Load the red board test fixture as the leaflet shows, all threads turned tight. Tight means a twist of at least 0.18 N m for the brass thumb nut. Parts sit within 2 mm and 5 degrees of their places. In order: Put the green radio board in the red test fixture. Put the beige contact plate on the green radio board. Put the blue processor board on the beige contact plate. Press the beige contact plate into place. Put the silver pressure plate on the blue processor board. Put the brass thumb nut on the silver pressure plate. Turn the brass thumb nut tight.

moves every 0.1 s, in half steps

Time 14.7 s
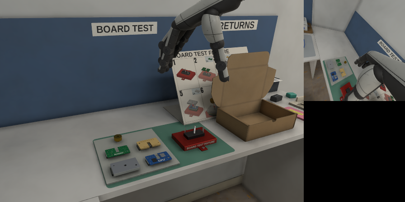C523 R527535384500600500414501552136t521485675i530648677m506649678r482650673l460647646e623486293

hold
Ri499500500m500498500
Ri497500500m500473498r500485502l500497502
Ri494500500m501437479r501441491l502469509
Ri493500499m502424446r502417458l509424494
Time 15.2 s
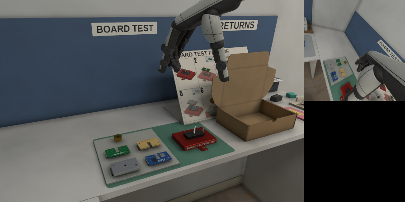C523 R527535384501600500414501552117t521484675i525648677m506598665r483605669l462625654e623486293

Rm503447440r503432425l510415454
Rm502479458r502470436l506448436
Rm501496485l501487452
R500500500m500499491r501500492l500501482
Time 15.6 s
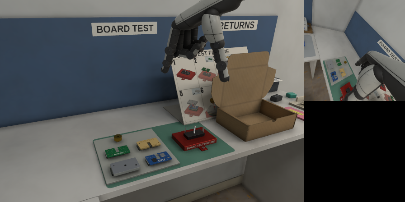C523 R527535384500600500414501552097t521484675i522643678m509562612r485557596l469554590e623486293

Ri500501500m500500494r501500497l501502492
R494506501500502500500t500506501i500496500l501501495
R483514504500506500500t500511501i500490500
R465534505500514500500t500514501i500488500
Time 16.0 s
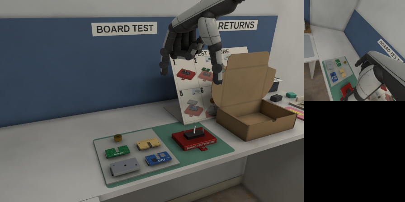C523 R524538385501600499416501555084t522493676i522635678m509562606r486557594l470555585e623486294

R444552508500522500500t500513500i500489500
R430568508500526502500t500513500i500488500
R426574510502528502500t500513500i500488500
R430578510502528502500t500513500i500489500
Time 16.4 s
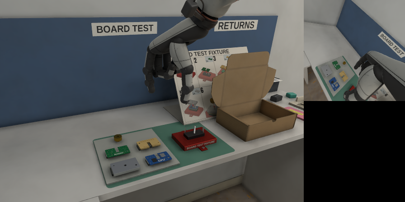C523 R509552387501600499429502570059t522510677i522620678m509562606r486557594l470555585e618484302

R432578509502526502500t500511500i500488494
R438574508502524502500t500509497i500488487
R447566507502522502500t500509492i501488480
R451564507502520502500t501510484i502490485
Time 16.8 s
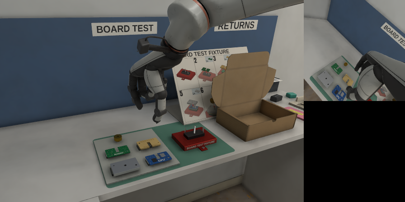C523 R497568389501600499443502582037t522524671i523602660m509562606r486557594l470555585e607484310

R453566507502518502500t501507486i501497492
R457566506502518502500t500504490i500498498
R457568506502518502500t501505493i500499500
R461564507502516502500
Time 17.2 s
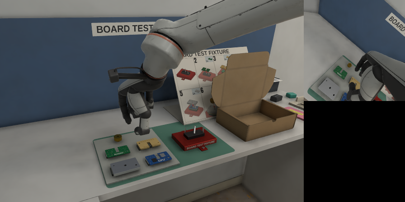C523 R487583391501600499454501589027t523532656i524599656m509562606r486557594l470555585e595486317

R465562505502514502500
R473548504502512502500t499499502i500498500m500500499
R482532501500508500500t500502501i501495498m500500497r500501498l500500498
R492514501t500499501i500500499m500499500r500501500l501500500
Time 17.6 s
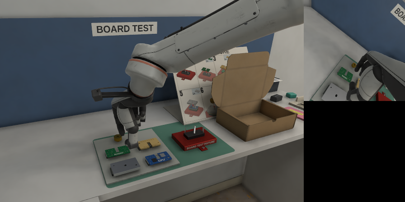C523 R481592391501600499461501592024t523534656i524595656m509562604r486557593l470555584e585488320

Rt500503498i500498499m500500499r500500499l500500499
R502498500502500502500t500500498i499503501m500500502r499500501l500500501
Rt500501498i500500501m500500501
Ri499502501m500500501r500500501
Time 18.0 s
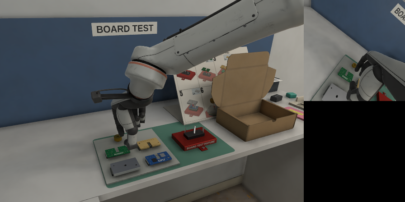C523 R481593392500600500461500592024t523535654i524598656m509562605r486557594l469555584e585489321

Ri500501500
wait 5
R504496501
hold
hold
hold
R498508502498500500500
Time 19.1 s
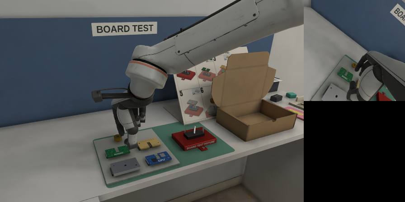C523 R481592392500600500461500592024t523535654i524598656m509562605r486557594l469555585e585488320

R493520505496502497500
R489530509494502497500
R486534510494502497500
R491534507
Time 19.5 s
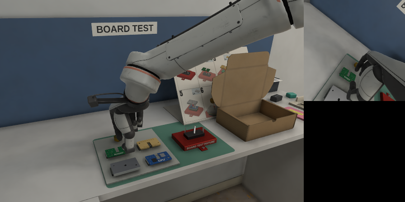C523 R479598393502600496462504592024t523535654i524598656m509562605r486557594l469555585e579491324

R498528502498500500500
R502520500
R502514500
R504512501
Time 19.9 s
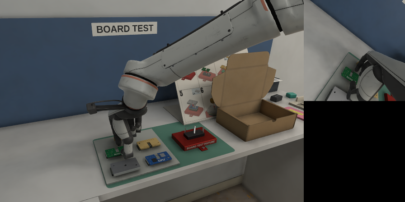C523 R478603393502600496462504592023t523535654i524597655m509562605r486557594l469555585e577492325

hold
Rt501504500i500499501
Rt501506500i500497501
hold
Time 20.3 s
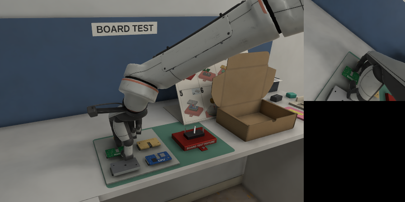C523 R478604394502600496462505592020t524537654i524595656m509562605r486557594l469555585e577492325

Rt500499500i499500500
Rt500501500i500498499m500500499r500500499l501500499
Rt500502499i501497498m500500496r500500496l501501497
Rm500500495l501501496
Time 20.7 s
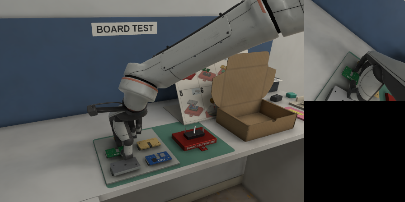C523 R478604394502600495462505592018t524538654i524594656m509562604r486557592l470556583e577492325

Rt500503499i500497499m500500495r500500496l500500496
Ri500497500m500500496r500500496l500500497
Rm500500496r500501496l500501497
Rm500501497
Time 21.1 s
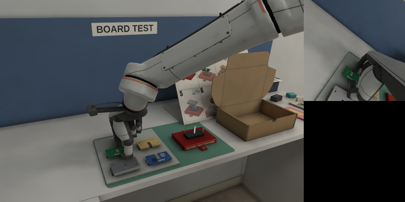C523 R478604394502600495462505592018t524538654i524593656m509562598r486557587l470557578e577492325

R502496498
R502484498502500502500r499501499
R504470499504500503500
R518452504506500503500t501504499i501497499
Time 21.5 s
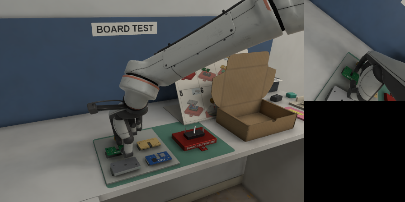C523 R478601393501600497462504592018t524539654i524593656m509563596r486558585l469557578e578491324

R537442509506500503500
R572452522
R599472530502500500500
R612482536
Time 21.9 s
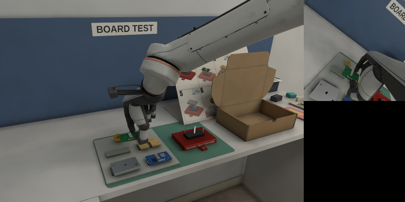C523 R492592398500600500462500592018t524539654i525593656m509563596r486558585l469557577e591487320

R618482537
R620486539
R620490537500498498500
R616496536
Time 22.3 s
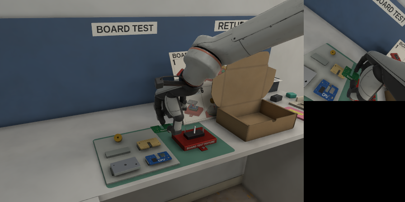C523 R517589406499600500461500592018t524539654i525593656m509563596r486558585l469557578e605484313

R608498535
R591500529
R573500524
R546500517
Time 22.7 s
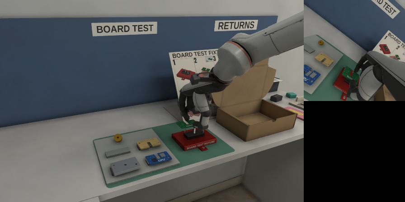C523 R537589412499600500460500592018t524539654i525593656m509563596r486558585l469557577e611484307

R531502508
R514500504502500498500
hold
R500498500
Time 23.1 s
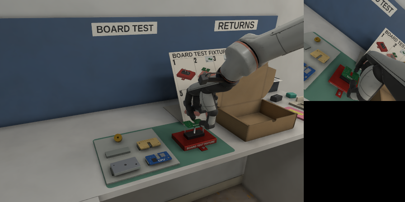C523 R541590413500600500460500592018t524539654i525593656m509563596r486558585l469557577e612484306

hold
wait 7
R500500500
hold
hold
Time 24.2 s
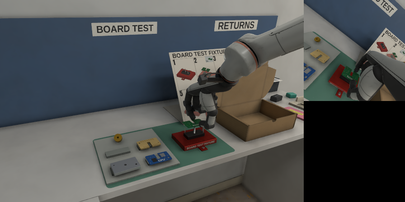C523 R541590413500600500460500592018t524539654i525593656m509563596r486558585l469557577e612484306

hold
R502504502
R505508505
R507510505500502500500
R506508503
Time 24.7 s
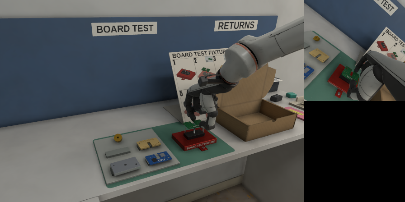C523 R542591414500600500461500592018t524539654i525593656m509563596r486558585l469557577e611484307

R504510501
R502510500
R500510498
R500510498
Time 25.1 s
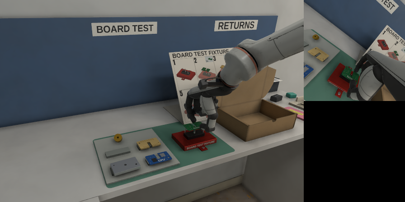C523 R542593414500600500461500592018t524539654i525593656m509563596r486558585l469557578e611484308

R500510500
R502508502
R502506502
R500506498
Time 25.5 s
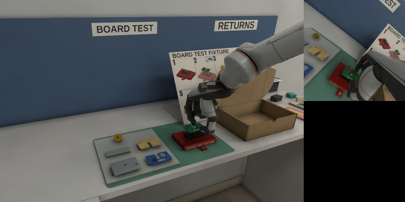C523 R542595414500600500461500592018t524539654i525593656m509563596r486558585l469557577e610484309

hold
R500500498
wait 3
R500508500
R500516498t500502499i500497499
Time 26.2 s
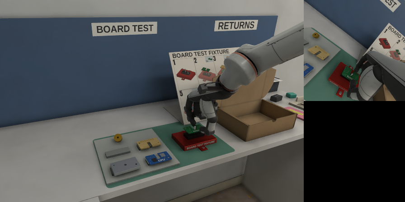C523 R542596414500600500461500592017t524539654i525593656m509563596r486558585l469557577e610484309

R500520498t500501500i500499500
R500516498t500499500i500501500
R500510498t500498500
Rt500497500i500502500
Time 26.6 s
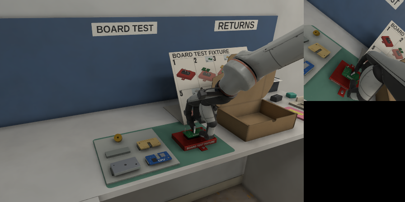C523 R542600414500600500461500592019t524539654i525594656m509563596r486558585l469557577e609484311

Rt500497500i500503500
Ri500503500
hold
Rt500499500m500499504r500500503l500500502
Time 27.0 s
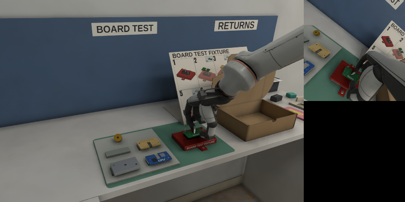C523 R542600414500600500461500592023t524536654i525597656m509563596r486558585l469557577e609484311

Ri499501500m500499506
Rm500500507l500500502
Rm500500505r500500503l500500502
Rm500500503l500500502
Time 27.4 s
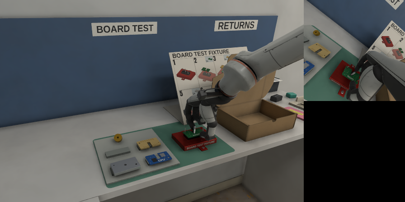C523 R542600414500600500461500592024t524535654i524598656m509562604r486558589l469557580e609484311

R500498500m500500502r500500503l500500502
R502486500r500500503l501500502
R502472500
R498456500r500499502l501499501
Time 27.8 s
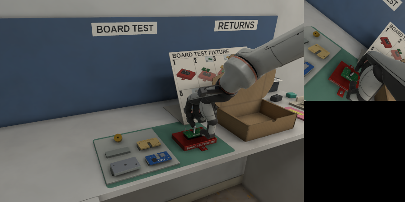C523 R542597414500600501461500592024t524535654i524598656m509562605r486558593l469557583e610484309

R492448497t500498500i500502500
R473462490l500499501
R452484483t500498501i500501500l501499501
R423502473
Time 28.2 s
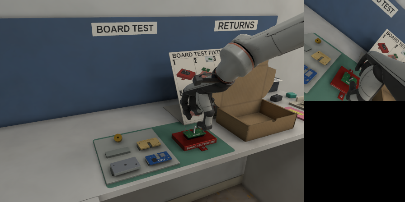C523 R536590412500600501461499592026t524533654i524600656m509562605r486557594l469556584e611484308

R406508465
R398510464498498502500
R404508464
R419506471
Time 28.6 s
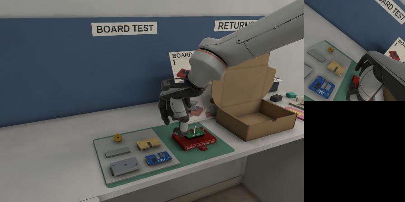C523 R516591405500600500461500592027t524533655i524600656m509562605r486557594l470556584e604484314

R437504477
R460504484
R475502490
R490500497
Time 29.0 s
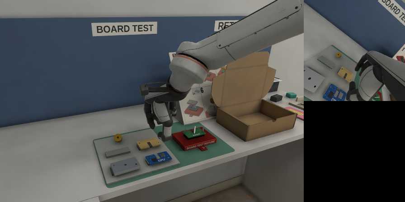C523 R505592402500600500461500592027t524533655i524600656m509562605r486557594l470556584e599485317

hold
R502498498500500500500
hold
hold
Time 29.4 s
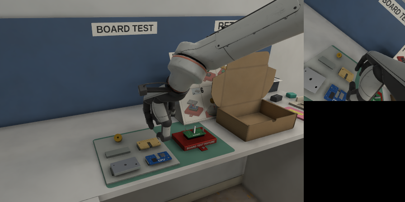C523 R505592401500600500461500592027t524533655i524600656m509562605r486557594l470556584e598485317

hold
hold
R492510501
R482520501
R475530503500502500500
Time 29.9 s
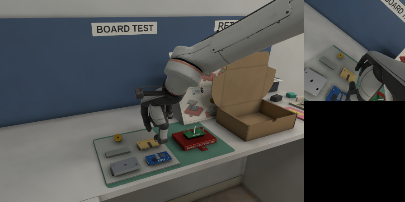C523 R502595402500600500461500592027t524533655i524600656m509562605r486557594l470556584e596486318

R477534503
R486536500
R494530499
R500522498
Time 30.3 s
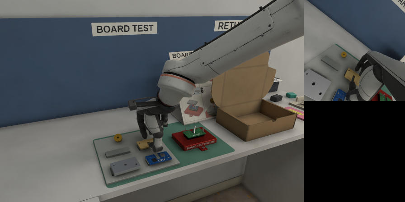C523 R499603402501600500462500592027t524533655i524600656m509562605r486557594l470556584e591487322

R502518498
R502510500
hold
R502498500
Rt500505500i500497500
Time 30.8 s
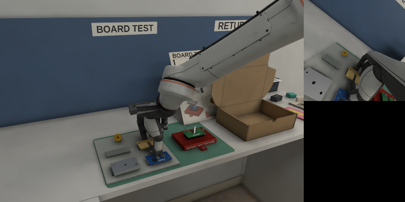C523 R499605402500600500462500592027t524533655i524600656m509562605r486557594l470556584e590487322

Rt500507500i500495500
hold
Rt500499500i500500501
Rt500502498i500496498m500500498r500500498l500500499
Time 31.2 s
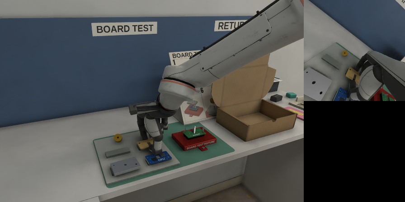C523 R499605402500600500462500592021t524537655i524597657m509562605r486557594l470556584e590487322

Rt501507497i502491497m500499495r500500496l500500496
Rt501511496i502489495r500500496l501500496
Rm500500495r500500496l501501496
Rt501512497i501489497m500500495r500500496l501501496
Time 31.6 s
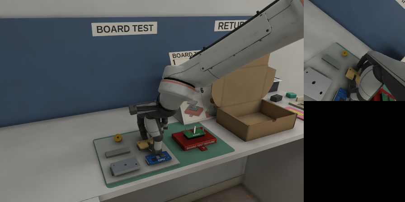C523 R499605402500600500462500592019t524538654i524595655m509561600r486557589l470556580e590487322

Rr500501496
Rm500500496r500501496l500501497
R502496498i502489496m500500496r500501496l500501497
R502484500
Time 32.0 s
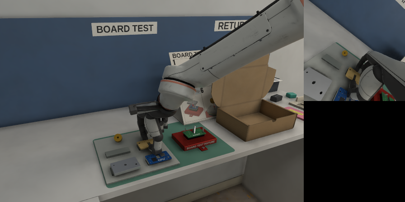C523 R499605402500600500462500592018t524539654i524595656m509561594r486558584l470558576e590487322

R502468500500502500500m500501496r500501496l500501497
R510452503500516500500
R522448505500532500500
R537460509498556500500m500502498r499502499l500501499
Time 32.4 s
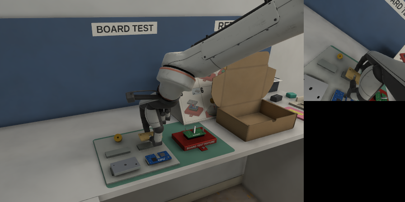C523 R501596403500600500473499596019t524539654i524595656m509562590r486558581l469558573e593486320

R549478513498576500500
R554490516500586498500
R556490518501588496500i502489495r500502499
R554490518499586496500
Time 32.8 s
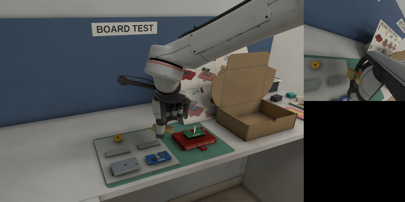C523 R512592406498600500533500594020t524539654i524595656m509564589r486560580l469559572e588488322

R556492516499588496500
R556492516499588496500
R554492516499588496500
R550494515499590496500
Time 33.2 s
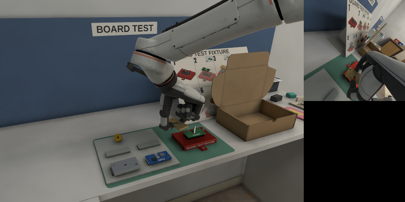C523 R524590409499600500584501554020t524538655i524595656m509564589r486561579l469559572e580492329

R545496512498588498500
R539498509498588498500
R533498509498586498500
R527500508498588498500
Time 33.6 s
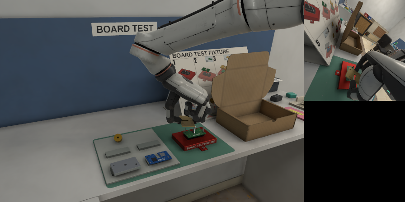C523 R531589411499600501600501492020t524538655i524595656m509564589r486561579l469559572e573499341

R523502505498588498500
R522504503498588500500
R522504503498588500500
R520502505498584500500
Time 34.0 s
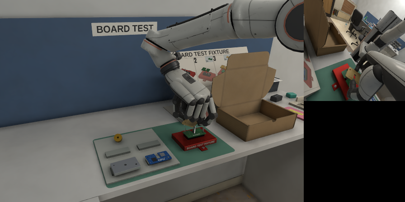C523 R535589412500600501574500433020t524538655i524595656m509564589r486561579l469559572e573505352

R516502504500574502500
R514502502500554502500
R510500499500534502500
R506500499500516502500
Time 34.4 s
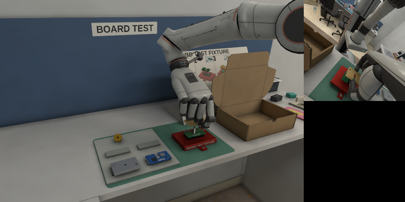C523 R538590412500600500540500409020t524538655i524595656m509564589r486561579l469559572e577506357

R502498498
hold
hold
hold
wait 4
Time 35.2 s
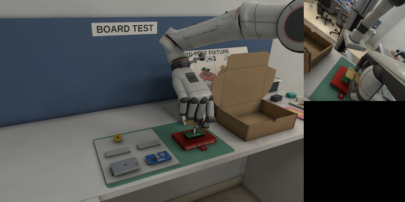C523 R538590412500600500539500408020t524538655i524595656m509564589r486561579l469559572e577506357

R500506498500502500500
R498512498
R498512498
R498510498500502500500
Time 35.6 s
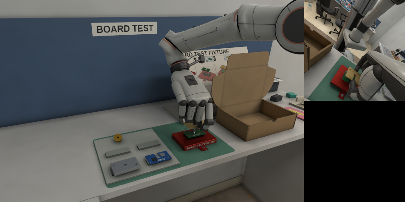C523 R537592412500600500538500407020t524538655i524595656m509564589r486561579l469559572e577507357

R500510498
R502510498
R502508498
R502508500
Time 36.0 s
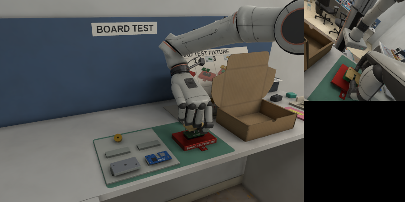C523 R537595412500600500537500407020t524538655i524595656m509564589r486561579l469559572e577507358

R500508498
R501506496
R501506496
R502506498
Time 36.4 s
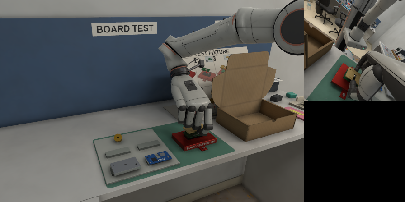C523 R537597412500600500537500407020t524538655i524594656m509564589r486561579l469559572e576508358

hold
hold
R500498500
hold
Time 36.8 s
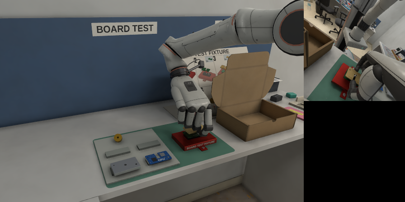C523 R537597412500600500537500407020t524538655i524595656m509564589r486561579l469559572e576508358

hold
hold
R502504498
R502512498t502509497i501492497
R500514498t500503499i500497499
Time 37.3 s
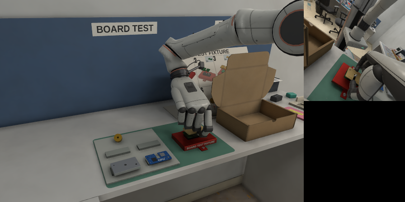C523 R537598412500600500537500407020t524538655i524595656m509564589r486561579l469559572e576508358

R500512498t500499500i500501500
R502506498i500501500
Rt499498500i500501500
Rt500498500i500502500
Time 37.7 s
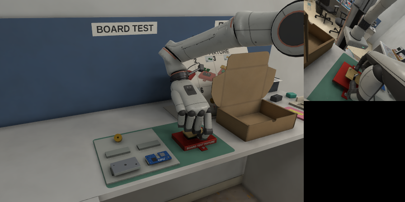C523 R537600412500600500537500407023t523536655i524597656m509564589r486561579l469559572e576508358

Rt500497500
Rt500498500i500502500
Rm500498506r500498505l501498504
Rm500497510l500498504
Rm500497511r500497509l501497508
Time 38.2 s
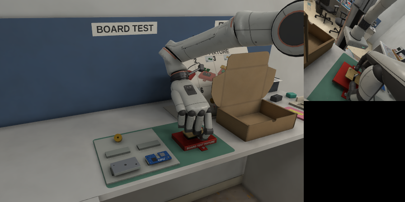C523 R537600412500600500537500407026t523533655i524599656m509561597r486559584l469557576e576508358

Rm500500509r500499506l500499505
Rm500501506r500500505
R500496500m500501504r500500503l501500502
R500482500r500500503l501500502
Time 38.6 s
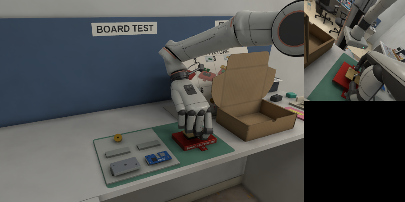C523 R537600412500600500537500407026t523533655i524599656m509562605r486558591l469556581e576508358

R502466498t500502500r500499504l501499504
R502450498500494500500i499499500r500499502
R501444496500484500500t500501500r500499501
R495460493500456500500i500499500
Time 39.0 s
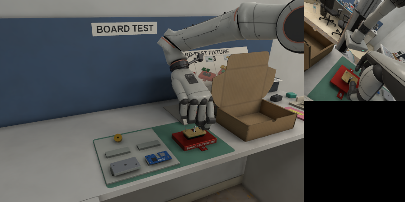C523 R537590412499600500545500411024t523535655i524598656m509562605r486557594l470555584e577506356

R491482489500430498500
R488496486500414498500
R488498486500408498500
R488496486500406498500
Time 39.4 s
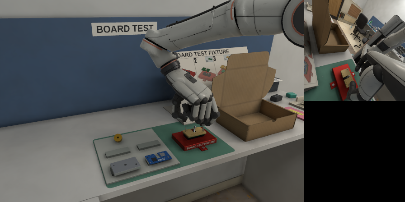C523 R535589409499600500590501456024t523535655i524598656m509562605r486557594l470555584e573503348

R486496484500408498500
R484498482502406498500
R481500477502406498500
R476502472502408500500
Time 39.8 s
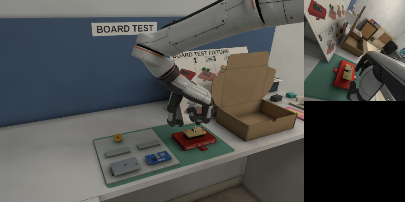C523 R531589406500600500597500524024t523535655i524598656m509562605r486557594l470555584e577494334

R472504468502410500500
R469506461502408500500
R466508457500408500500
R464510455500406502500
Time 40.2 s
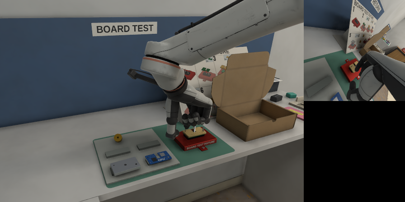C523 R524590398501600499560500580024t523535655i524598656m509562605r486557594l470555584e589487321

R464512457500408502500
R464510455499408504500
R464510455499408504500
R467508459501416504500
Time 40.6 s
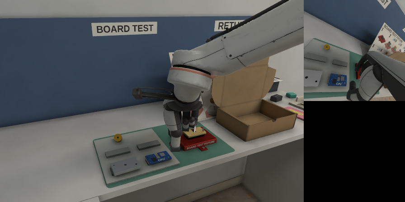C523 R516593389502600500496500600024t523535655i524598656m509562605r486557594l470555584e603484312

R472506468501430504500
R481504477499448504500
R490502486499468504500
R495500493499486504500
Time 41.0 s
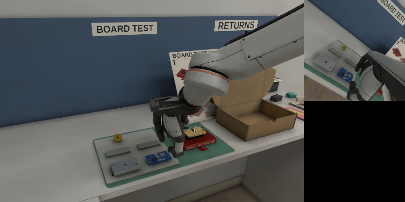C523 R512594385501600501463500593024t523535655i524598656m509562605r486557594l470555584e609484309

hold
hold
hold
hold
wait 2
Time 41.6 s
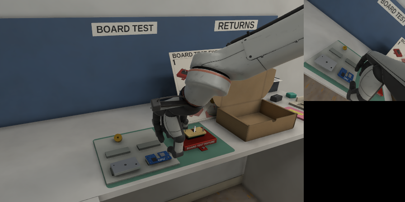C523 R512594385500600500463500593024t523535655i524598656m509562605r486557594l470555584e609484309

R494514501
R486528502498498500500
R486536502
R492534501
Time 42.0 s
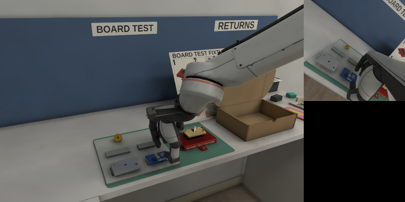C523 R510600385500600499462501592024t523535655i524598656m509562605r486557594l470555584e605484311

R498530500
R500522500
R502512498
hold
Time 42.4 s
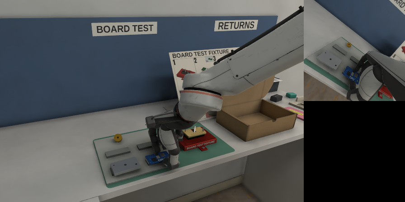C523 R509605385500600500462500592024t523535655i524598656m509562605r486557594l470555584e602484313

hold
R500498500t500503500i500498500
Rt501505500i501495500
Rt501505500
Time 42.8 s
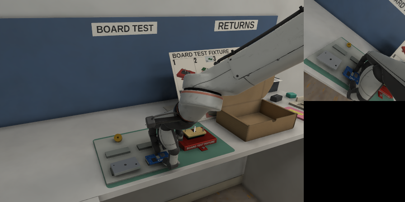C523 R509604385500600500462500592020t524537655i524596656m509562605r486557594l470555584e602484313

Rt500499500i500499500
Rt500501499i500498499m500500499r500500499l500500499
Rt500503498m500500496r500500496l501501497
Rt500505499i500496499m500500495l501501496
Rm500500495r500500496l501501496
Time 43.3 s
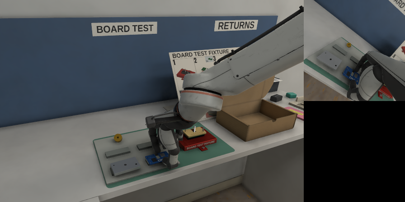C523 R509604385500600500462500592019t524538654i524595656m509562601r486557590l470556581e602484313

Rm500500496r500501496l500500497
Rm500500496l500501497
Rt501503499r499501497
R502498500r499501498
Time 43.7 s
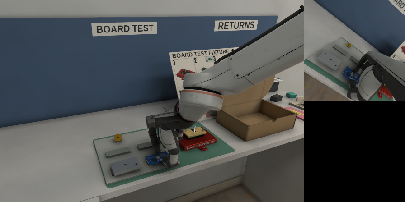C523 R509604385500600500462500592018t524539654i524595656m509562596r486558586l470557578e602484313

R502486500
R504470503
R516450516t500503500i500497499
R534440531
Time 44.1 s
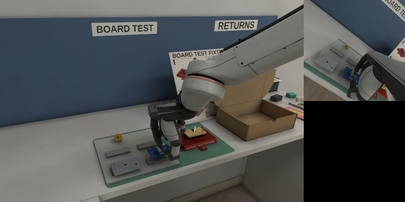C523 R512596388500600500462500592017t524540654i524593656m509562596r486558585l470557577e606484311

R561448555502500500500
R583466574
R592482581
R592488581
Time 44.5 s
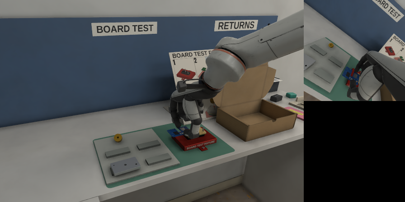C523 R529590403499600499461500592017t524540655i524593656m509562596r486558585l470557577e612484306

R577494569
R563498557502502498500
R543502538
R526500520
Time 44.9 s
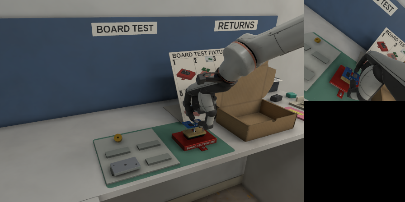C523 R540590413499600499462501592017t524540655i524593656m509562596r486558585l470557577e612484307

R513500508
hold
R500500500
hold
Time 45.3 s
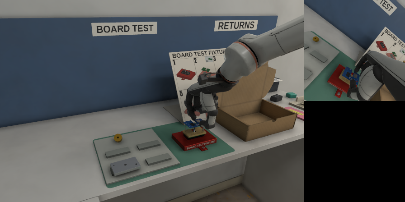C523 R541590414500600500462500592017t524540655i524593656m509562596r486558585l470557577e612484307

R500498500
hold
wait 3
R500506500500502500500
R498512500500504500500
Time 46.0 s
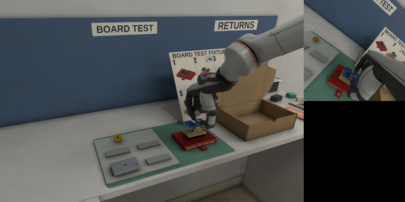C523 R541590414500600500462500593017t524540655i524593656m509562596r486558585l470557577e612484307

R498516500
R500512500
R502512498
R502510498
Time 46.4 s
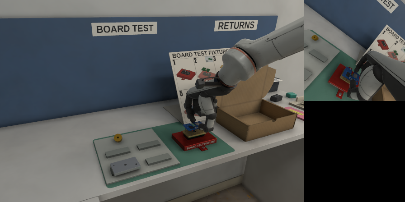C523 R541593414500600500463500593017t524540655i524593656m509562596r486558585l470557577e611484308

R502508500
R502506502
R500508500
R500508498
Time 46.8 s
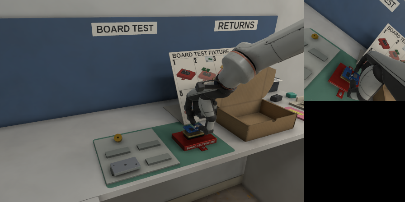C523 R541595414500600500463500593017t524540655i524593656m509562596r486558585l470557577e610484309

hold
hold
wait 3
R500504500
R500508498
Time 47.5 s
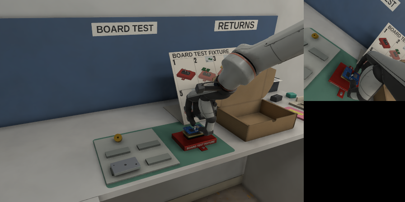C523 R541596414500600500463500593017t524540655i524593656m509562596r486558585l470557577e610484309

R500510498t500501500i500499500
R500508498t500499500i500501500
Rt500498500
R500502500t500497500i500502500
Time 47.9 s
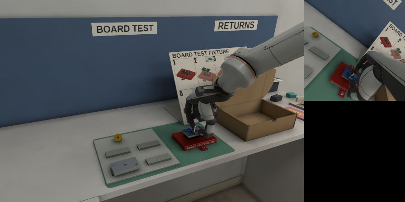C523 R541598414500600500463500593017t524539655i524594656m509562596r486558585l470557577e609484310

Rt500497500i500503500
Rt500496501
Rt500496501
hold
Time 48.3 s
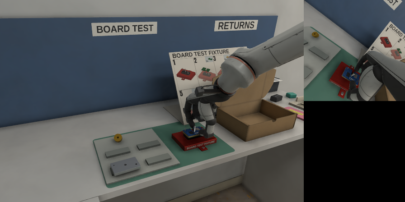C523 R541598414500600500463500593023t523535655i524597656m509562596r486558585l470557577e609484310

Rt500499500i500501500m500500504r500500503l500499502
Rt500500499m500500507l501498504
Rm500500507l501498506
Rm500500505r500500503l501499504
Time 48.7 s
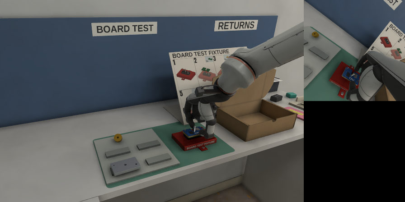C523 R541598414500600500463500593024t524534655i524598656m509562602r486558588l470555581e609484310

R500496498r500500503
R500482498r500500503l500500502
R500468500t500498500i499503500m500500501r500500503l500500501
R493458495t499496503i498505503r500499502
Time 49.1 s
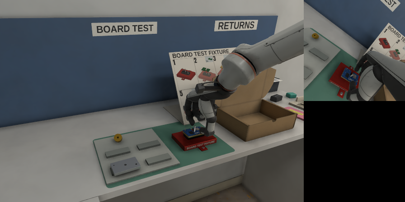C523 R541595414500600500463500593025t523534654i524599656m509562605r486558592l470555585e610484309

R480458485i499504503r500499502
R454476465
R429496448500498500500
R410508433498496500500
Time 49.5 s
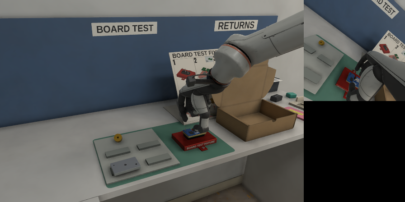C523 R532589407500600501463499593031t523530657i523603659m509562606r486557594l470555585e612484307

R399508425
R396510421498496502500
R398510423
R400510423498496502500
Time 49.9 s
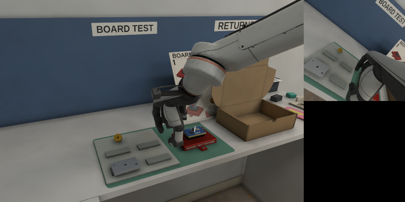C523 R510591391500600501462499592031t523530657i523603659m509562606r486557594l470555585e606484311

R405508428
R420506438
R438504453498498502500
R458502468
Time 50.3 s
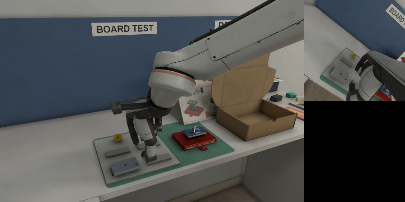C523 R492593378500600501461499592031t523530657i523603659m509562606r486557594l470555585e597485314

R474502480498498502500
R489500492
hold
hold
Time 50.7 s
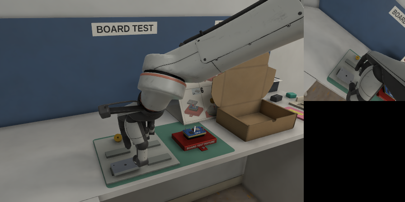C523 R488593375500600500460500592031t523530657i523603659m509562606r486557594l470555585e594485314

hold
hold
hold
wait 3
R504498501
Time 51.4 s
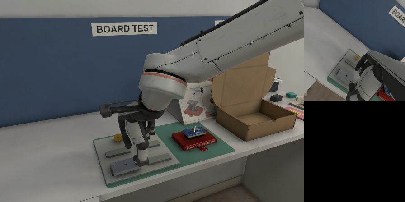C523 R488593375500600500460500592031t523530657i523603659m509562606r486557594l470555585e594485314

hold
hold
hold
R490508497
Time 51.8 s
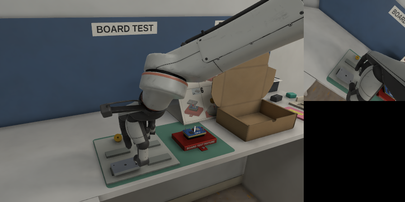C523 R488593376500600500460500592031t523530657i523603659m509562606r486557594l470555585e595485314

R480518495
R477526493
R480530495500498500500
R488530496
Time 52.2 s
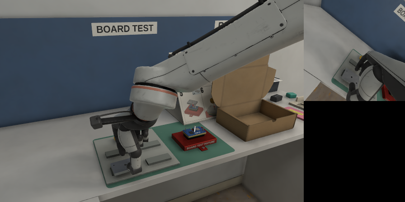C523 R483599374500600500459500591031t523530657i523603659m509562606r486557594l470555585e589487315

R498528498
R502524498
R502518500
R502510500
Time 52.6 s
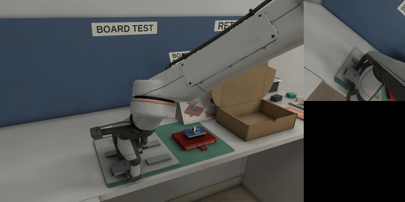C523 R483604374500600500459500591030t523530657i523602659m509562606r486557594l470555585e586488316

hold
hold
Rt501503497i501498497
Rt501506497i501495497
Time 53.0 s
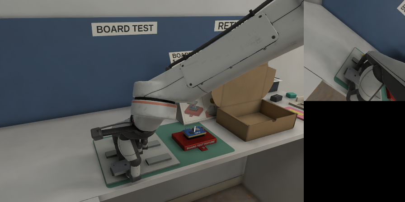C523 R483604374500600500459500591028t523532656i524601657m509562606r486557594l470555585e586488316

Rt501505498
Ri500495500
Rt499500501i500498499m500500499r500500499
Rt500504500i501494498m500500496r500500496l501501497
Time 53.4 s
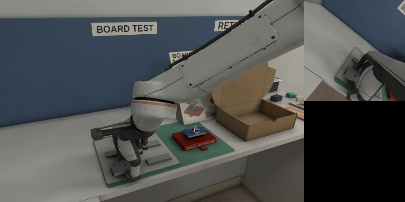C523 R483605374500600500459500591025t523534656i524598656m509562605r486557593l470555584e586488316

Rt501510498i502490496m500499495l501501496
Rt501511497m500500495r500500496
Rt502513495i502488497m500500495r500500496l501501496
Rm500500496r500500496
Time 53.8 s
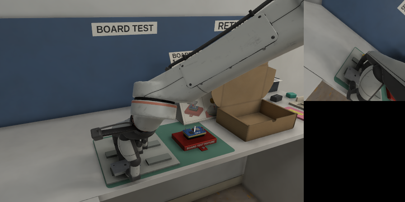C523 R483605374500600500459500591022t524535655i524597656m509562598r486557588l470557579e586488316

Rm500500496r500501496l501501497
Ri502487495m500500496r500501496l500501497
Rm500500496r500501496l500501497
R502496500m500500496r499501496l500501497
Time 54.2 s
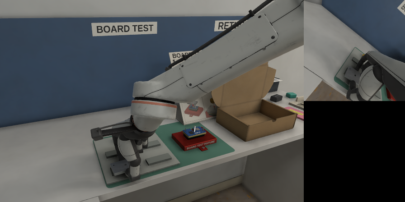C523 R483605374500600500459500591022t524536654i524597656m509562593r486558583l470558575e586488316

R502482500
R504466503m500501497r499502498l500501498
R516450512
R535444525m500502498r500502498l500501499
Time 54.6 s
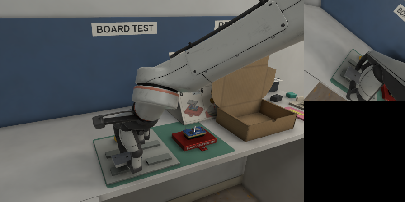C523 R485597376500600500459500591023t524536654i524597656m509563589r486560580l469559573e589487315

R563454543500502500500
R586472561
R601482571500502500500
R603482571
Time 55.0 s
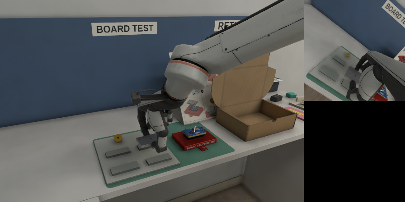C523 R504591389500600499460500592023t524536654i524597656m509564589r486560580l469560572e602484313

R603486571
R603490571502502498500
R601494571502504498500
R596496568
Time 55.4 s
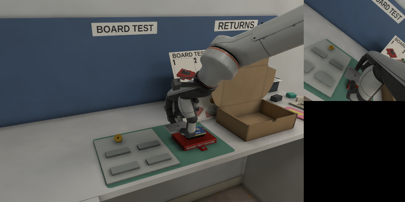C523 R526589404499600499461500592023t524536654i524597656m509564589r486560580l469560572e610484308

R583500558
R563500543502502498500
R543500528
R526500518
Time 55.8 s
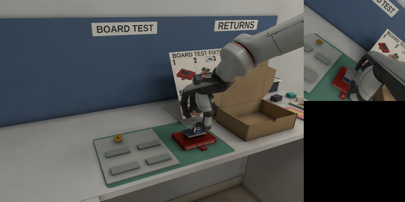C523 R538590412499600499461500592023t524536654i524597656m509564589r486560580l469560572e611484307

R513500508
hold
R500498500
hold
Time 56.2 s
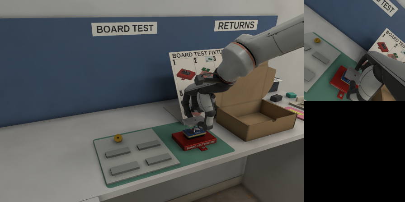C523 R539590413500600500461500592023t524536654i524597656m509564589r486560580l469560572e611484307

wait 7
R500498498
hold
hold
R500500500
hold
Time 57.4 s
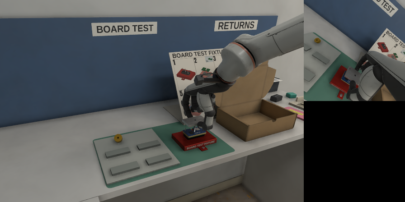C523 R539590413500600500461500592023t524536654i524597656m509564589r486560580l469560572e611484307

hold
R500504500
R500510498
R502512498
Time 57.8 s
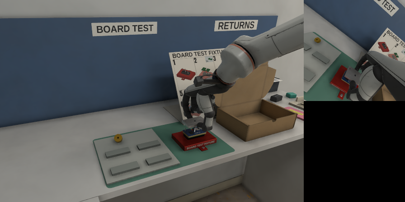C523 R539591413500600500461500592023t524536654i524597656m509564589r486560580l469560572e611484308

R502510498
R502508500
R500508500t500511497
R502506502
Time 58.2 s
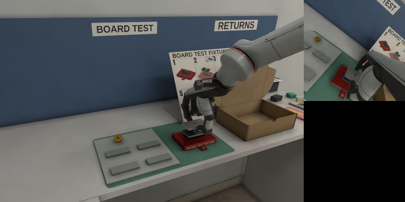C523 R539593413500600500462500592023t524536654i524597656m509564589r486560580l469560572e610484308

R502506502
R502506500
R500506498
hold
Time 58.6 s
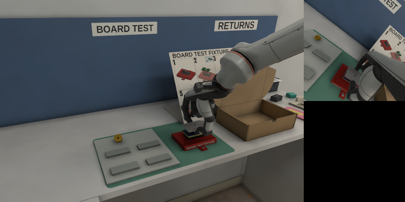C523 R539595413500600500461500592023t523536655i524597656m509564589r486560580l469560572e610484309

hold
hold
R500504498
R500512498t501509498i502490497
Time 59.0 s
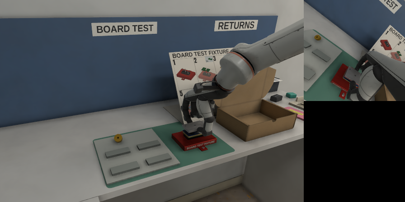C523 R539595413500600500461500592023t523536655i524597656m509564589r486560580l469560572e610484309

R500516500t500503499i500496499
R500516498t500499500i500501500
R500510498t500499500
Rt500498500i500501500
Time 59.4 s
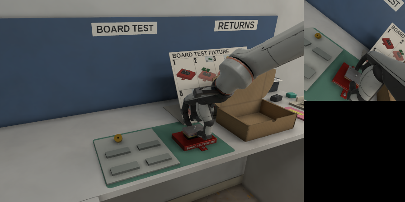C523 R539598413500600500462500592026t523534655i524599657m509564589r486560580l469560572e609484311

Rt500497500i500502499
Rt499496502i500503500
Rt500498502
Ri499502502m500499505r500498503l500499502
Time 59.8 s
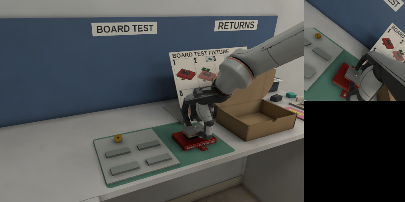C523 R539598413500600500461500592031t522530656i524602657m509564589r486560580l469560572e609484310

Rt500501500m500499508r500497509l501497507
Ri499500501m500499508r500499507l500498504
Rm500500509r500499504l501498506
Rm500500508r500500503l500500504
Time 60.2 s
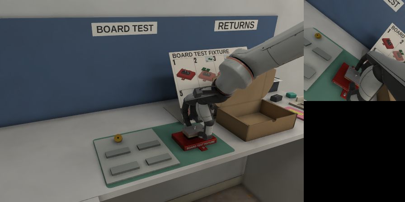C523 R539598413500600500461500592030t523531656i523602658m509562599r486558587l469557578e609484310

Rm500499506
R502486500m500499503r500500503l500500502
R500470500t501502498i501497498m500500502r500499505l501498503
R494456499t501505498i501495498
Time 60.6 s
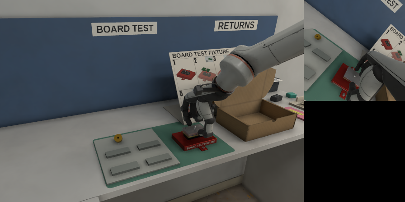C523 R539595413500600500462500592029t523532656i523602658m509562605r486557592l469556583e610484309

R482454498
R454470498i500497500
R424492495i500499500
R396504494t500503499i500497499m500500498r500501498l501501499
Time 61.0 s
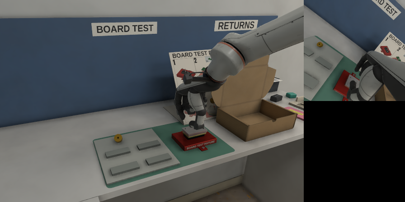C523 R529589412500600500462500592022t523536655i524597656m509562605r486557594l470555584e608484311

R384504492500498500500t500501500i500499500m500499500r500501500l501500500
R380504491t500501500i500498500m500500499r500500499
R382504494500498502500i500500501m500500501r500500501l500500501
R384502494
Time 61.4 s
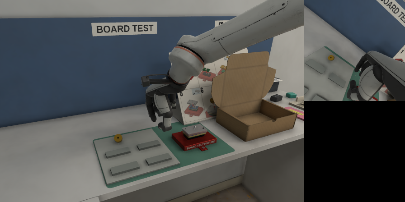C523 R504590411501600500461500592020t523538654i524595656m509562605r486557593l470555584e594486321

R392502493
R406502493
R428502496
R452500497
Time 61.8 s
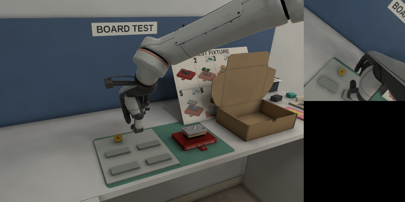C523 R483591410501600500461501592020t523538654i524596657m509562605r486557594l470555585e581491327

R472498498
hold
R498498500
R502498500
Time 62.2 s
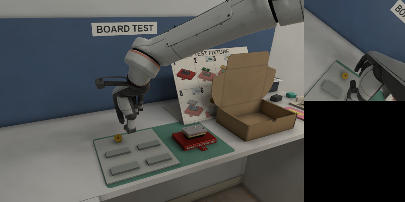C523 R479591410500600500461500592020t523538654i524596657m509562605r486557594l470555585e579492328

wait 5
R502498500
hold
R504498501
hold
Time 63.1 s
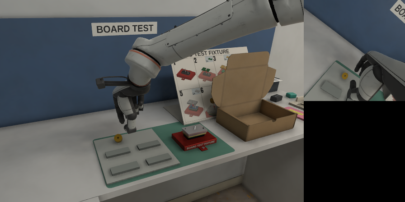C523 R479591410500600500461500592020t523538654i524596657m509562605r486557594l470555585e579492328

hold
hold
R490510497
R478522495
R475532494500498500500
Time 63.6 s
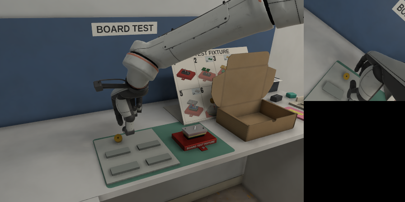C523 R477594409500600500461500592020t523538654i524596657m509562605r486557594l470555585e577493329

R477534495
R486536496
R494532497
R502526498
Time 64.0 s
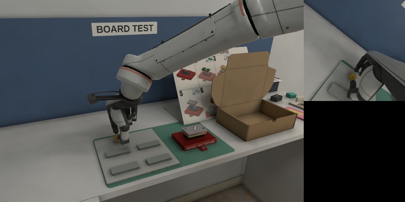C523 R473601409500600500460500592020t523538654i524596657m509562605r486557594l470555585e572496331

R502520500
R502512500
hold
hold
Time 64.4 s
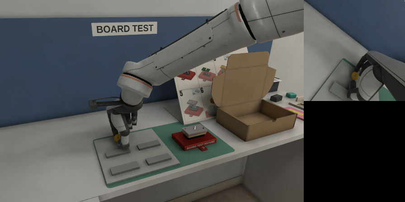C523 R473604409500600500460500592020t523538654i524596657m509562605r486557594l470555585e572496331

Rt501502501i500497500
Rt501505501i501494500
Rt501504500
Rt500503500i500494500
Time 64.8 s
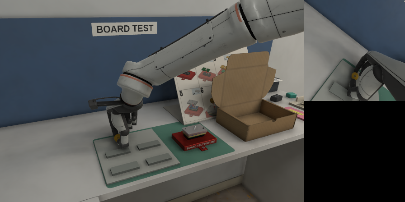C523 R473604409500600500460500592013t524542655i525591657m509562605r486557594l470555585e572496331

Rt500502500i500494500
Ri501494500
Rt500499499i500498499r500500499
Rt500502498i500497498m500500497r500500497l500500497
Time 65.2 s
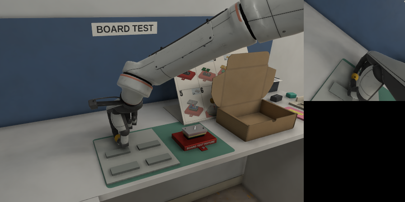C523 R473604409500600500460500592011t524542655i525586657m509562605r486557594l470555585e572496331

Rt501505497i501495497m500499495r500500496l501500496
Ri501495497r500500496l501501496
Rt501507498i501493497m500500495r500500496l501501496
Ri501494498m500500495r500500496l501501496
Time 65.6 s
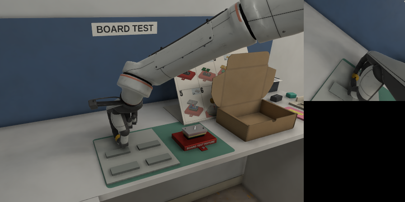C523 R473604409500600500460500592007t525544654i526583655m509561598r486557588l470556579e572496331

Rm500500496r500501496
Rt501508498i501494499m500500496r500501496l500501497
Rm500500496r499501496l500501497
R502498500t500508497m500500496r499501496l500501497
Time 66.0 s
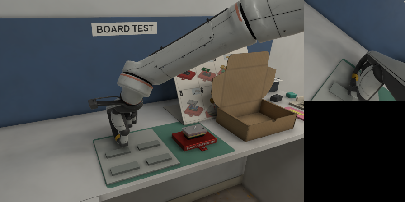C523 R473604409500600500460500592006t525544655i526583656m509561593r486558583l470558575e572496331

R502486500m500501497r499501497l500501497
R506470501
R518450501m500502498r500502498l500501498
R540442502
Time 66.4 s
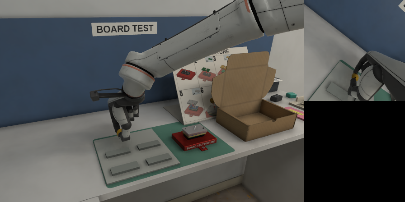C523 R476597409500600500460499592007t524544655i526583656m509563590r486560580l469559572e575495330

R572452506
R602468508500498500500
R618478508
R624480509
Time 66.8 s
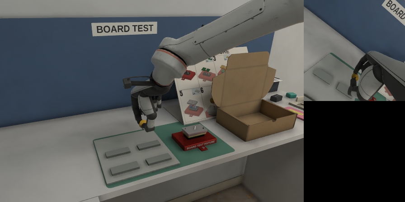C523 R498590411499600501459499591008t524544655i526583656m509563589r486560580l469559572e590488324

R626484510498498498500
R622490509
R618496508
R612498510500498498500
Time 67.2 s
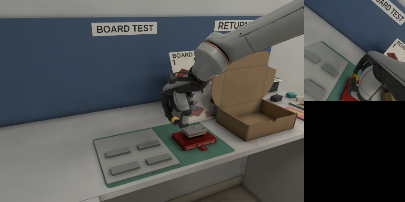C523 R523589412499600500458500591008t524544655i526583656m509563589r486560580l469559572e605484314

R594500509
R576500507
R550500503
R530500502
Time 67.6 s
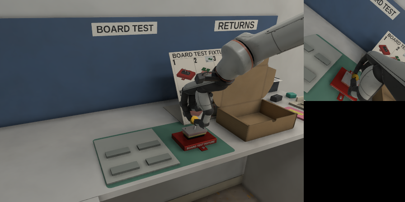C523 R538589413499600500457499590008t524544655i526583656m509563589r486560580l469559572e611484308

R514500502
hold
hold
hold
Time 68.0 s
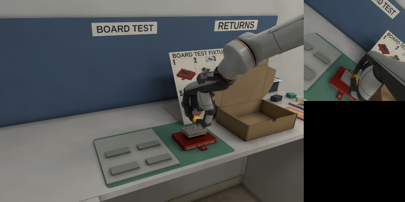C523 R539589413500600500457500590008t524544655i526583656m509563589r486560580l469559572e611484307

hold
hold
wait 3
R486498498
R468496498t502509496r499501499
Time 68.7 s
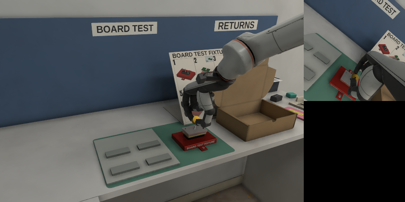C523 R538589413500600500457500590008t524544655i526583656m509563589r486560580l469559572e611484308

R444496494
R422496493
R410500492
R406504493
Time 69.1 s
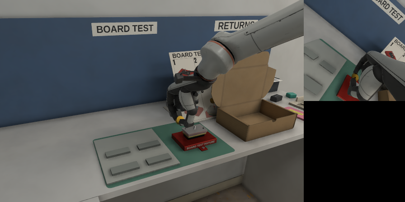C523 R522589412501600500457500590008t525544655i526583656m509563589r485561579l469559572e605484314

R406510493
R406512493500502502500
R406512491
R408512491500502502500
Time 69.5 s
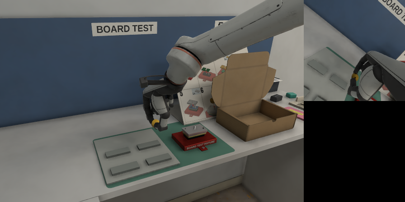C523 R502591411501600500458501591008t525544655i526583656m509563589r485561579l469559572e593487322

R408512493
R410510493502502502500
R414510494
R426512494500502502500
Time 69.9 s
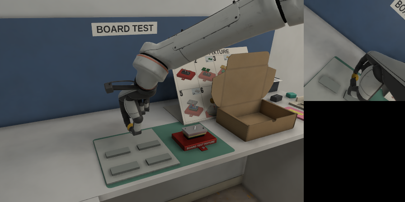C523 R482594410501600500460500592008t525544655i526583656m509563589r485561579l469559572e580492328

R452520495
R476528499
R492530499
R498530500
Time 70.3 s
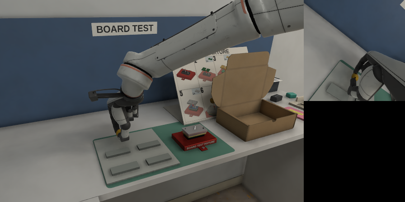C523 R474600409501600500460501592008t525544655i526583656m509563589r485561579l469559572e573495331

R502522498
R504514501
R502506500
Rt500507497i500496498
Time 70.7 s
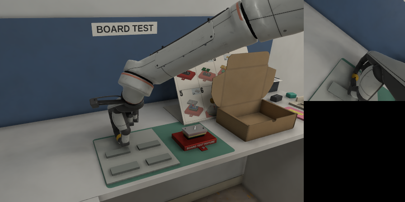C523 R474604409500600500460500592007t525544655i526583656m509563589r485561579l469559572e572496331

Rt500502499i500498499
Rt500499500i500501500
Rt500498500i500501500
Rt500498500i500502500
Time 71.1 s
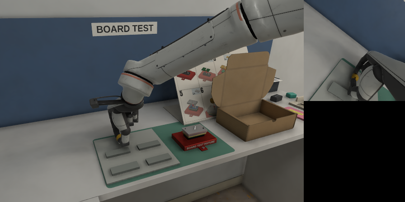C523 R474604409500600500460500592009t525543655i525584656m509563589r485561579l469559572e572496331

Rt500497500i500503500
Rt500495500i499507500m500499502r500499502l500499502
Rt500493501i499510500m500499508l501496504
Rt500496500i499508500m500499508r500497509l500499506
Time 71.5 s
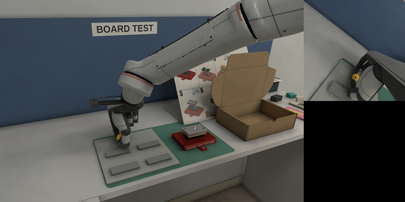C523 R474604409500600500460500592018t525538655i525592656m509562593r485560581l469558574e572496331

Rt499499500m500500509r500498506l502497506
Rm500500508l501499507
Rm500500506r500500503l501499506
R502496498m500500504
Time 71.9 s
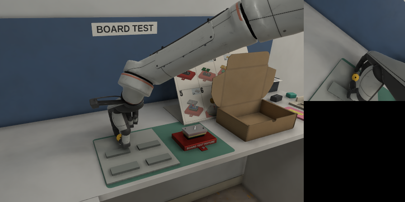C523 R474604409500600500460500592021t524537655i524596656m509562604r486558588l469555582e572496331

R502488498r500500503
R502480500r500500503l501500501
R502476500r500500503
R502478500r500500503
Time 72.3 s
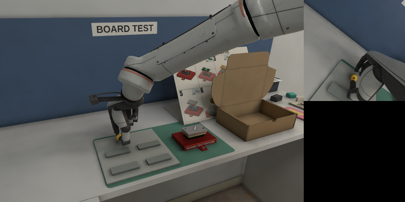C523 R474601409500600500460500592021t524537655i524596656m509562605r486558592l470555584e573495331

R502486500
hold
hold
hold
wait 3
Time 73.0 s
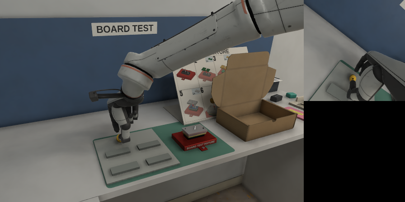C523 R474599409500600500460500592021t524537655i524596656m509562605r486557594l470555584e574495331

R499498508
R496500518
R495500520
R496498518
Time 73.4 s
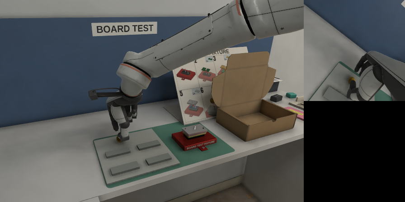C523 R473600413500600500460500592021t524537655i524596656m509562605r486557594l470555584e572496332

R496498516
R494498515
R496498514
R496498512
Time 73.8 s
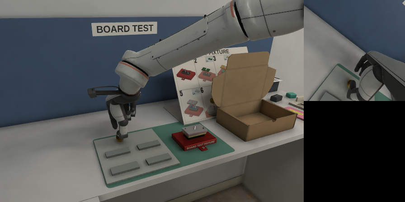C523 R472600416500600500460501592021t524537655i524596656m509562605r486557594l470555584e571498334

hold
R500496500
R504484499
R508472497
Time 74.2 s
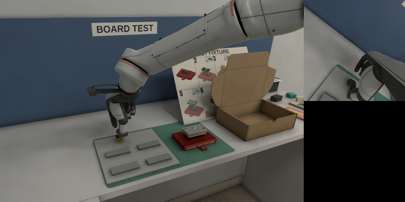C523 R472598416500600500460500592021t524537655i524596656m509562605r486557594l470555584e571498334

R523468491
R537472483
R535480483
R524488487
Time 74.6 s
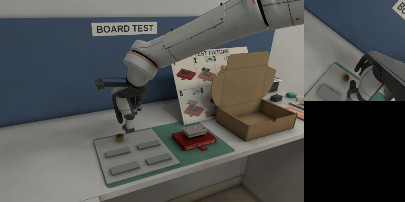C523 R478593413500600500460500592021t524537655i524596656m509562605r486557594l470555584e577494330

R513496494
hold
hold
hold
hold
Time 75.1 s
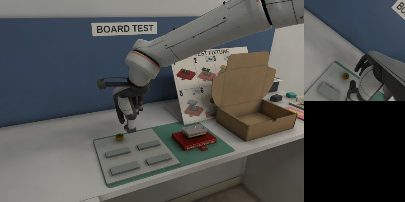C523 R479593413500600500460500592021t524537655i524596656m509562605r486557594l470555584e578493330

hold
hold
R492508497
R481518493
R477526493
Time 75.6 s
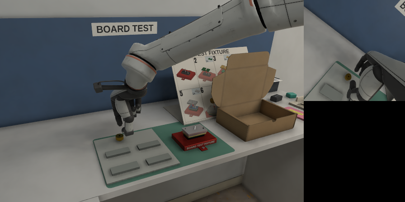C523 R476596412500600500460501592021t524537655i524596656m509562605r486557594l470555584e576494331

R481528493
R491528495
R498528498
R502524498
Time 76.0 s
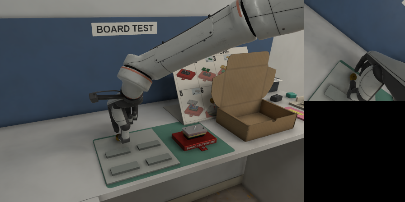C523 R474602411501600500460500592021t524537655i524596656m509562605r486557594l470555584e572496332

R502520498
R502508500
R502502500
hold
Rt501503500i500497500
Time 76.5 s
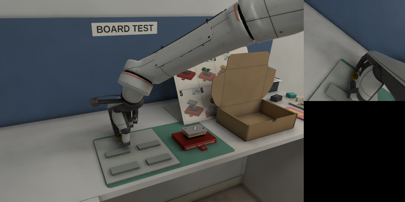C523 R474604411500600500460500592021t524537655i524596656m509562605r486557594l470555584e571497332

Rt501505500i501495500
Ri500495500
Rt500503500i500495500
Ri500495500
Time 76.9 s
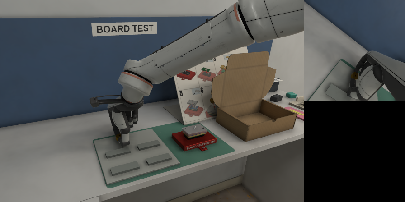C523 R474604411500600500460500592013t525542655i524591657m509562605r486557594l470555584e572497332

Rt500502500i501495500
Rt500499500i500501500
Rt500501499i500498499m500500499r500500499
Rt500504497i500495497m500500496r500500496l500501497
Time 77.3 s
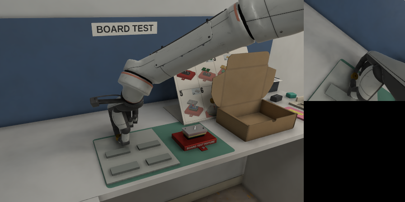C523 R474604411500600500460500592012t524542655i525589657m509562605r486557594l470555584e572497332

Rt500506497i501492496m500499495l501500496
Rm500500495r500500496l501501496
Rt501507499i501493498m500500495r500500496l501501496
Rm500500496r500501496
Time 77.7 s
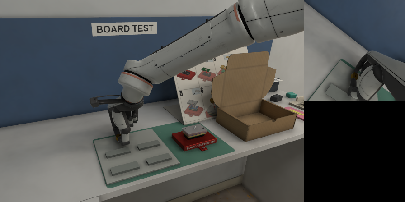C523 R474604411500600500460500592010t524543654i525587656m509562599r486557588l470557579e572497332

Rt501507498m500500496r500501496l500501497
Ri501493497m500500496r500501496l500501497
R502496500m500500496r500501496l500501497
R502484500m500500496r500501496l500501497
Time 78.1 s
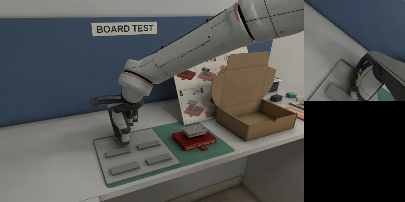C523 R474604411500600500460500592010t525543654i525587656m509562593r486558583l469558575e572497332

R504468501
R518450501m500501497r499502498l500501498
R538444501
R572452502
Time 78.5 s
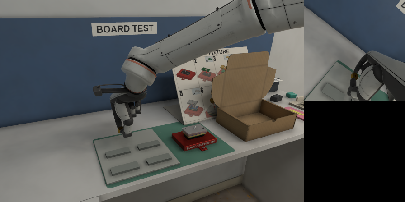C523 R478595412500600500460500592010t525543654i525587656m509563589r486560580l469559573e577493330

R601470502500498500500
R619480504
R621482505
R625486503498498498500
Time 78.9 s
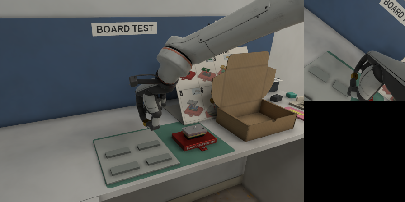C523 R501590412499600501459499591010t525543654i525587656m509563589r485560580l469559573e594487322

R623490503
R621496505500498498500
R613498504
R592500503
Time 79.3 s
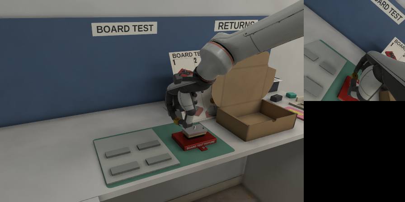C523 R527589413499600501457499590010t525543654i525587656m509563589r485560580l469559573e607484312

R572500502
R550500503
R530500502500498498500
R514500502
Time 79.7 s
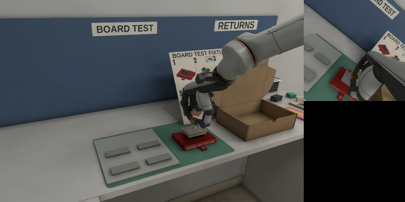C523 R538589413499600500457499590010t525543654i525587656m509563589r485560580l469559573e611484307

R504500501498500498500
R502498500
hold
hold
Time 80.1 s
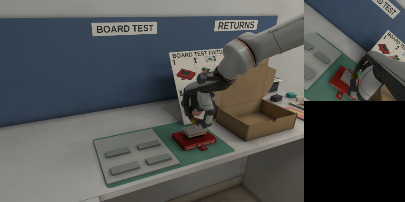C523 R539589413500600500457500590010t525543654i525587656m509563589r485560580l469559573e611484307

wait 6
R498500500
hold
hold
hold
R500502498
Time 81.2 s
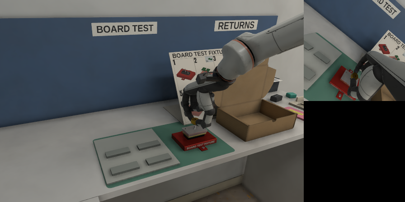C523 R539589413500600500457500590010t525543654i525587656m509563589r485560580l469559573e611484307

R501506496
R501508496
R500508498
R500508502
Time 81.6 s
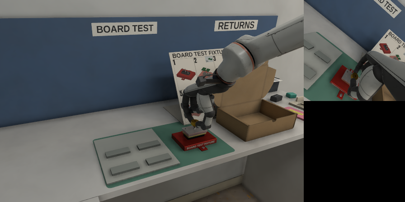C523 R538591413500600500457500590010t525543654i525587656m509563589r485560580l469559573e611484308

R501508504
R502510502
R500510498
hold
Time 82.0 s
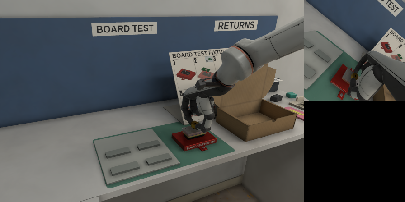C523 R539593413500600500457500590010t525543654i525586656m509563589r485560580l469559573e610484309

R500502498
hold
hold
R500502498500514500500t500507498i501492497m500501500r500501499
R499502496500530500500t500508498
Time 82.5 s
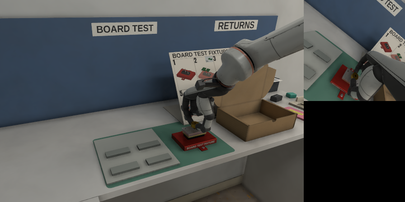C523 R539593413500600500460500592010t524543654i525587656m509563589r485561580l469559572e610484309

R499504496498538500500
R501504496498546500500i502491496
R503504496500554498500
R503504496500558498500
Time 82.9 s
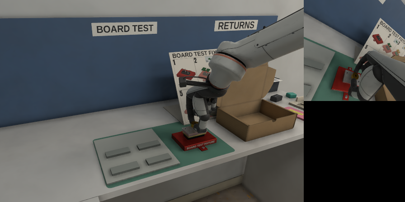C523 R539593413499600500493500600010t523544654i525587656m509564589r486561580l469559572e608484311

R501504496500568498500
R503504496498582498500
R503504496498594498500
R501504496499602496500
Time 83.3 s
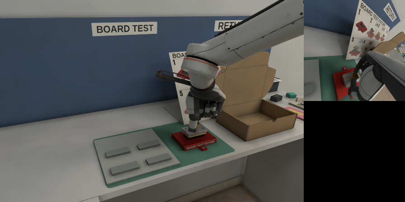C523 R539593413498600500550501587010t524544654i526587656m509564589r486561580l469559572e598485319

R501504496499604496500t502508497
R501504496498608498500
R501502496498610498500
R500502498496612497500
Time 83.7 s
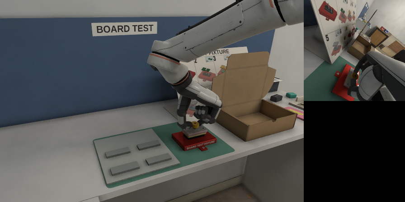C523 R539593412499600501597500526010t525544654i526586656m509564589r486561580l469559572e581493333

R500504498496612499500
R500502498498612500500
R500502498498610500500
R500504498498610502500
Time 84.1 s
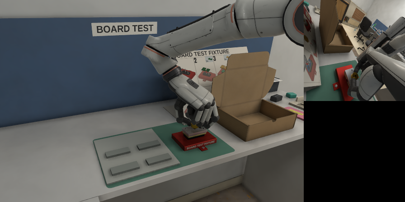C523 R538593412500600501585500447010t524543654i526586656m509564589r486561580l469559572e573503349

R500502498498608502500
R500502500498586502500
R500502500500564502500t501506498i500494498
R500502498499536504500t500502500i500498500
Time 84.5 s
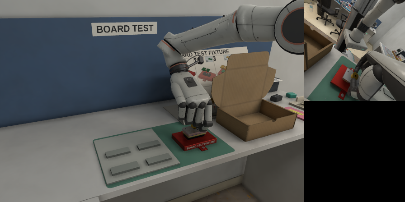C523 R537593412501600501534500406010t524543654i525586656m509564589r486561580l469559572e577507357

R500502498499514504500t500499500i501500500
Rt500499500i501501500
Rt500498500i500502500
Rt500498500i499502500
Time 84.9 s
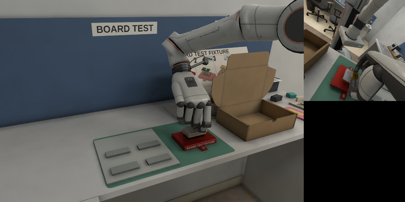C523 R537594412500600500529500404013t524541654i526588656m509564589r486561580l469559572e578507357

R502498498500500500500t500497501i499503500
Rt500498500
R500498498500496500500t499500500i500503500m500499505r500499502l500499502
R500496498500476500500t500501500m500498510r500499505l500499505
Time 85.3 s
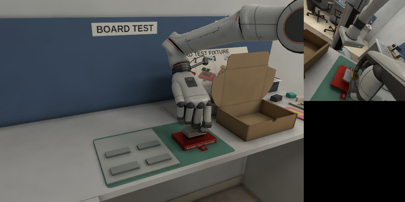C523 R537594412500600500530500404017t524539654i525591656m509563590r486561580l469559573e578507357

R502496498500452500500i499502500m500497511r500498505l501498505
R502496498500424500500m499500509r500497509l501497508
R503496496500402498500m499501506r500498507l501498506
R503496496500392498500r500501505l501499505
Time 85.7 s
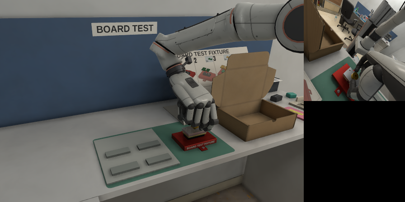C523 R537593412499600500573501432016t524540654i524593656m509562603r486557590l469556582e574505352

R504496499500390498500m500500502r500500503
R504496499502390498500l501500502
R502498498502388498500m500500501r500499502
R502498498502388498500
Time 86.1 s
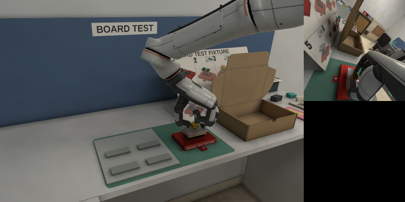C523 R538593412499600499600501508016t524540654i524594656m509561605r486557593l470556584e578495338

R502498500502390498500
R500496500502394500500
R500496498502394502500
R502496498502398502500
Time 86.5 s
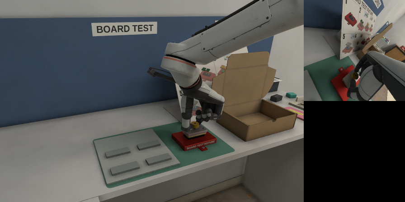C523 R539593412501600499563501578016t524540654i524594656m509562605r486557594l470556585e594487322

R502498498504400503500
R500498500504412503500
R500498498501428504500
R500498500501438504500
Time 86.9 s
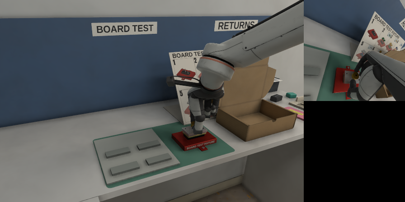C523 R539593412501600499502501600016t524540654i524594656m509562605r486557594l470556585e607484312

R502498502502444502500t500503500i500498500
R502498502502452502500t500505500i500496500
R502498502502460502500
R502498502502468502500i500495500
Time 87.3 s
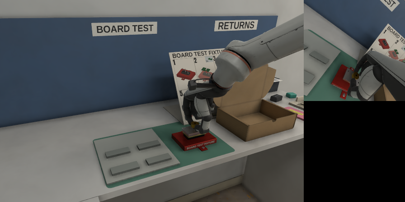C523 R539594413501600499465501594011t524544654i524591656m509562605r486557594l470556585e610484309

R502498502502482502500t500497500i501495500
R502498502i500499500
R500498500500502502500t500502499i500498499m500500499r500500499l500500499
R500500498500508502500t501506498i501495497m500500496r500500496l501500496
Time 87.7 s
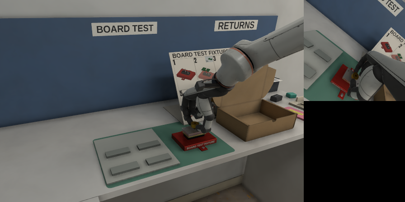C523 R539594413501600500458500591012t524542654i525589657m509562605r486557593l470556584e610484309

R500500498500520502500t501509497i502492496m500500495
R500500498500530500500i501493497m500500495r500500496l501501496
R501500496500540500500t501508498i501492497m500500496r500500496l501501496
R501500496498550500500t501507498m500500496r500500496
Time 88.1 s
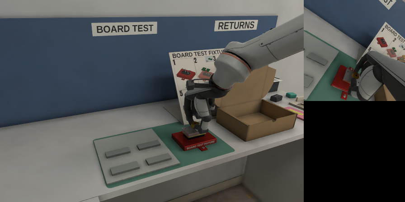C523 R539594413500600500478500598008t524545654i525588656m509562598r486557588l470556579e610484309

R500500498498558500500m500500496r500501496l500501497
R502500498500562498500m500500496r500501496l500501497
R503500496501572496500i501491497m500500496r500501496l500501497
R503500496498586498500m500500496r499501496l500501497
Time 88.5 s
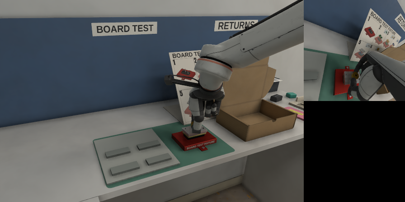C523 R539593413499600500524500597008t525545654i525588656m509562593r486558583l470558575e604484315

R502500498498600498500
R503500496498604498500m500502498r499502498l500501498
R501500496499602496500
R501500496498608498500
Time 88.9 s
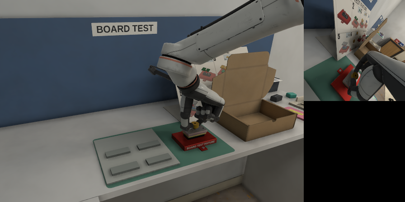C523 R538593412499600501585500553010t525545654i525588656m509563590r486560580l469559572e587489328

R501500496498608498500m500501499r500502499
R503500496498608500500
R503500496498608500500
R501500496498608502500
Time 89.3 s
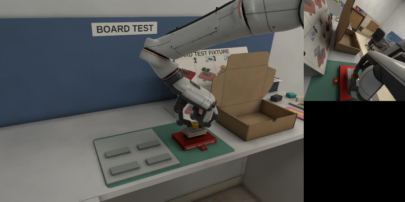C523 R538594412500600502597500474010t525544654i525587656m509564589r486561579l469559572e574500344

R500500498498606502500
R500500498498608502500
R498500498498598502500
R498500498499576504500
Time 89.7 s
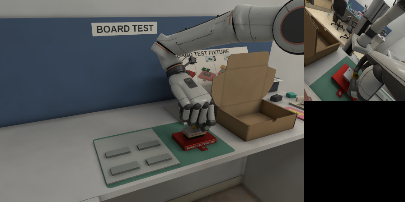C523 R537594412501600500550500414010t525544654i525587656m509564589r486561579l469559572e575507356

R500498498499550504500t500505498i501496498
R500498498500524502500t500501500i500499500
Rt500499500i500501500
Rt500498500i500501500
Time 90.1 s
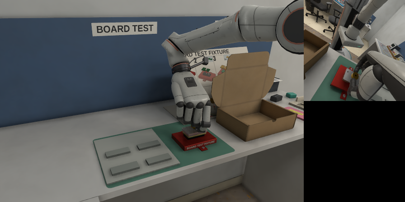C523 R537594412501600500528500404012t525543654i525588656m509564589r486561579l469559572e578507358

Rt500498500i500502500
Rt500497500i500503500
Ri499503500
Ri499503500m500499504r500499502l500499502
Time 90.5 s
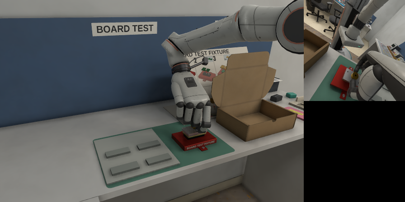C523 R537594412500600500528500404017t525540654i525591656m509564589r486561579l469559572e578507358

Rm500499508r500495505l501496504
R503498496m500499508r500499507l501497507
Rt499501500m500500509r500499505l501499504
Rm500499507r500500503l501500503
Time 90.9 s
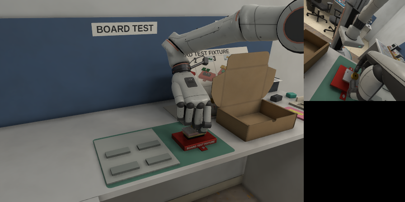C523 R537594412500600500529500404017t525539654i524593657m509563599r486559586l469556578e578507357

Rm500499506r500501505l501500502
Rm500500503r500501505l500500502
R502498500500498500500m500500502r500500503l500500502
R502496498500480500500r500499502l500500502
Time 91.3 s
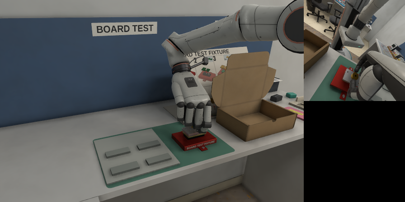C523 R537594412500600500529500404016t524540654i524593657m509562604r486559591l469556581e578507358

R502494498500456500500m500500501r500499502l501500502
R503494496500426500500l501500503
R503496496500402500500r500499502
R503498496500392498500r500499501
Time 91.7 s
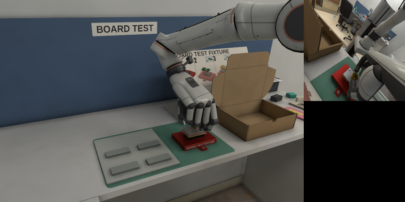C523 R538593411499600500572501431016t524540654i524593657m509562605r486558593l470555584e574505352

R504498499501390496500
R504496499500388498500
R502496500502390498500
R502498500502388498500
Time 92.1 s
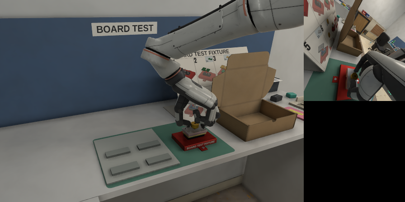C523 R539593412499600499600501506016t524540654i524593657m509562605r486557594l470556584e578496338

R502498498502390500500
R502496498502392500500
R500496498502392500500
R500498498502396502500
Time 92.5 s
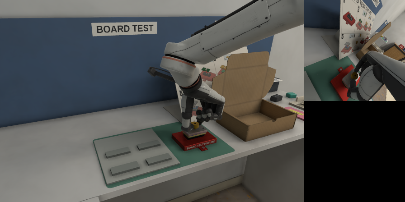C523 R539593412501600499565500576016t524540654i524593657m509562605r486557594l470556584e593487323

R502498498502398502500
R502496500504410503500
R500496500503428505500
R500498500501438504500
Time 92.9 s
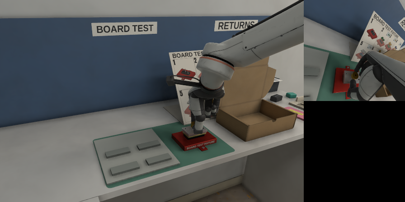C523 R539593412501600499504501600016t524540654i524593657m509562605r486557594l470556584e607484312

R500498500502442502500t500502500i500498500
R502498502502448502500t501505500i501495500
R502498502502458502500
R501500504502466502500t500503500i500499500
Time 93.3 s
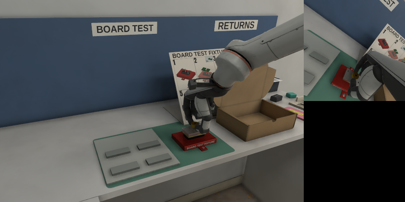C523 R539593413501600499466501594011t525544654i525591657m509562605r486557594l470556584e610484309

R502500502502480502500
Rt500500499i501496498r500500499
R502498500502502502500t500503498i501493497m500500496r500500496l500500497
R502498500500506502500t500504498i501493497l501500496
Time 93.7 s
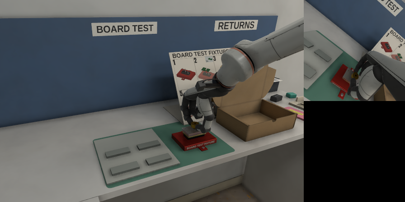C523 R539594413500600500458500591010t525544654i525589656m509562604r486557593l470556584e610484309

R500500498498518500500t500501499i500497499m500500495r500500496l501501496
R501500496498530500500m500500495r500500496l501501496
R501500496500540500500t500502499i500497499r500500496
R503500496500550500500t500503499i500496498m500500496r500501496l500501497
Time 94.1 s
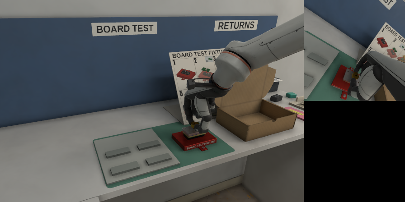C523 R539594413500600499477501597010t525544653i525589656m509562597r486557587l470557578e610484309

R503500496500558498500t500504499i501494498m500500496r499501496l500501497
R503500496500560498500m500500496r499501496l500501497
R505500497500570498500t501505498i502492497m500500496r499501496l500501497
R505500497498586498500m500501496l500501497
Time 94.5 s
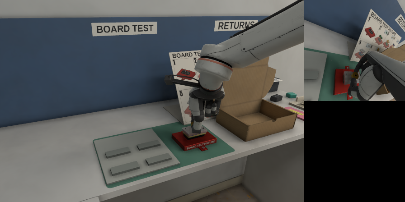C523 R539593413499600500523500597009t525545653i525589656m509562592r486558582l469558574e604484314

R503500496498598498500t500507498i501490497r500502498l500501498
R503500496498604498500m500502498
R503500496498604498500r500502499
R503500496498606498500t500508497r499502499
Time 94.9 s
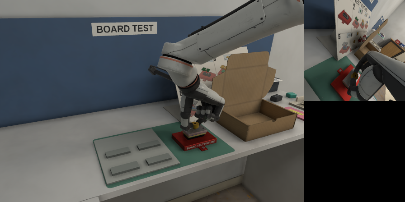C523 R539593412499600501584500555010t525544654i525587657m509564589r486560580l469559573e587489327

R503500494498608498500
R503500494498608500500
R503500496498608500500
R501500496496608501500
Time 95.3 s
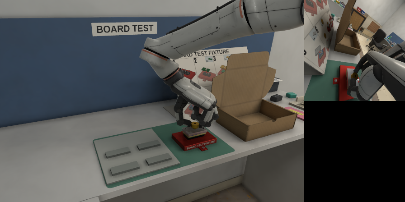C523 R538593412500600502597500477010t525544654i525586657m509564589r485561580l469559572e575499343

R501502496498608502500
R500500498498610502500
R500500498498600502500
R500500498499578504500
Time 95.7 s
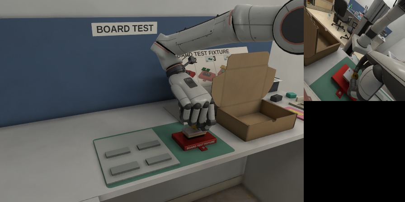C523 R538594412502600500551499414010t525544654i525586656m509564589r485561580l469559572e575507356

R500500498499552504500t500505498i501496498
R500500498499528504500t500501500i500499500
Rt500499500i500501500
Rt501499500i500501500
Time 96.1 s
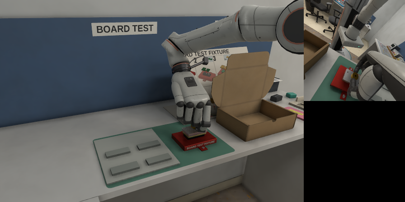C523 R537593412501600499528499404012t525542654i525587657m509564589r485561580l469559572e578507358

Rt500498500i500502500
Rt500498500i500503500
Rt499496501i499504500
Rt499497500m500500501r500500501l500500501
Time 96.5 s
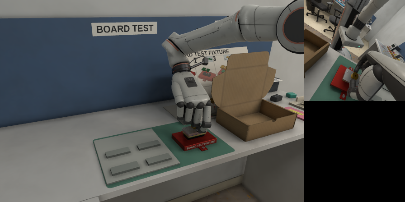C523 R537594412500600500529500404017t525540654i525591657m509564589r485561580l469559572e578507358

Rt499500500i499503500m500499507r501500504l499500504
R502496498500492500500i500501500m500499508r501499506l500499505
R502496498500470500500m500500508r501495506l501497508
R502496498500444500500m500500508r500497507l501498505
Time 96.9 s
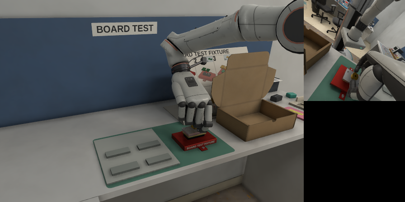C523 R537593412500600500538500407018t524539654i524593657m509563597r486559586l468557578e577507357

R503496496500416498500m500499507r499501505
R505496497502396498500m500500503r499501505l501500502
R502496498502390498500m500500502l501500502
R504496499500390498500m500499502l501500502
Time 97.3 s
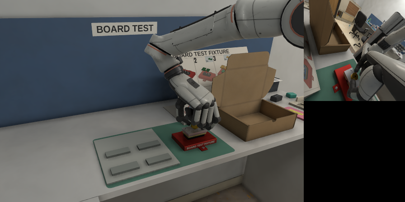C523 R538593411499600500589501454017t524540654i524593657m509563603r486558592l469556583e574502348

R502498498500388498500m500499502r500499501l501499502
R502498500502390498500
R502496500502390498500
R502496498502388500500
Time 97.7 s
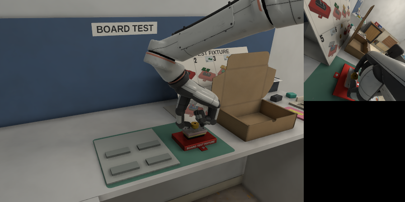C523 R539593412500600499594500534017t524540654i524593657m509562605r486557594l470556584e582492332

R502498498502392500500
R500498498502396502500
R500498500502398502500
R500496500504400503500
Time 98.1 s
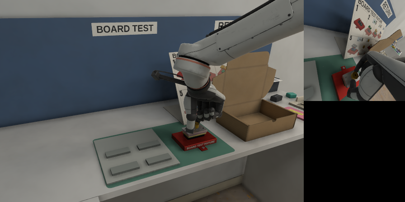C523 R539593412501600499542501591017t524540654i524593657m509562605r486557594l470556584e599485318

R500496498504418503500
R500496498501434504500
R500498500501440504500
R502498502502446502500t500504500
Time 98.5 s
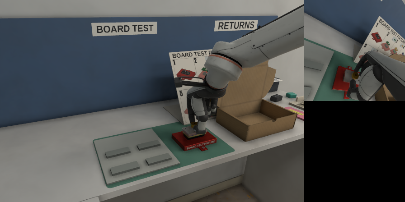C523 R539593412501600499488501599017t524540654i524593657m509562605r486557594l470556584e609484310

R501498504504452503500t500505500
R501500504502460502500
R501498504502472502500
Rt500502500
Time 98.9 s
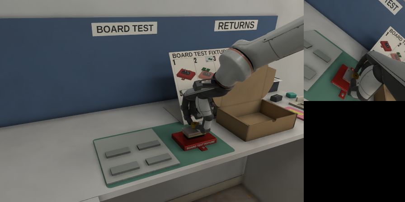C523 R539594413501600500459501591012t524544654i524593657m509562605r486557594l470556584e610484309

Rt500498500i500498499
R502498500500502502500t500501498i501496498m500500498r500500498l500500498
R502500498500510502500t500504497i501493497m500500495r500500496l501500496
R501500496500524500500t500507497i501492497r500500496l501501496
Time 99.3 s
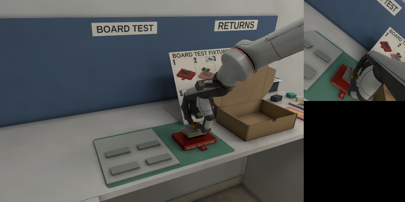C523 R539594413500600500460500592011t525544653i525590655m509562602r486557592l470556582e610484308

R501500496498534500500t501506498m500500495r500500496l501501496
R500500498498544500500t501506499i501493498m500500496r500500496l501501496
R500500498498554500500m500500496r500501496
R501500496500558498500t501506498i501492498m500500496r500501496l500501497
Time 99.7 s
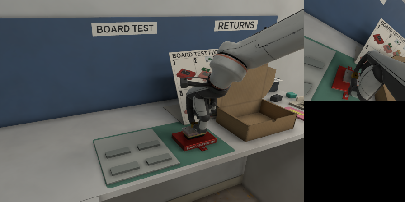C523 R539593413499600499491501600009t524546654i525589655m509562597r486557586l470557577e609484310

R503502496500564498500m500500496r500501496l500501497
R502502498500576498500t501506498m500500496r500501496l500501497
R502502498498592498500m500501496r500501497l500501497
R503502496499600496500
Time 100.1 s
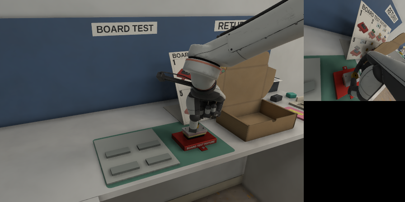C523 R539593413498600500547500588009t525545654i525589655m509562591r486558582l469558574e599485318

R503502496499602496500t501507497m500502498r499502498l500501499
R503502496498604498500
R503502496498608500500
R503502496496612499500t500508497r500502499
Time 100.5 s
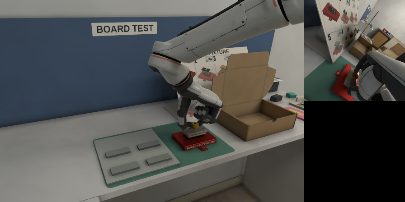C523 R538593412499600502595500530010t525544654i525588655m509564589r486560580l469559572e582492332

R503502496496612499500
R502500498496608499500
R500502498498610500500
R500502498498610502500
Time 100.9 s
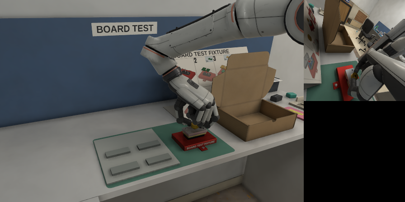C523 R538593412501600501587500451010t524544654i525587655m509564589r486561580l469559572e573503348

R500502498498608502500
R500500498498592502500
R500500498499572504500t501508497i501495498
R501500496499544504500t501504499i501498499
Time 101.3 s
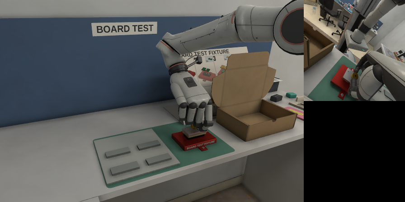C523 R537593412501600500537500407010t524544654i525587655m509564589r486561580l469559572e577507357

R501500496499520504500t500499500i500500501
Rt500499500i499501500
Rt500499500i499502500
Rt500498500i499503500
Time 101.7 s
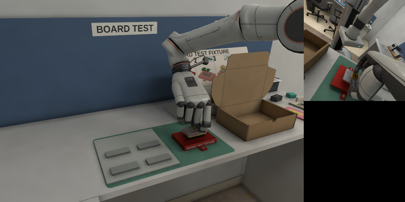C523 R537593412500600500528500404013t524542654i525589656m509564589r486561580l469559572e578507357

Rt500498500i500503500
Rt500498500
hold
R502498498500494500500m500499502r500499502l500499502
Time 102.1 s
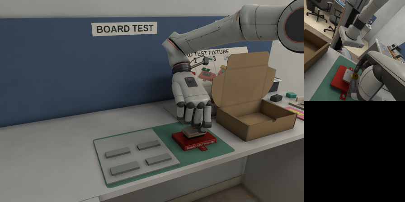C523 R537594412500600500529500404017t524540654i525591656m509564589r486561580l469559572e578507357

R502496498500472500500i499501500m500499508r500500505l500500504
R502494498500446500500m500497511r500499506l501497507
R502496498500418498500i500501501m500498510r500495506l501499504
R503496496500398498500m500500507r500496506l501498506
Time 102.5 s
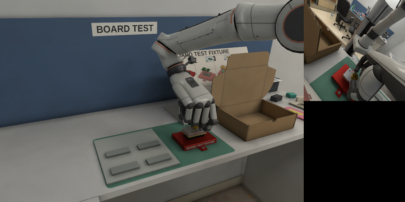C523 R538593412499600500569501427016t524539654i524593656m509561601r486557587l469557579e575506354

R503496496500390498500m500501505r500499506l501499506
R504496499500388498500r500501505l501498504
R502498500502388498500r500500503l500500502
R502498498502390498500l500500501
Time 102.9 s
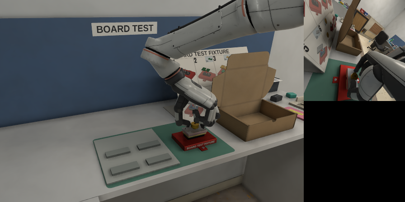C523 R538593412499600499600501502017t524539654i525593657m509562605r486557593l469556584e576497341

R502496498502392498500r500500501
R502496500502392500500
R500498500502392500500
R500498498502396500500
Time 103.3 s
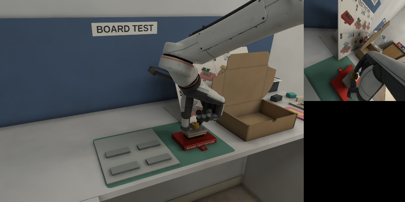C523 R539593412501600499568500574017t524539654i525593657m509562605r486557594l469556585e590488325

R500498498502396502500
R502496498502400502500
R502496498504416503500
R500498500503430505500
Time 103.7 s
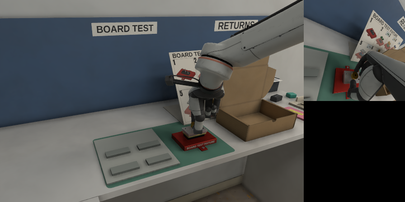C523 R539593412501600499506501600017t524539654i525593657m509562605r486557594l469556585e605484313

R500498500501440504500
R502498500502444502500t501504501i500496500
R502498502502452502500t500505501i500495500
R502500502502460502500i500498500
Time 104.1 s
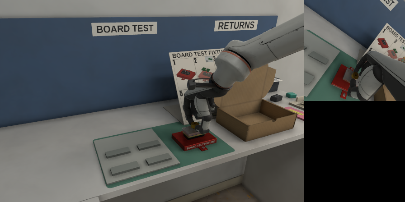C523 R539594413501600499467501594012t524543655i524591657m509562605r486557594l469556585e610484309

R501498504502470502500t500503500i500500499
R502498502502486502500
Rt500498499i500498499
R500498500500502502500t500502498i501494499m500500498r500500498l501500498
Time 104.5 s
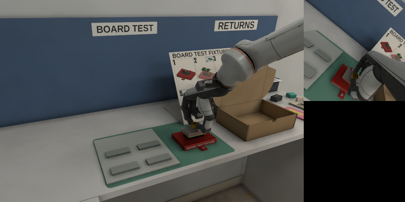C523 R539593413500600500458500591012t524543655i525590656m509562605r486557594l470556585e610484309

R500500500500508502500t501506497i502491497m500499495r500500496l501500496
R500500498500522500500t501508497i502491497r500500496
R501500496498534500500t501509497i501491497m500500495r500500496l501501496
R501500496498544500500m500500495r500500496l501501496
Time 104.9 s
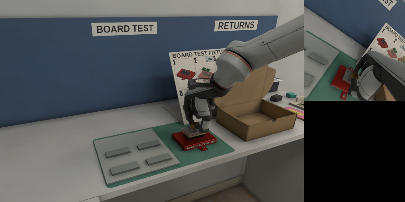C523 R539594413500600499475501597008t524545654i525588656m509562599r486557588l470556580e610484309

R501500494500552500500t502507498r500500496
R503500496500558498500m500500496r500501496l500501497
R503502496500562498500i502491496m500500496r499501496l500501497
R501502496498576498500
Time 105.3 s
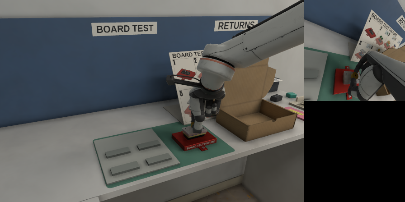C523 R539593413499600500520500598008t525545654i525588656m509561593r486557583l470558575e606484313

R503502496498590498500m500501496r499501497l500501497
R501502496499600496500
R501500496499602496500
R501500496498604498500t500507497m500502498r500502498l500501499
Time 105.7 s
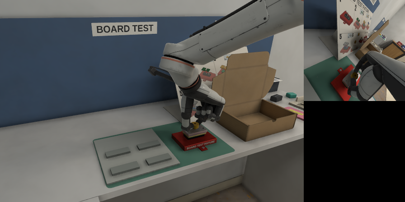C523 R539593412499600501581500559009t525545654i526588656m509563590r486558581l469559573e590488325

R503500496498606498500
R502500498498610498500
R500500498498608500500r500502499
R500500498498608502500
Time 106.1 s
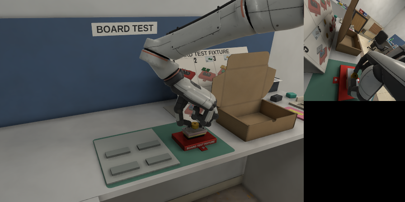C523 R538593412500600501598500482010t525544654i526587656m509564589r486561579l469560573e576497340

R500500498498608502500
R500500498498610502500
R500500498498610502500
R500500498498596502500
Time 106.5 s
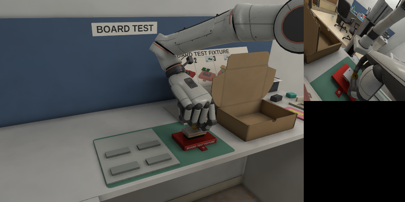C523 R537594412501600501554500416011t524544654i526587656m509564589r486561579l469560572e574506354

R500500498500574502500i500494497
R500498498499544504500t501504499i500497499
R502498498499520504500t501500500i501500500
Rt500499500i500501500
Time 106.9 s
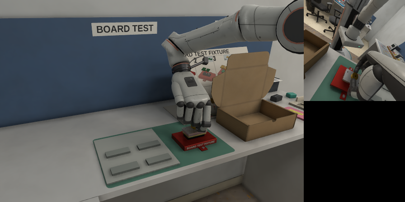C523 R537593412500600500528500404012t524542654i526588656m509564589r486561579l469560572e578507358

Rt500498500i500502500
Rt500498500i500502500
Rt500497500i500503500
hold
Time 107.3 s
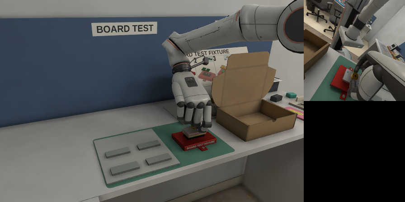C523 R537594412500600500529500404017t524540654i525591656m509564589r486561579l469560572e578507358

Rt500499500i499502500m500499503r500499502l500499502
R500498498500486500500i499502500m500498509r500498506l501497504
R502496498500464500500t500501500m500497510r500498505l501497508
R503496496500434500500m500498510r500498508l500499505
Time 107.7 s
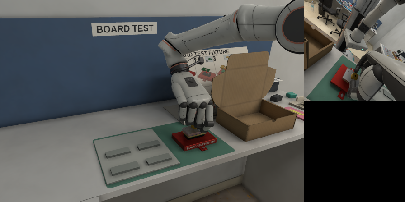C523 R537593412499600500545500411016t524539654i524593656m509561598r486559585l469556579e577507357

R505496497500408498500m500500508r500500505l500500504
R503496496500392498500r499501505l501500502
R502496498500390498500r500500503l501500502
R502496500502390498500l501500502
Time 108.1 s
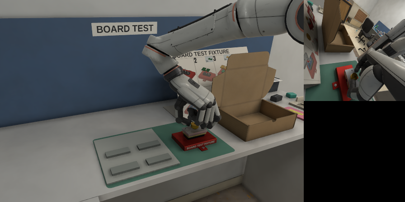C523 R538593411499600499595501469016t524540654i524593656m509562604r486558591l469557582e574502347

R502498500502388498500r500499502
R502498498502390498500r500499502l500499502
R502496498502390500500
R502496498502392500500m499500501
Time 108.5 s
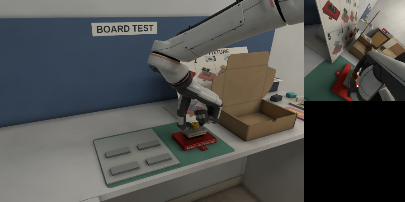C523 R539593412500600499587501549016t524540654i524593656m509562605r486557593l469556584e583491331

R502498500502392500500l501500501
R500498498502396500500m500500501
R500496498502396502500
R500496500503406505500
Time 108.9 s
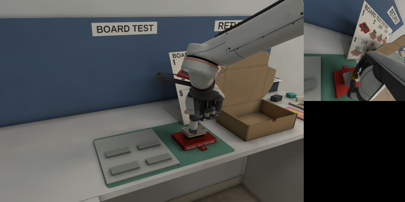C523 R539593412501600499528501596016t524540654i525593656m509562605r486557593l470556585e600485317

R502498500503424505500
R502498500502438502500
R500498500502440502500
R500498502502446502500t500505500i500496500
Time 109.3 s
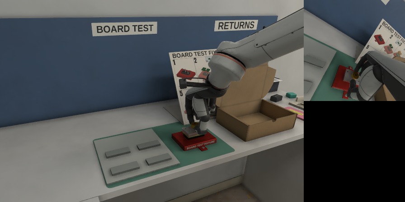C523 R539593412501600499479501598016t524540654i524593656m509562605r486557593l470556585e609484310

R502498502503456505500
R504500503502462502500i500496500
R503498505502476502500t500502500i500501500
R502498502
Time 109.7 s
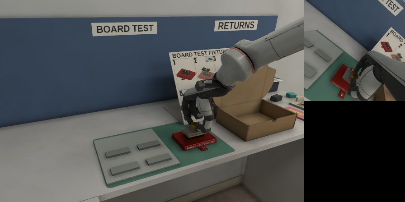C523 R539594413501600500457500590011t524544655i525591657m509562606r486557593l470556585e610484309

R500498500502502502500t500500499i500497499m500500499l500500499
Rt500503498i501493498m500500496r500500496l500500496
R500500498498514500500t501507497i502490497m500499495l501500496
R500500498498528500500m500500495r500500496l501501496
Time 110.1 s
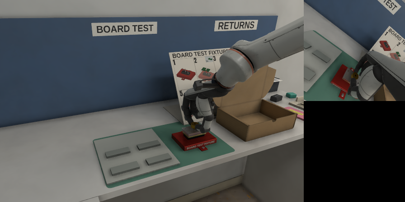C523 R539594413500600500464500593009t524545654i525589656m509561601r486557590l470556581e610484309

R501500496498538500500t501508497i501492497m500500495r500500496l501501496
R503500496500546500500i501492497m500500496r500500496
R503500496500554500500m500500496r500501496l500501497
R503500496500560498500m500500496r499501496l500501497
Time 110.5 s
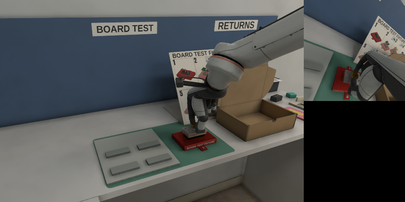C523 R539593413499600500500500600008t525546654i525589656m509561595r486558585l470557577e608484311

R503500496500568498500m500500496r499501496l500501497
R503500496498582498500m500500496r499501496l500501497
R503500496498594498500
R503502496498600498500m500502498r500502498l500501498
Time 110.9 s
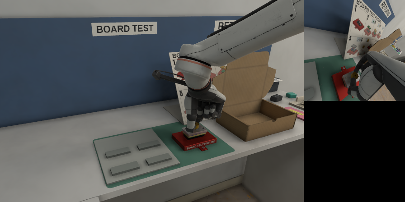C523 R539593412499600501560500580009t525545654i525589656m509562591r486558581l469559573e598485319

R503500496498604498500
R503500496498604498500m500502498r500502499
R503500496498608498500
R503500496498610500500
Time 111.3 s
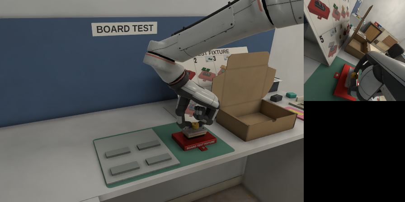C523 R538593412500600502599500513010t525544654i525588656m509564589r486560580l469559572e580493334

R503500496496608499500
R502500498496606501500
R502500498498606502500
R500500498500610502500
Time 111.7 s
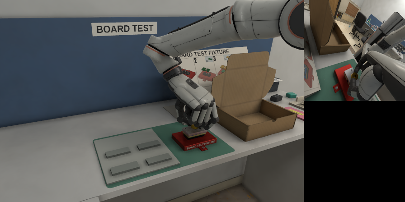C523 R538594412501600501577500436010t525544654i525587656m509564589r486560580l469559572e573504350

R500500498500604502500
R502498498497584504500
R502498498497562504500t501507498i501495498
R502498498499534504500t500502499i500498499
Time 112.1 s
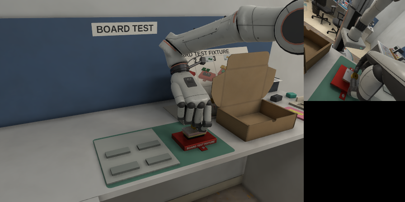C523 R537594412501600500530499405011t524544654i526587656m509564589r486560580l469559572e577507358

R502498498501512504500t500499500i500501500
Ri500501500
Rt501499500i500502500
R500500498t501498500i500503500
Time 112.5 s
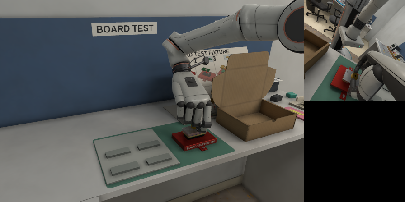C523 R537593412500600500529500404014t525541654i525589656m509564589r486560580l469559572e578507357

R500500498500500500500t500497500
hold
Rt500499500i500501500m500499502r500499501l500499501
R502496498500496500500t500501500i499502500m500499508r500500505l501498505
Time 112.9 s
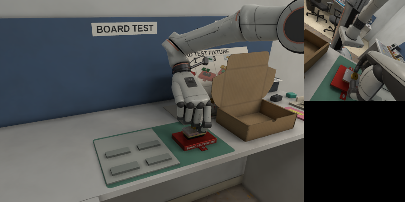C523 R537594412500600500529500404017t525539654i525591656m509563590r486560580l469559573e578507358

R502496498500476500500m500497510r500498505l500498504
R502496498500452500500m500498510r500498510l501498507
R503496496500424500500m500500508r500498507l500499505
R505496497500402498500m500501506r500499506l501500504
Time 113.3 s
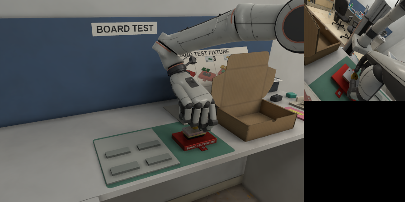C523 R538593411499600500566501425016t525540654i524593656m509561603r486557591l469556581e575506355

R502496498500392498500r500500503l501500502
R502496498500388498500l501500502
R502496498502388498500l500500502
R504498499502390498500r500500501l500499502
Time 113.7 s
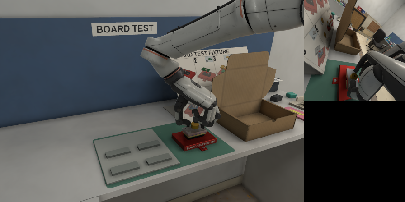C523 R538593411499600499600501497016t525540654i524593656m509562605r486557593l469556583e576498342

R502498498502388498500
R502496500502390500500
R502496500502394500500
R502498498502394500500
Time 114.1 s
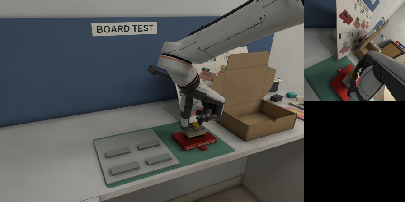C523 R539593412501600499571500571016t525540654i524593656m509562605r486557594l469555584e589488326

R500498498502398502500
R500498498502398502500
R500496498504412503500
R500498500503428505500
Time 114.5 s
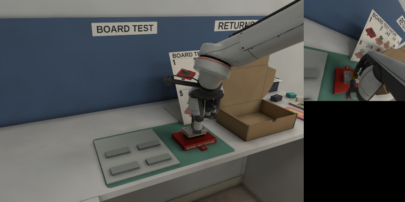C523 R539593412501600499508501600016t525540654i524593656m509562605r486557594l469555584e605484314

R500498500501440504500
R502498502502442502500t500503500i500498500
R502498502502450502500t500505501i501496501
R502498502502460502500
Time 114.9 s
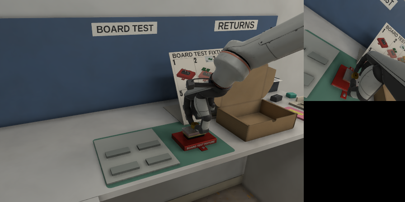C523 R539594413501600499469501595011t525544655i525591657m509562605r486557594l469555584e610484309

R502498502502466502500t500503500i500501500
R502498502502482502500t499498500
Rt500500498i500496498m500500499r500500499
R502498500500502502500t500504497i501492497m500500495r500500496l501501496
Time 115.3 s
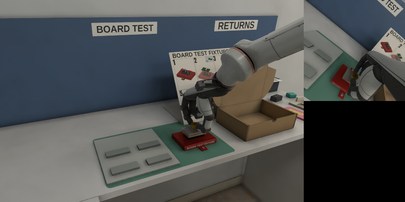C523 R539593413501600500457500590011t525544654i525590656m509562604r486557593l469555584e610484309

R502500500500506502500t500507497i501490497
R500500498500520502500t500505498i501494498m500500495r500500496l501501496
R501500496500532500500t500506498i501494498m500500496r500500496l501501497
R503500496498540500500i501493498m500500496r500500496l501501497
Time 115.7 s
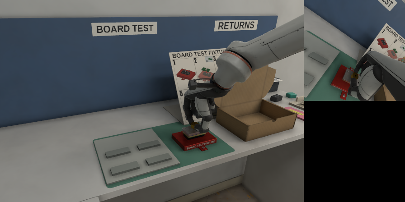C523 R539594413500600500474500597009t524545654i525589656m509562598r486557587l470557579e610484309

R503500496498550500500t501507498i501492497m500500496r500501496l500501497
R503502496500558498500m500500496r500501496l500501497
R503502496500560498500m500500496r499501496l500501497
R503502496500572498500m500500496r499501496l500501497
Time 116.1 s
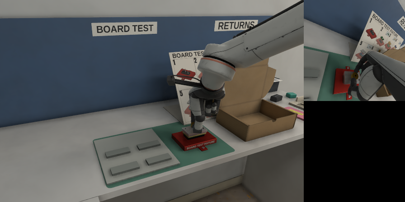C523 R539593413499600500517500599009t524545654i525589656m509562592r486558582l470558575e606484313

R503502496498588498500m500501497l500501497
R503502496498600498500m500502498r500502498l500501498
R503502496498602498500
R503500496498606498500
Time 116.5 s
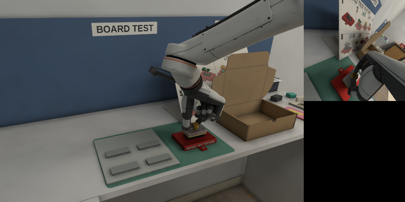C523 R539593412499600501579500562010t525545654i525588656m509564590r486560580l469560572e592487324

R503500496496606497500m500500499r499502499
R503502496496610497500
R501502496498608500500
R501500496498608500500
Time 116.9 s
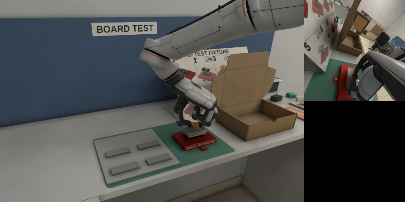C523 R538593412500600502599500486010t525544654i525587656m509564589r485561579l469560572e577497340

R501500496498608502500
R500502498498610502500
R500500498498610502500
R500500498498600502500
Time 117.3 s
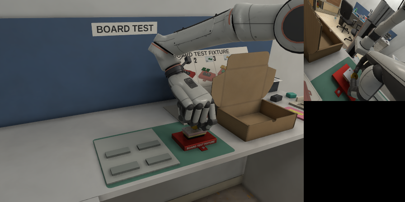C523 R537593412501600501558500419010t524544654i525587655m509564589r485561579l469560572e574506354

R500500498497580504500
R500500498499552504500t501505498i501497499
R502500498499524504500t500501500i500499500
Rt500499500i500501500
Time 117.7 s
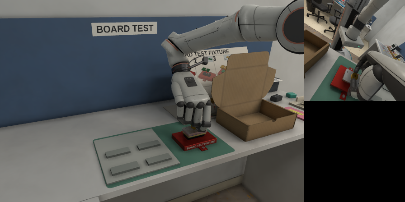C523 R537593412501600500528499404012t524543654i525587656m509564589r485561579l469560572e578507358

Rt500499500i499502500
R500500498t501498500i500502500
R500500498502500500500t501498500i500503500
Rt500498500
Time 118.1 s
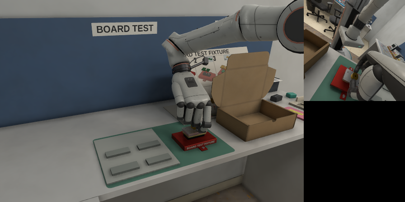C523 R537594412500600500529500404016t524540654i525590656m509564589r485561579l469560572e578507358

Rm500500501r500500501l500500501
R502496498500490500500i500502500m500498507r501500504l499499502
R502496498500466500500m500497510r501496508l500497507
R502496498500438500500t500501500i499502501m500498510r501498505l500498505
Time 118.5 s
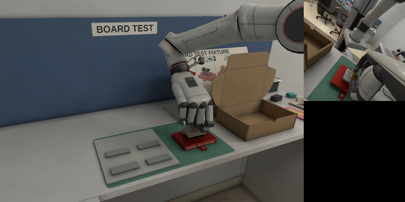C523 R537593412500600500545500410016t524539654i525593656m509561597r486559586l468557577e577507357

R502496498500410500500m499500508r500496506l502498507
R503494496500392498500m499501506r500498505l502499505
R503496496500386498500l502498504
R504496499500384498500r500500503l500500502
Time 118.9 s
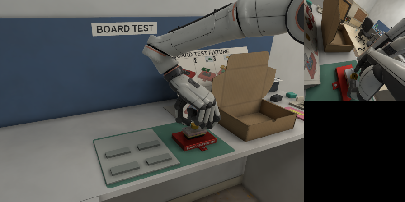C523 R538593411499600499595501469016t524540654i524594657m508561604r487556591l470555583e574502347

R504498501502384498500l500500502
R502498500502386498500m500500501r499501502
R502498498502384498500
R500500498502396500500t500505500i500495500
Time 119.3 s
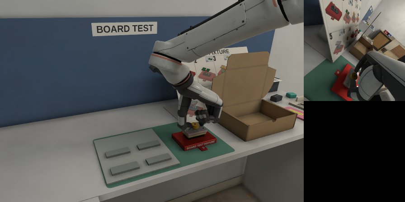C523 R539593412500600499586500551016t524540654i524594657m508561605r486557593l470556585e584491331

R500500498502420500500
R500500498502446500500i501495500
Rt500497500i501494500
Rt500498500i500498499
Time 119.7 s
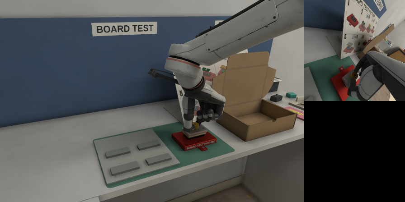C523 R539593412501600499566500576011t524542655i525589658m509561605r486557593l470556585e593487323

Rt500502498i500495497m500501498r500501498l501500498
R500500498502512500500t501507497i501492495m500500495r500500496l501500496
R500500498502534500500t501507497r500500496
R500498500500562500500t501508498i502491497m500500495r500500496l501501496
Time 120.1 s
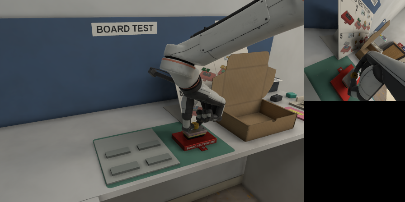C523 R539594412500600500578500563009t524544653i525588656m509561600r486557589l470556581e591488324

R500498500500590500500t501507498m500500496r500501496l501501496
R500498500500606500500t501508498m500500496r500501496
R500498500498614500500i501492496m500500496r500501496l500501497
R500498500498616500500m500500496r500501496l500501497
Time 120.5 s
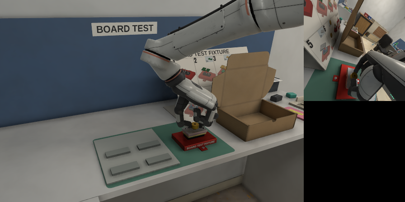C523 R538593411500600501599500490009t524544654i525587657m509562594r486558584l470557576e577496338

R500500500498616500500m501500496r500501496l500501497
R502500500498614502500m501501496l500501497
R502500500498616502500r499502498
R502498500498604502500m500502498r499502498l500501498
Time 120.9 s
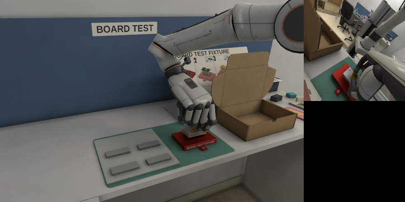C523 R537594411501600501559500419010t524544654i525587656m510563590r486559581l469559573e574506353

R502498500500582502500
R502498500500552502500t501505498i500496498
R504498499500526502500t501500500i500499500m500499501r500499501l500499501
R504498499t500499500i500501500
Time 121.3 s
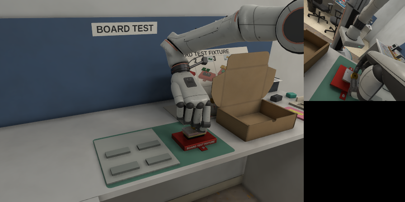C523 R537594412501600500529500404012t523542654i525587657m510563590r486559580l468559573e577507357

R504494499500502502500t500498500i500502500
R502490498t501498500i500502500l501500500
R502480498t501498500i500503500
R500474498t500493501i499508500m500499505r500499503l501498503
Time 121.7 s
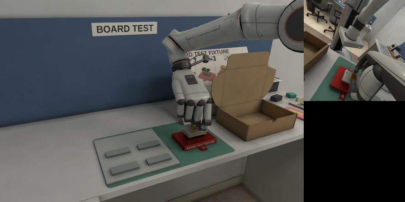C523 R537591412500600500529500404016t524540654i525590657m510563590r486559581l469558573e578506357

R502472500i499509500m500499508r500499506l501498505
R500480500t500496500i499507500m499499510r500499504
Rm499500509r500499508l501497504
R500498498m499500506l501498504
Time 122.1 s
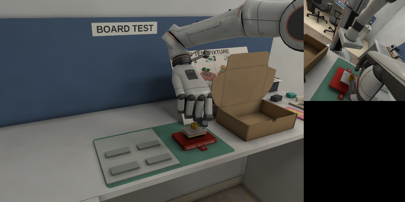C523 R537588412500600500529500404025t523534655i524599657m509561603r486557589l469555580e578506357

Rm500501504r500500506
Rl501500502
Rt500499501i500501502l501501502
Rt500493510i500511512m499500514
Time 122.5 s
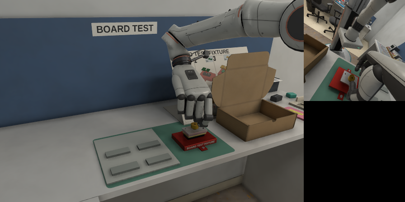C523 R537588412500600500529500404026t523533656i524600658m509562606r486557593l470555583e578506357

Rt500477520i501528520m498511541l500501502
Rt501466520i504541517m499550565
Rt501462510i508534507m501581554
Rt498475501i508516500m502570526
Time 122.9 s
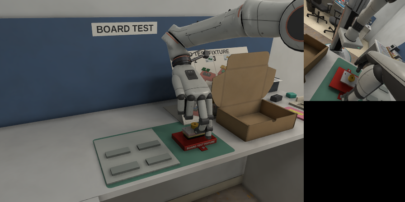C523 R537588412500600500529500404122t524493677i530646678m508626678r486557593l470555584e578506357

Ri506505499m502536504
Rt498495498m501513499
Rt499498499
hold
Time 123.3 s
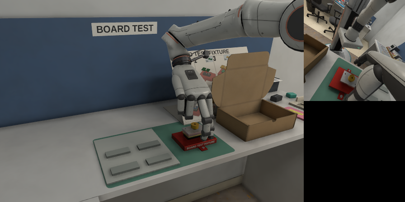C523 R537588412500600500529500404136t521485675i534647678m509649678r486557593l470555584e578506357

hold
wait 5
R504498501500496500500t500509501i500497500m500497500
R506498503500492500500t500514501i500491500m500491500
R506498501500484500500t500516501i500490500m500487500
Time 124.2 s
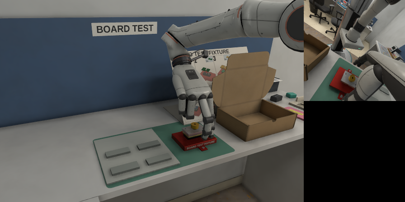C523 R538587412500600500533500405123t522496676i533639679m509643678r486557593l470555584e578506357

R502498498500478500500t500514500i500493498m500488500
R502498498500470500500t500514500i500492499m500488500
R502498500500464500500t500515500i500488500m500488500
R500500500500458500500t500515500i500486500m500488500
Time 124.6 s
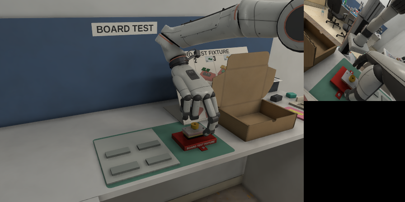C523 R538587412499600500554500416090t522514676i533626678m509627678r486557593l470555584e576506355

R500500498500452498500t500512500i500487500m500488500
R500498498500448498500t500509500i500488500m500488500
R500496498500444498500t500508500i500488500m500488500
R500498498500440500500t500508500i500488500m500488500
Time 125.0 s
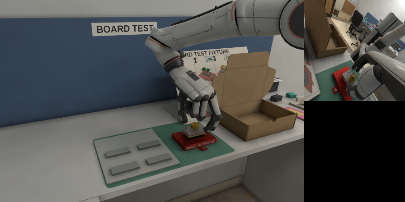C523 R538588412500600499583500444062t522527676i533609678m509611678r486557593l470555584e574504351

R500498498502436500500t500508500i500488500m500488500
R500498498502432498500t500508500i500489500m500488500
R500498498502430498500t500499500i501500500m500499500
R500498498500428500500t500508499i500496500m500496499r500500498l501500498
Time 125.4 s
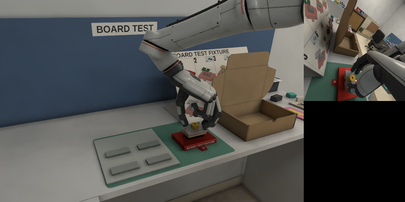C523 R538588412500600500600500493047t521533676i534600678m509601678r486557593l470555584e576498341

R500496498500426500500t500502500i500496500m500496500r500500501l501500500
R500496498502426500500t500503500i500495500m500496500r500500501l500500501
R500498498502426500500i500499500m500500501
R500498498502426500500t501511498i499495499m500496499r500500497l500501498
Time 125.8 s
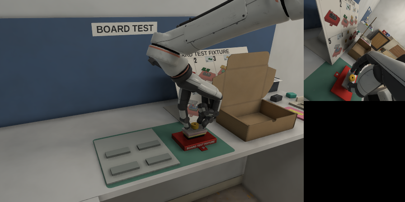C523 R538588412501600499588500548038t522537676i534595678m509597678r486557594l469555585e584491330

R501498496502426502500t500500501i500499500m500498500r499500500l501500500
R501498496502428502500t500502500i500498500m500497500r499500500l501500500
R503496496502430502500t499495501i501502501m500501501r500500502l500500501
R502496498502434502500
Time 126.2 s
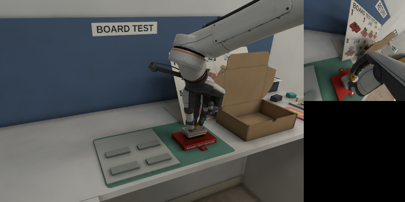C523 R538588412501600499550500586034t522539676i534594678m509595678r486557594l470556584e597486320

R502498498502434502500m500501500
R502498498502438502500i500501500
R502496498502442502500
R502496500501446504500
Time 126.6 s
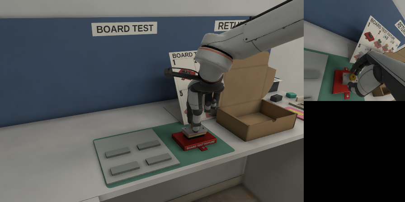C523 R538588412501600500506500600036t521538677i534595678m509595678r486557594l469556584e607484312

R502498500501450504500
R502496500502456502500
R502496502502464502500
R504498503500470502500
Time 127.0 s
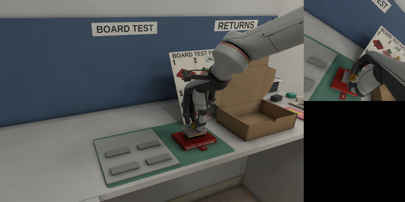C523 R538588412501600500474500597036t521538677i534595678m509595678r486557594l469556584e611484307

R502498502500476502500
R502496500500484502500
R502498500500490502500t500502500i500498500m500498500
Rt500504499i499497499m500498499r500500499
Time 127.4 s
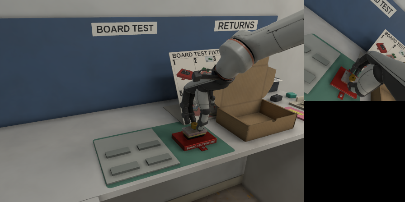C523 R538588412500600500463500593034t521539677i534594678m509594678r486557594l469556584e612484306

Rt500502500i500497500m500498500r500500499
R502504500t500506500i500493500m500493500r500499500
R502510500500502500500t500507500i500493500r500500501
R500508498t501508499i499496499m500496499r500500499l501500499
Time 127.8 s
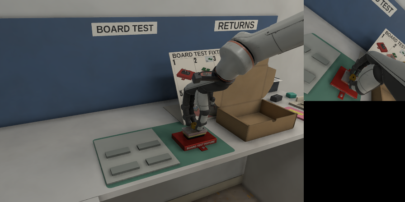C523 R538589412500600500464500593021t521545676i534587678m509588678r486557594l469556584e612484307

R500502498500504500500t501516495i499493497m500493497r500500496l501501496
R500500498500520500500t502524492i498489496m499489495
R498500498500536500500r500500496l501501496
R498500498500548500500i498489497m499488495r500500496l501501497
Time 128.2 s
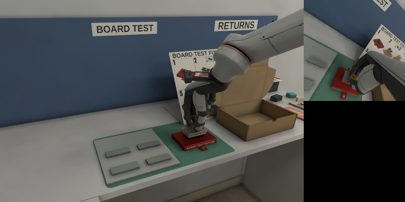C523 R538589412500600500482500598018t521548675i533586677m508588677r486557589l470557580e611484307

R500500500498560500500t503521493r500500496l501501497
R500500500498568500500r500501496l500501497
R500500500498574498500r500501496l500500497
R502500500498584498500r500501496l500501497
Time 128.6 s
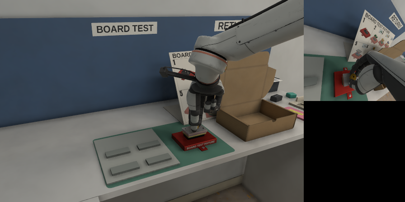C523 R538589412499600500533500594018t521548675i533586678m508587677r486557584l470558576e605484314

R502500500498594498500
R504500501499600496500m500489496r499501497l500501497
R504500501499600496500
R504500501498592498500m500490496r499502498
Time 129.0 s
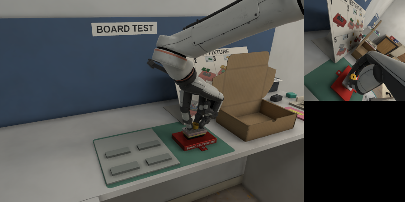C523 R538589412500600502588500547018t522547676i533586677m509587677r486558580l469559572e588489327

R504500501496580499500
R506500499496570499500
R506500499498570500500r500502499
R506500497498570500500
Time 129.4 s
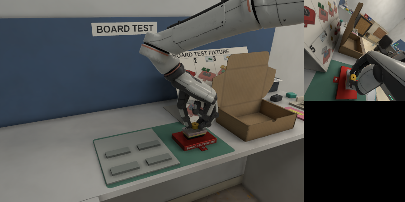C523 R538589413500600502600500495018t519546676i533584677m509587677r486560579l469559572e578496338

R505500497496572499500
R505500497496572501500t506524492i499492497
R505500497498570502500
R505500497498570502500t510524493
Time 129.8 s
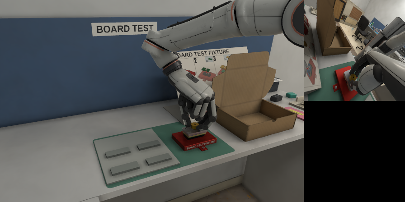C523 R538589413501600501584500445017t515547675i534583677m509587677r486561579l469559572e574503348

R505500497498568502500
R505498495498546502500t512524493
hold
Rt513525492i497493498
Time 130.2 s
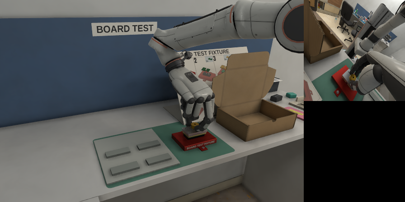C523 R538589412500600500567500425017t516546676i534584677m509586677r486561579l469559572e574506354

hold
R505500497500502500500
R505500497500520500500t514525492i498492497
R505500497500542502500
R504500499500556502500
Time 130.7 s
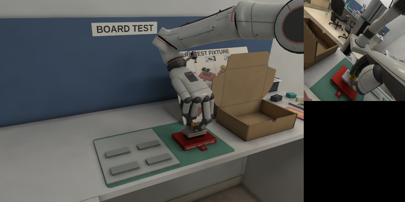C523 R538589412501600500550500414017t516546676i534584677m509585677r486561579l469559572e575506355

R504500499500560502500
R504500499500542502500t515525492
hold
Rt517525491
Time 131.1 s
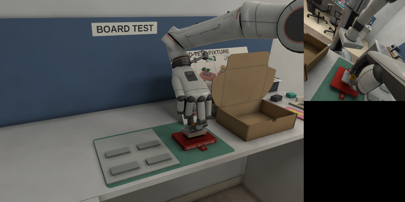C523 R537589412501600500529500404017t516546676i534585677m509584676r486561579l469559572e578506357

hold
Rt513521494i498492498m499495498
Rt505508498i499497499m500498499
Rt499499500i500500499m500501500
Rt500499500i500501500m500502500
Rt501499500i500502500m500502500
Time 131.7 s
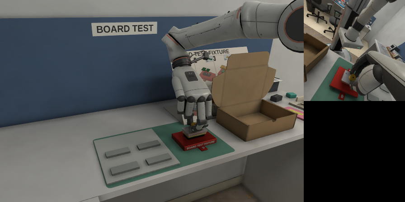C523 R538589412500600500528500404020t515544676i534586677m509585676r486561579l469559572e578506357

Rt502499500i500503500m500503500
Rt502496500i500505500m500505500r500499501l500499501
Rt504495500i500505501m500506501r500498506l500498505
Rt505496501i500504501m500505502r500498505
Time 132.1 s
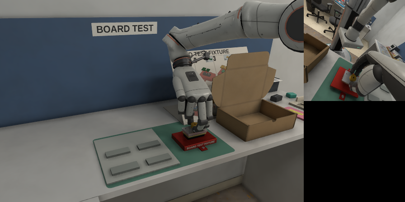C523 R538589412500600500528500404030t517540676i534591677m509591676r486559581l469558574e578506357

Ri500503501r500498509l501498508
R500496498t502498500i500503500m500503500l501500505
R500486498t501493500i500508500m500509500r500499506l500500504
R502472498t500499500i500502500m500503500l501500502
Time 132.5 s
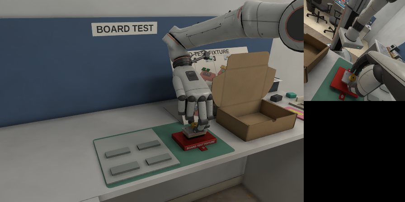C523 R538588412500600500529500404039t521536676i534596678m509596678r486557590l469557581e579506357

R507456493t500496500i500505500m500505500r500500503l501500502
R512442488t500492500i500508500m500508500l501500502
R522432473t500486500i500514500m500514500l500499502
R532430458t500485500i500515500m500515500r500500501
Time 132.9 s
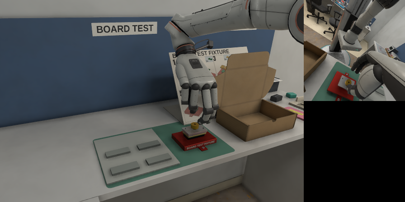C523 R540577410500600500529500404059t521526677i534607678m509607678r486557593l470556584e581502353

R537434453
R532446458
R522466473l501500500
R513480482
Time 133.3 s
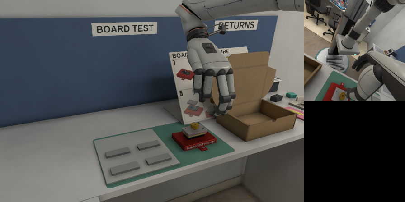C523 R546565401499600501529501404078t521517677i534616678m509617678r486557594l470555585e588495344

R507492491
hold
R502500498
hold
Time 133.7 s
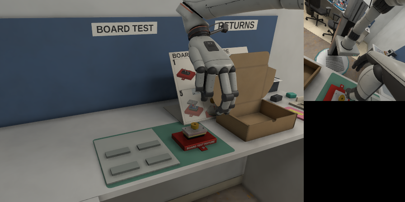C523 R547564400500600500528500404079t521516676i534616678m509617678r486557594l470556585e588494343

hold
hold
hold
hold
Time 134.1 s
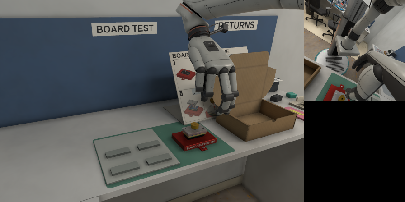C523 R547564400500600500528500404079t521516676i534616678m509617678r486557594l470556585e588494343

hold
hold
hold
hold
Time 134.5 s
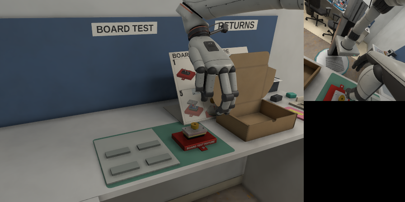C523 R547564400500600500528500404079t521516676i534616678m509617678r486557594l470556585e588494343

done
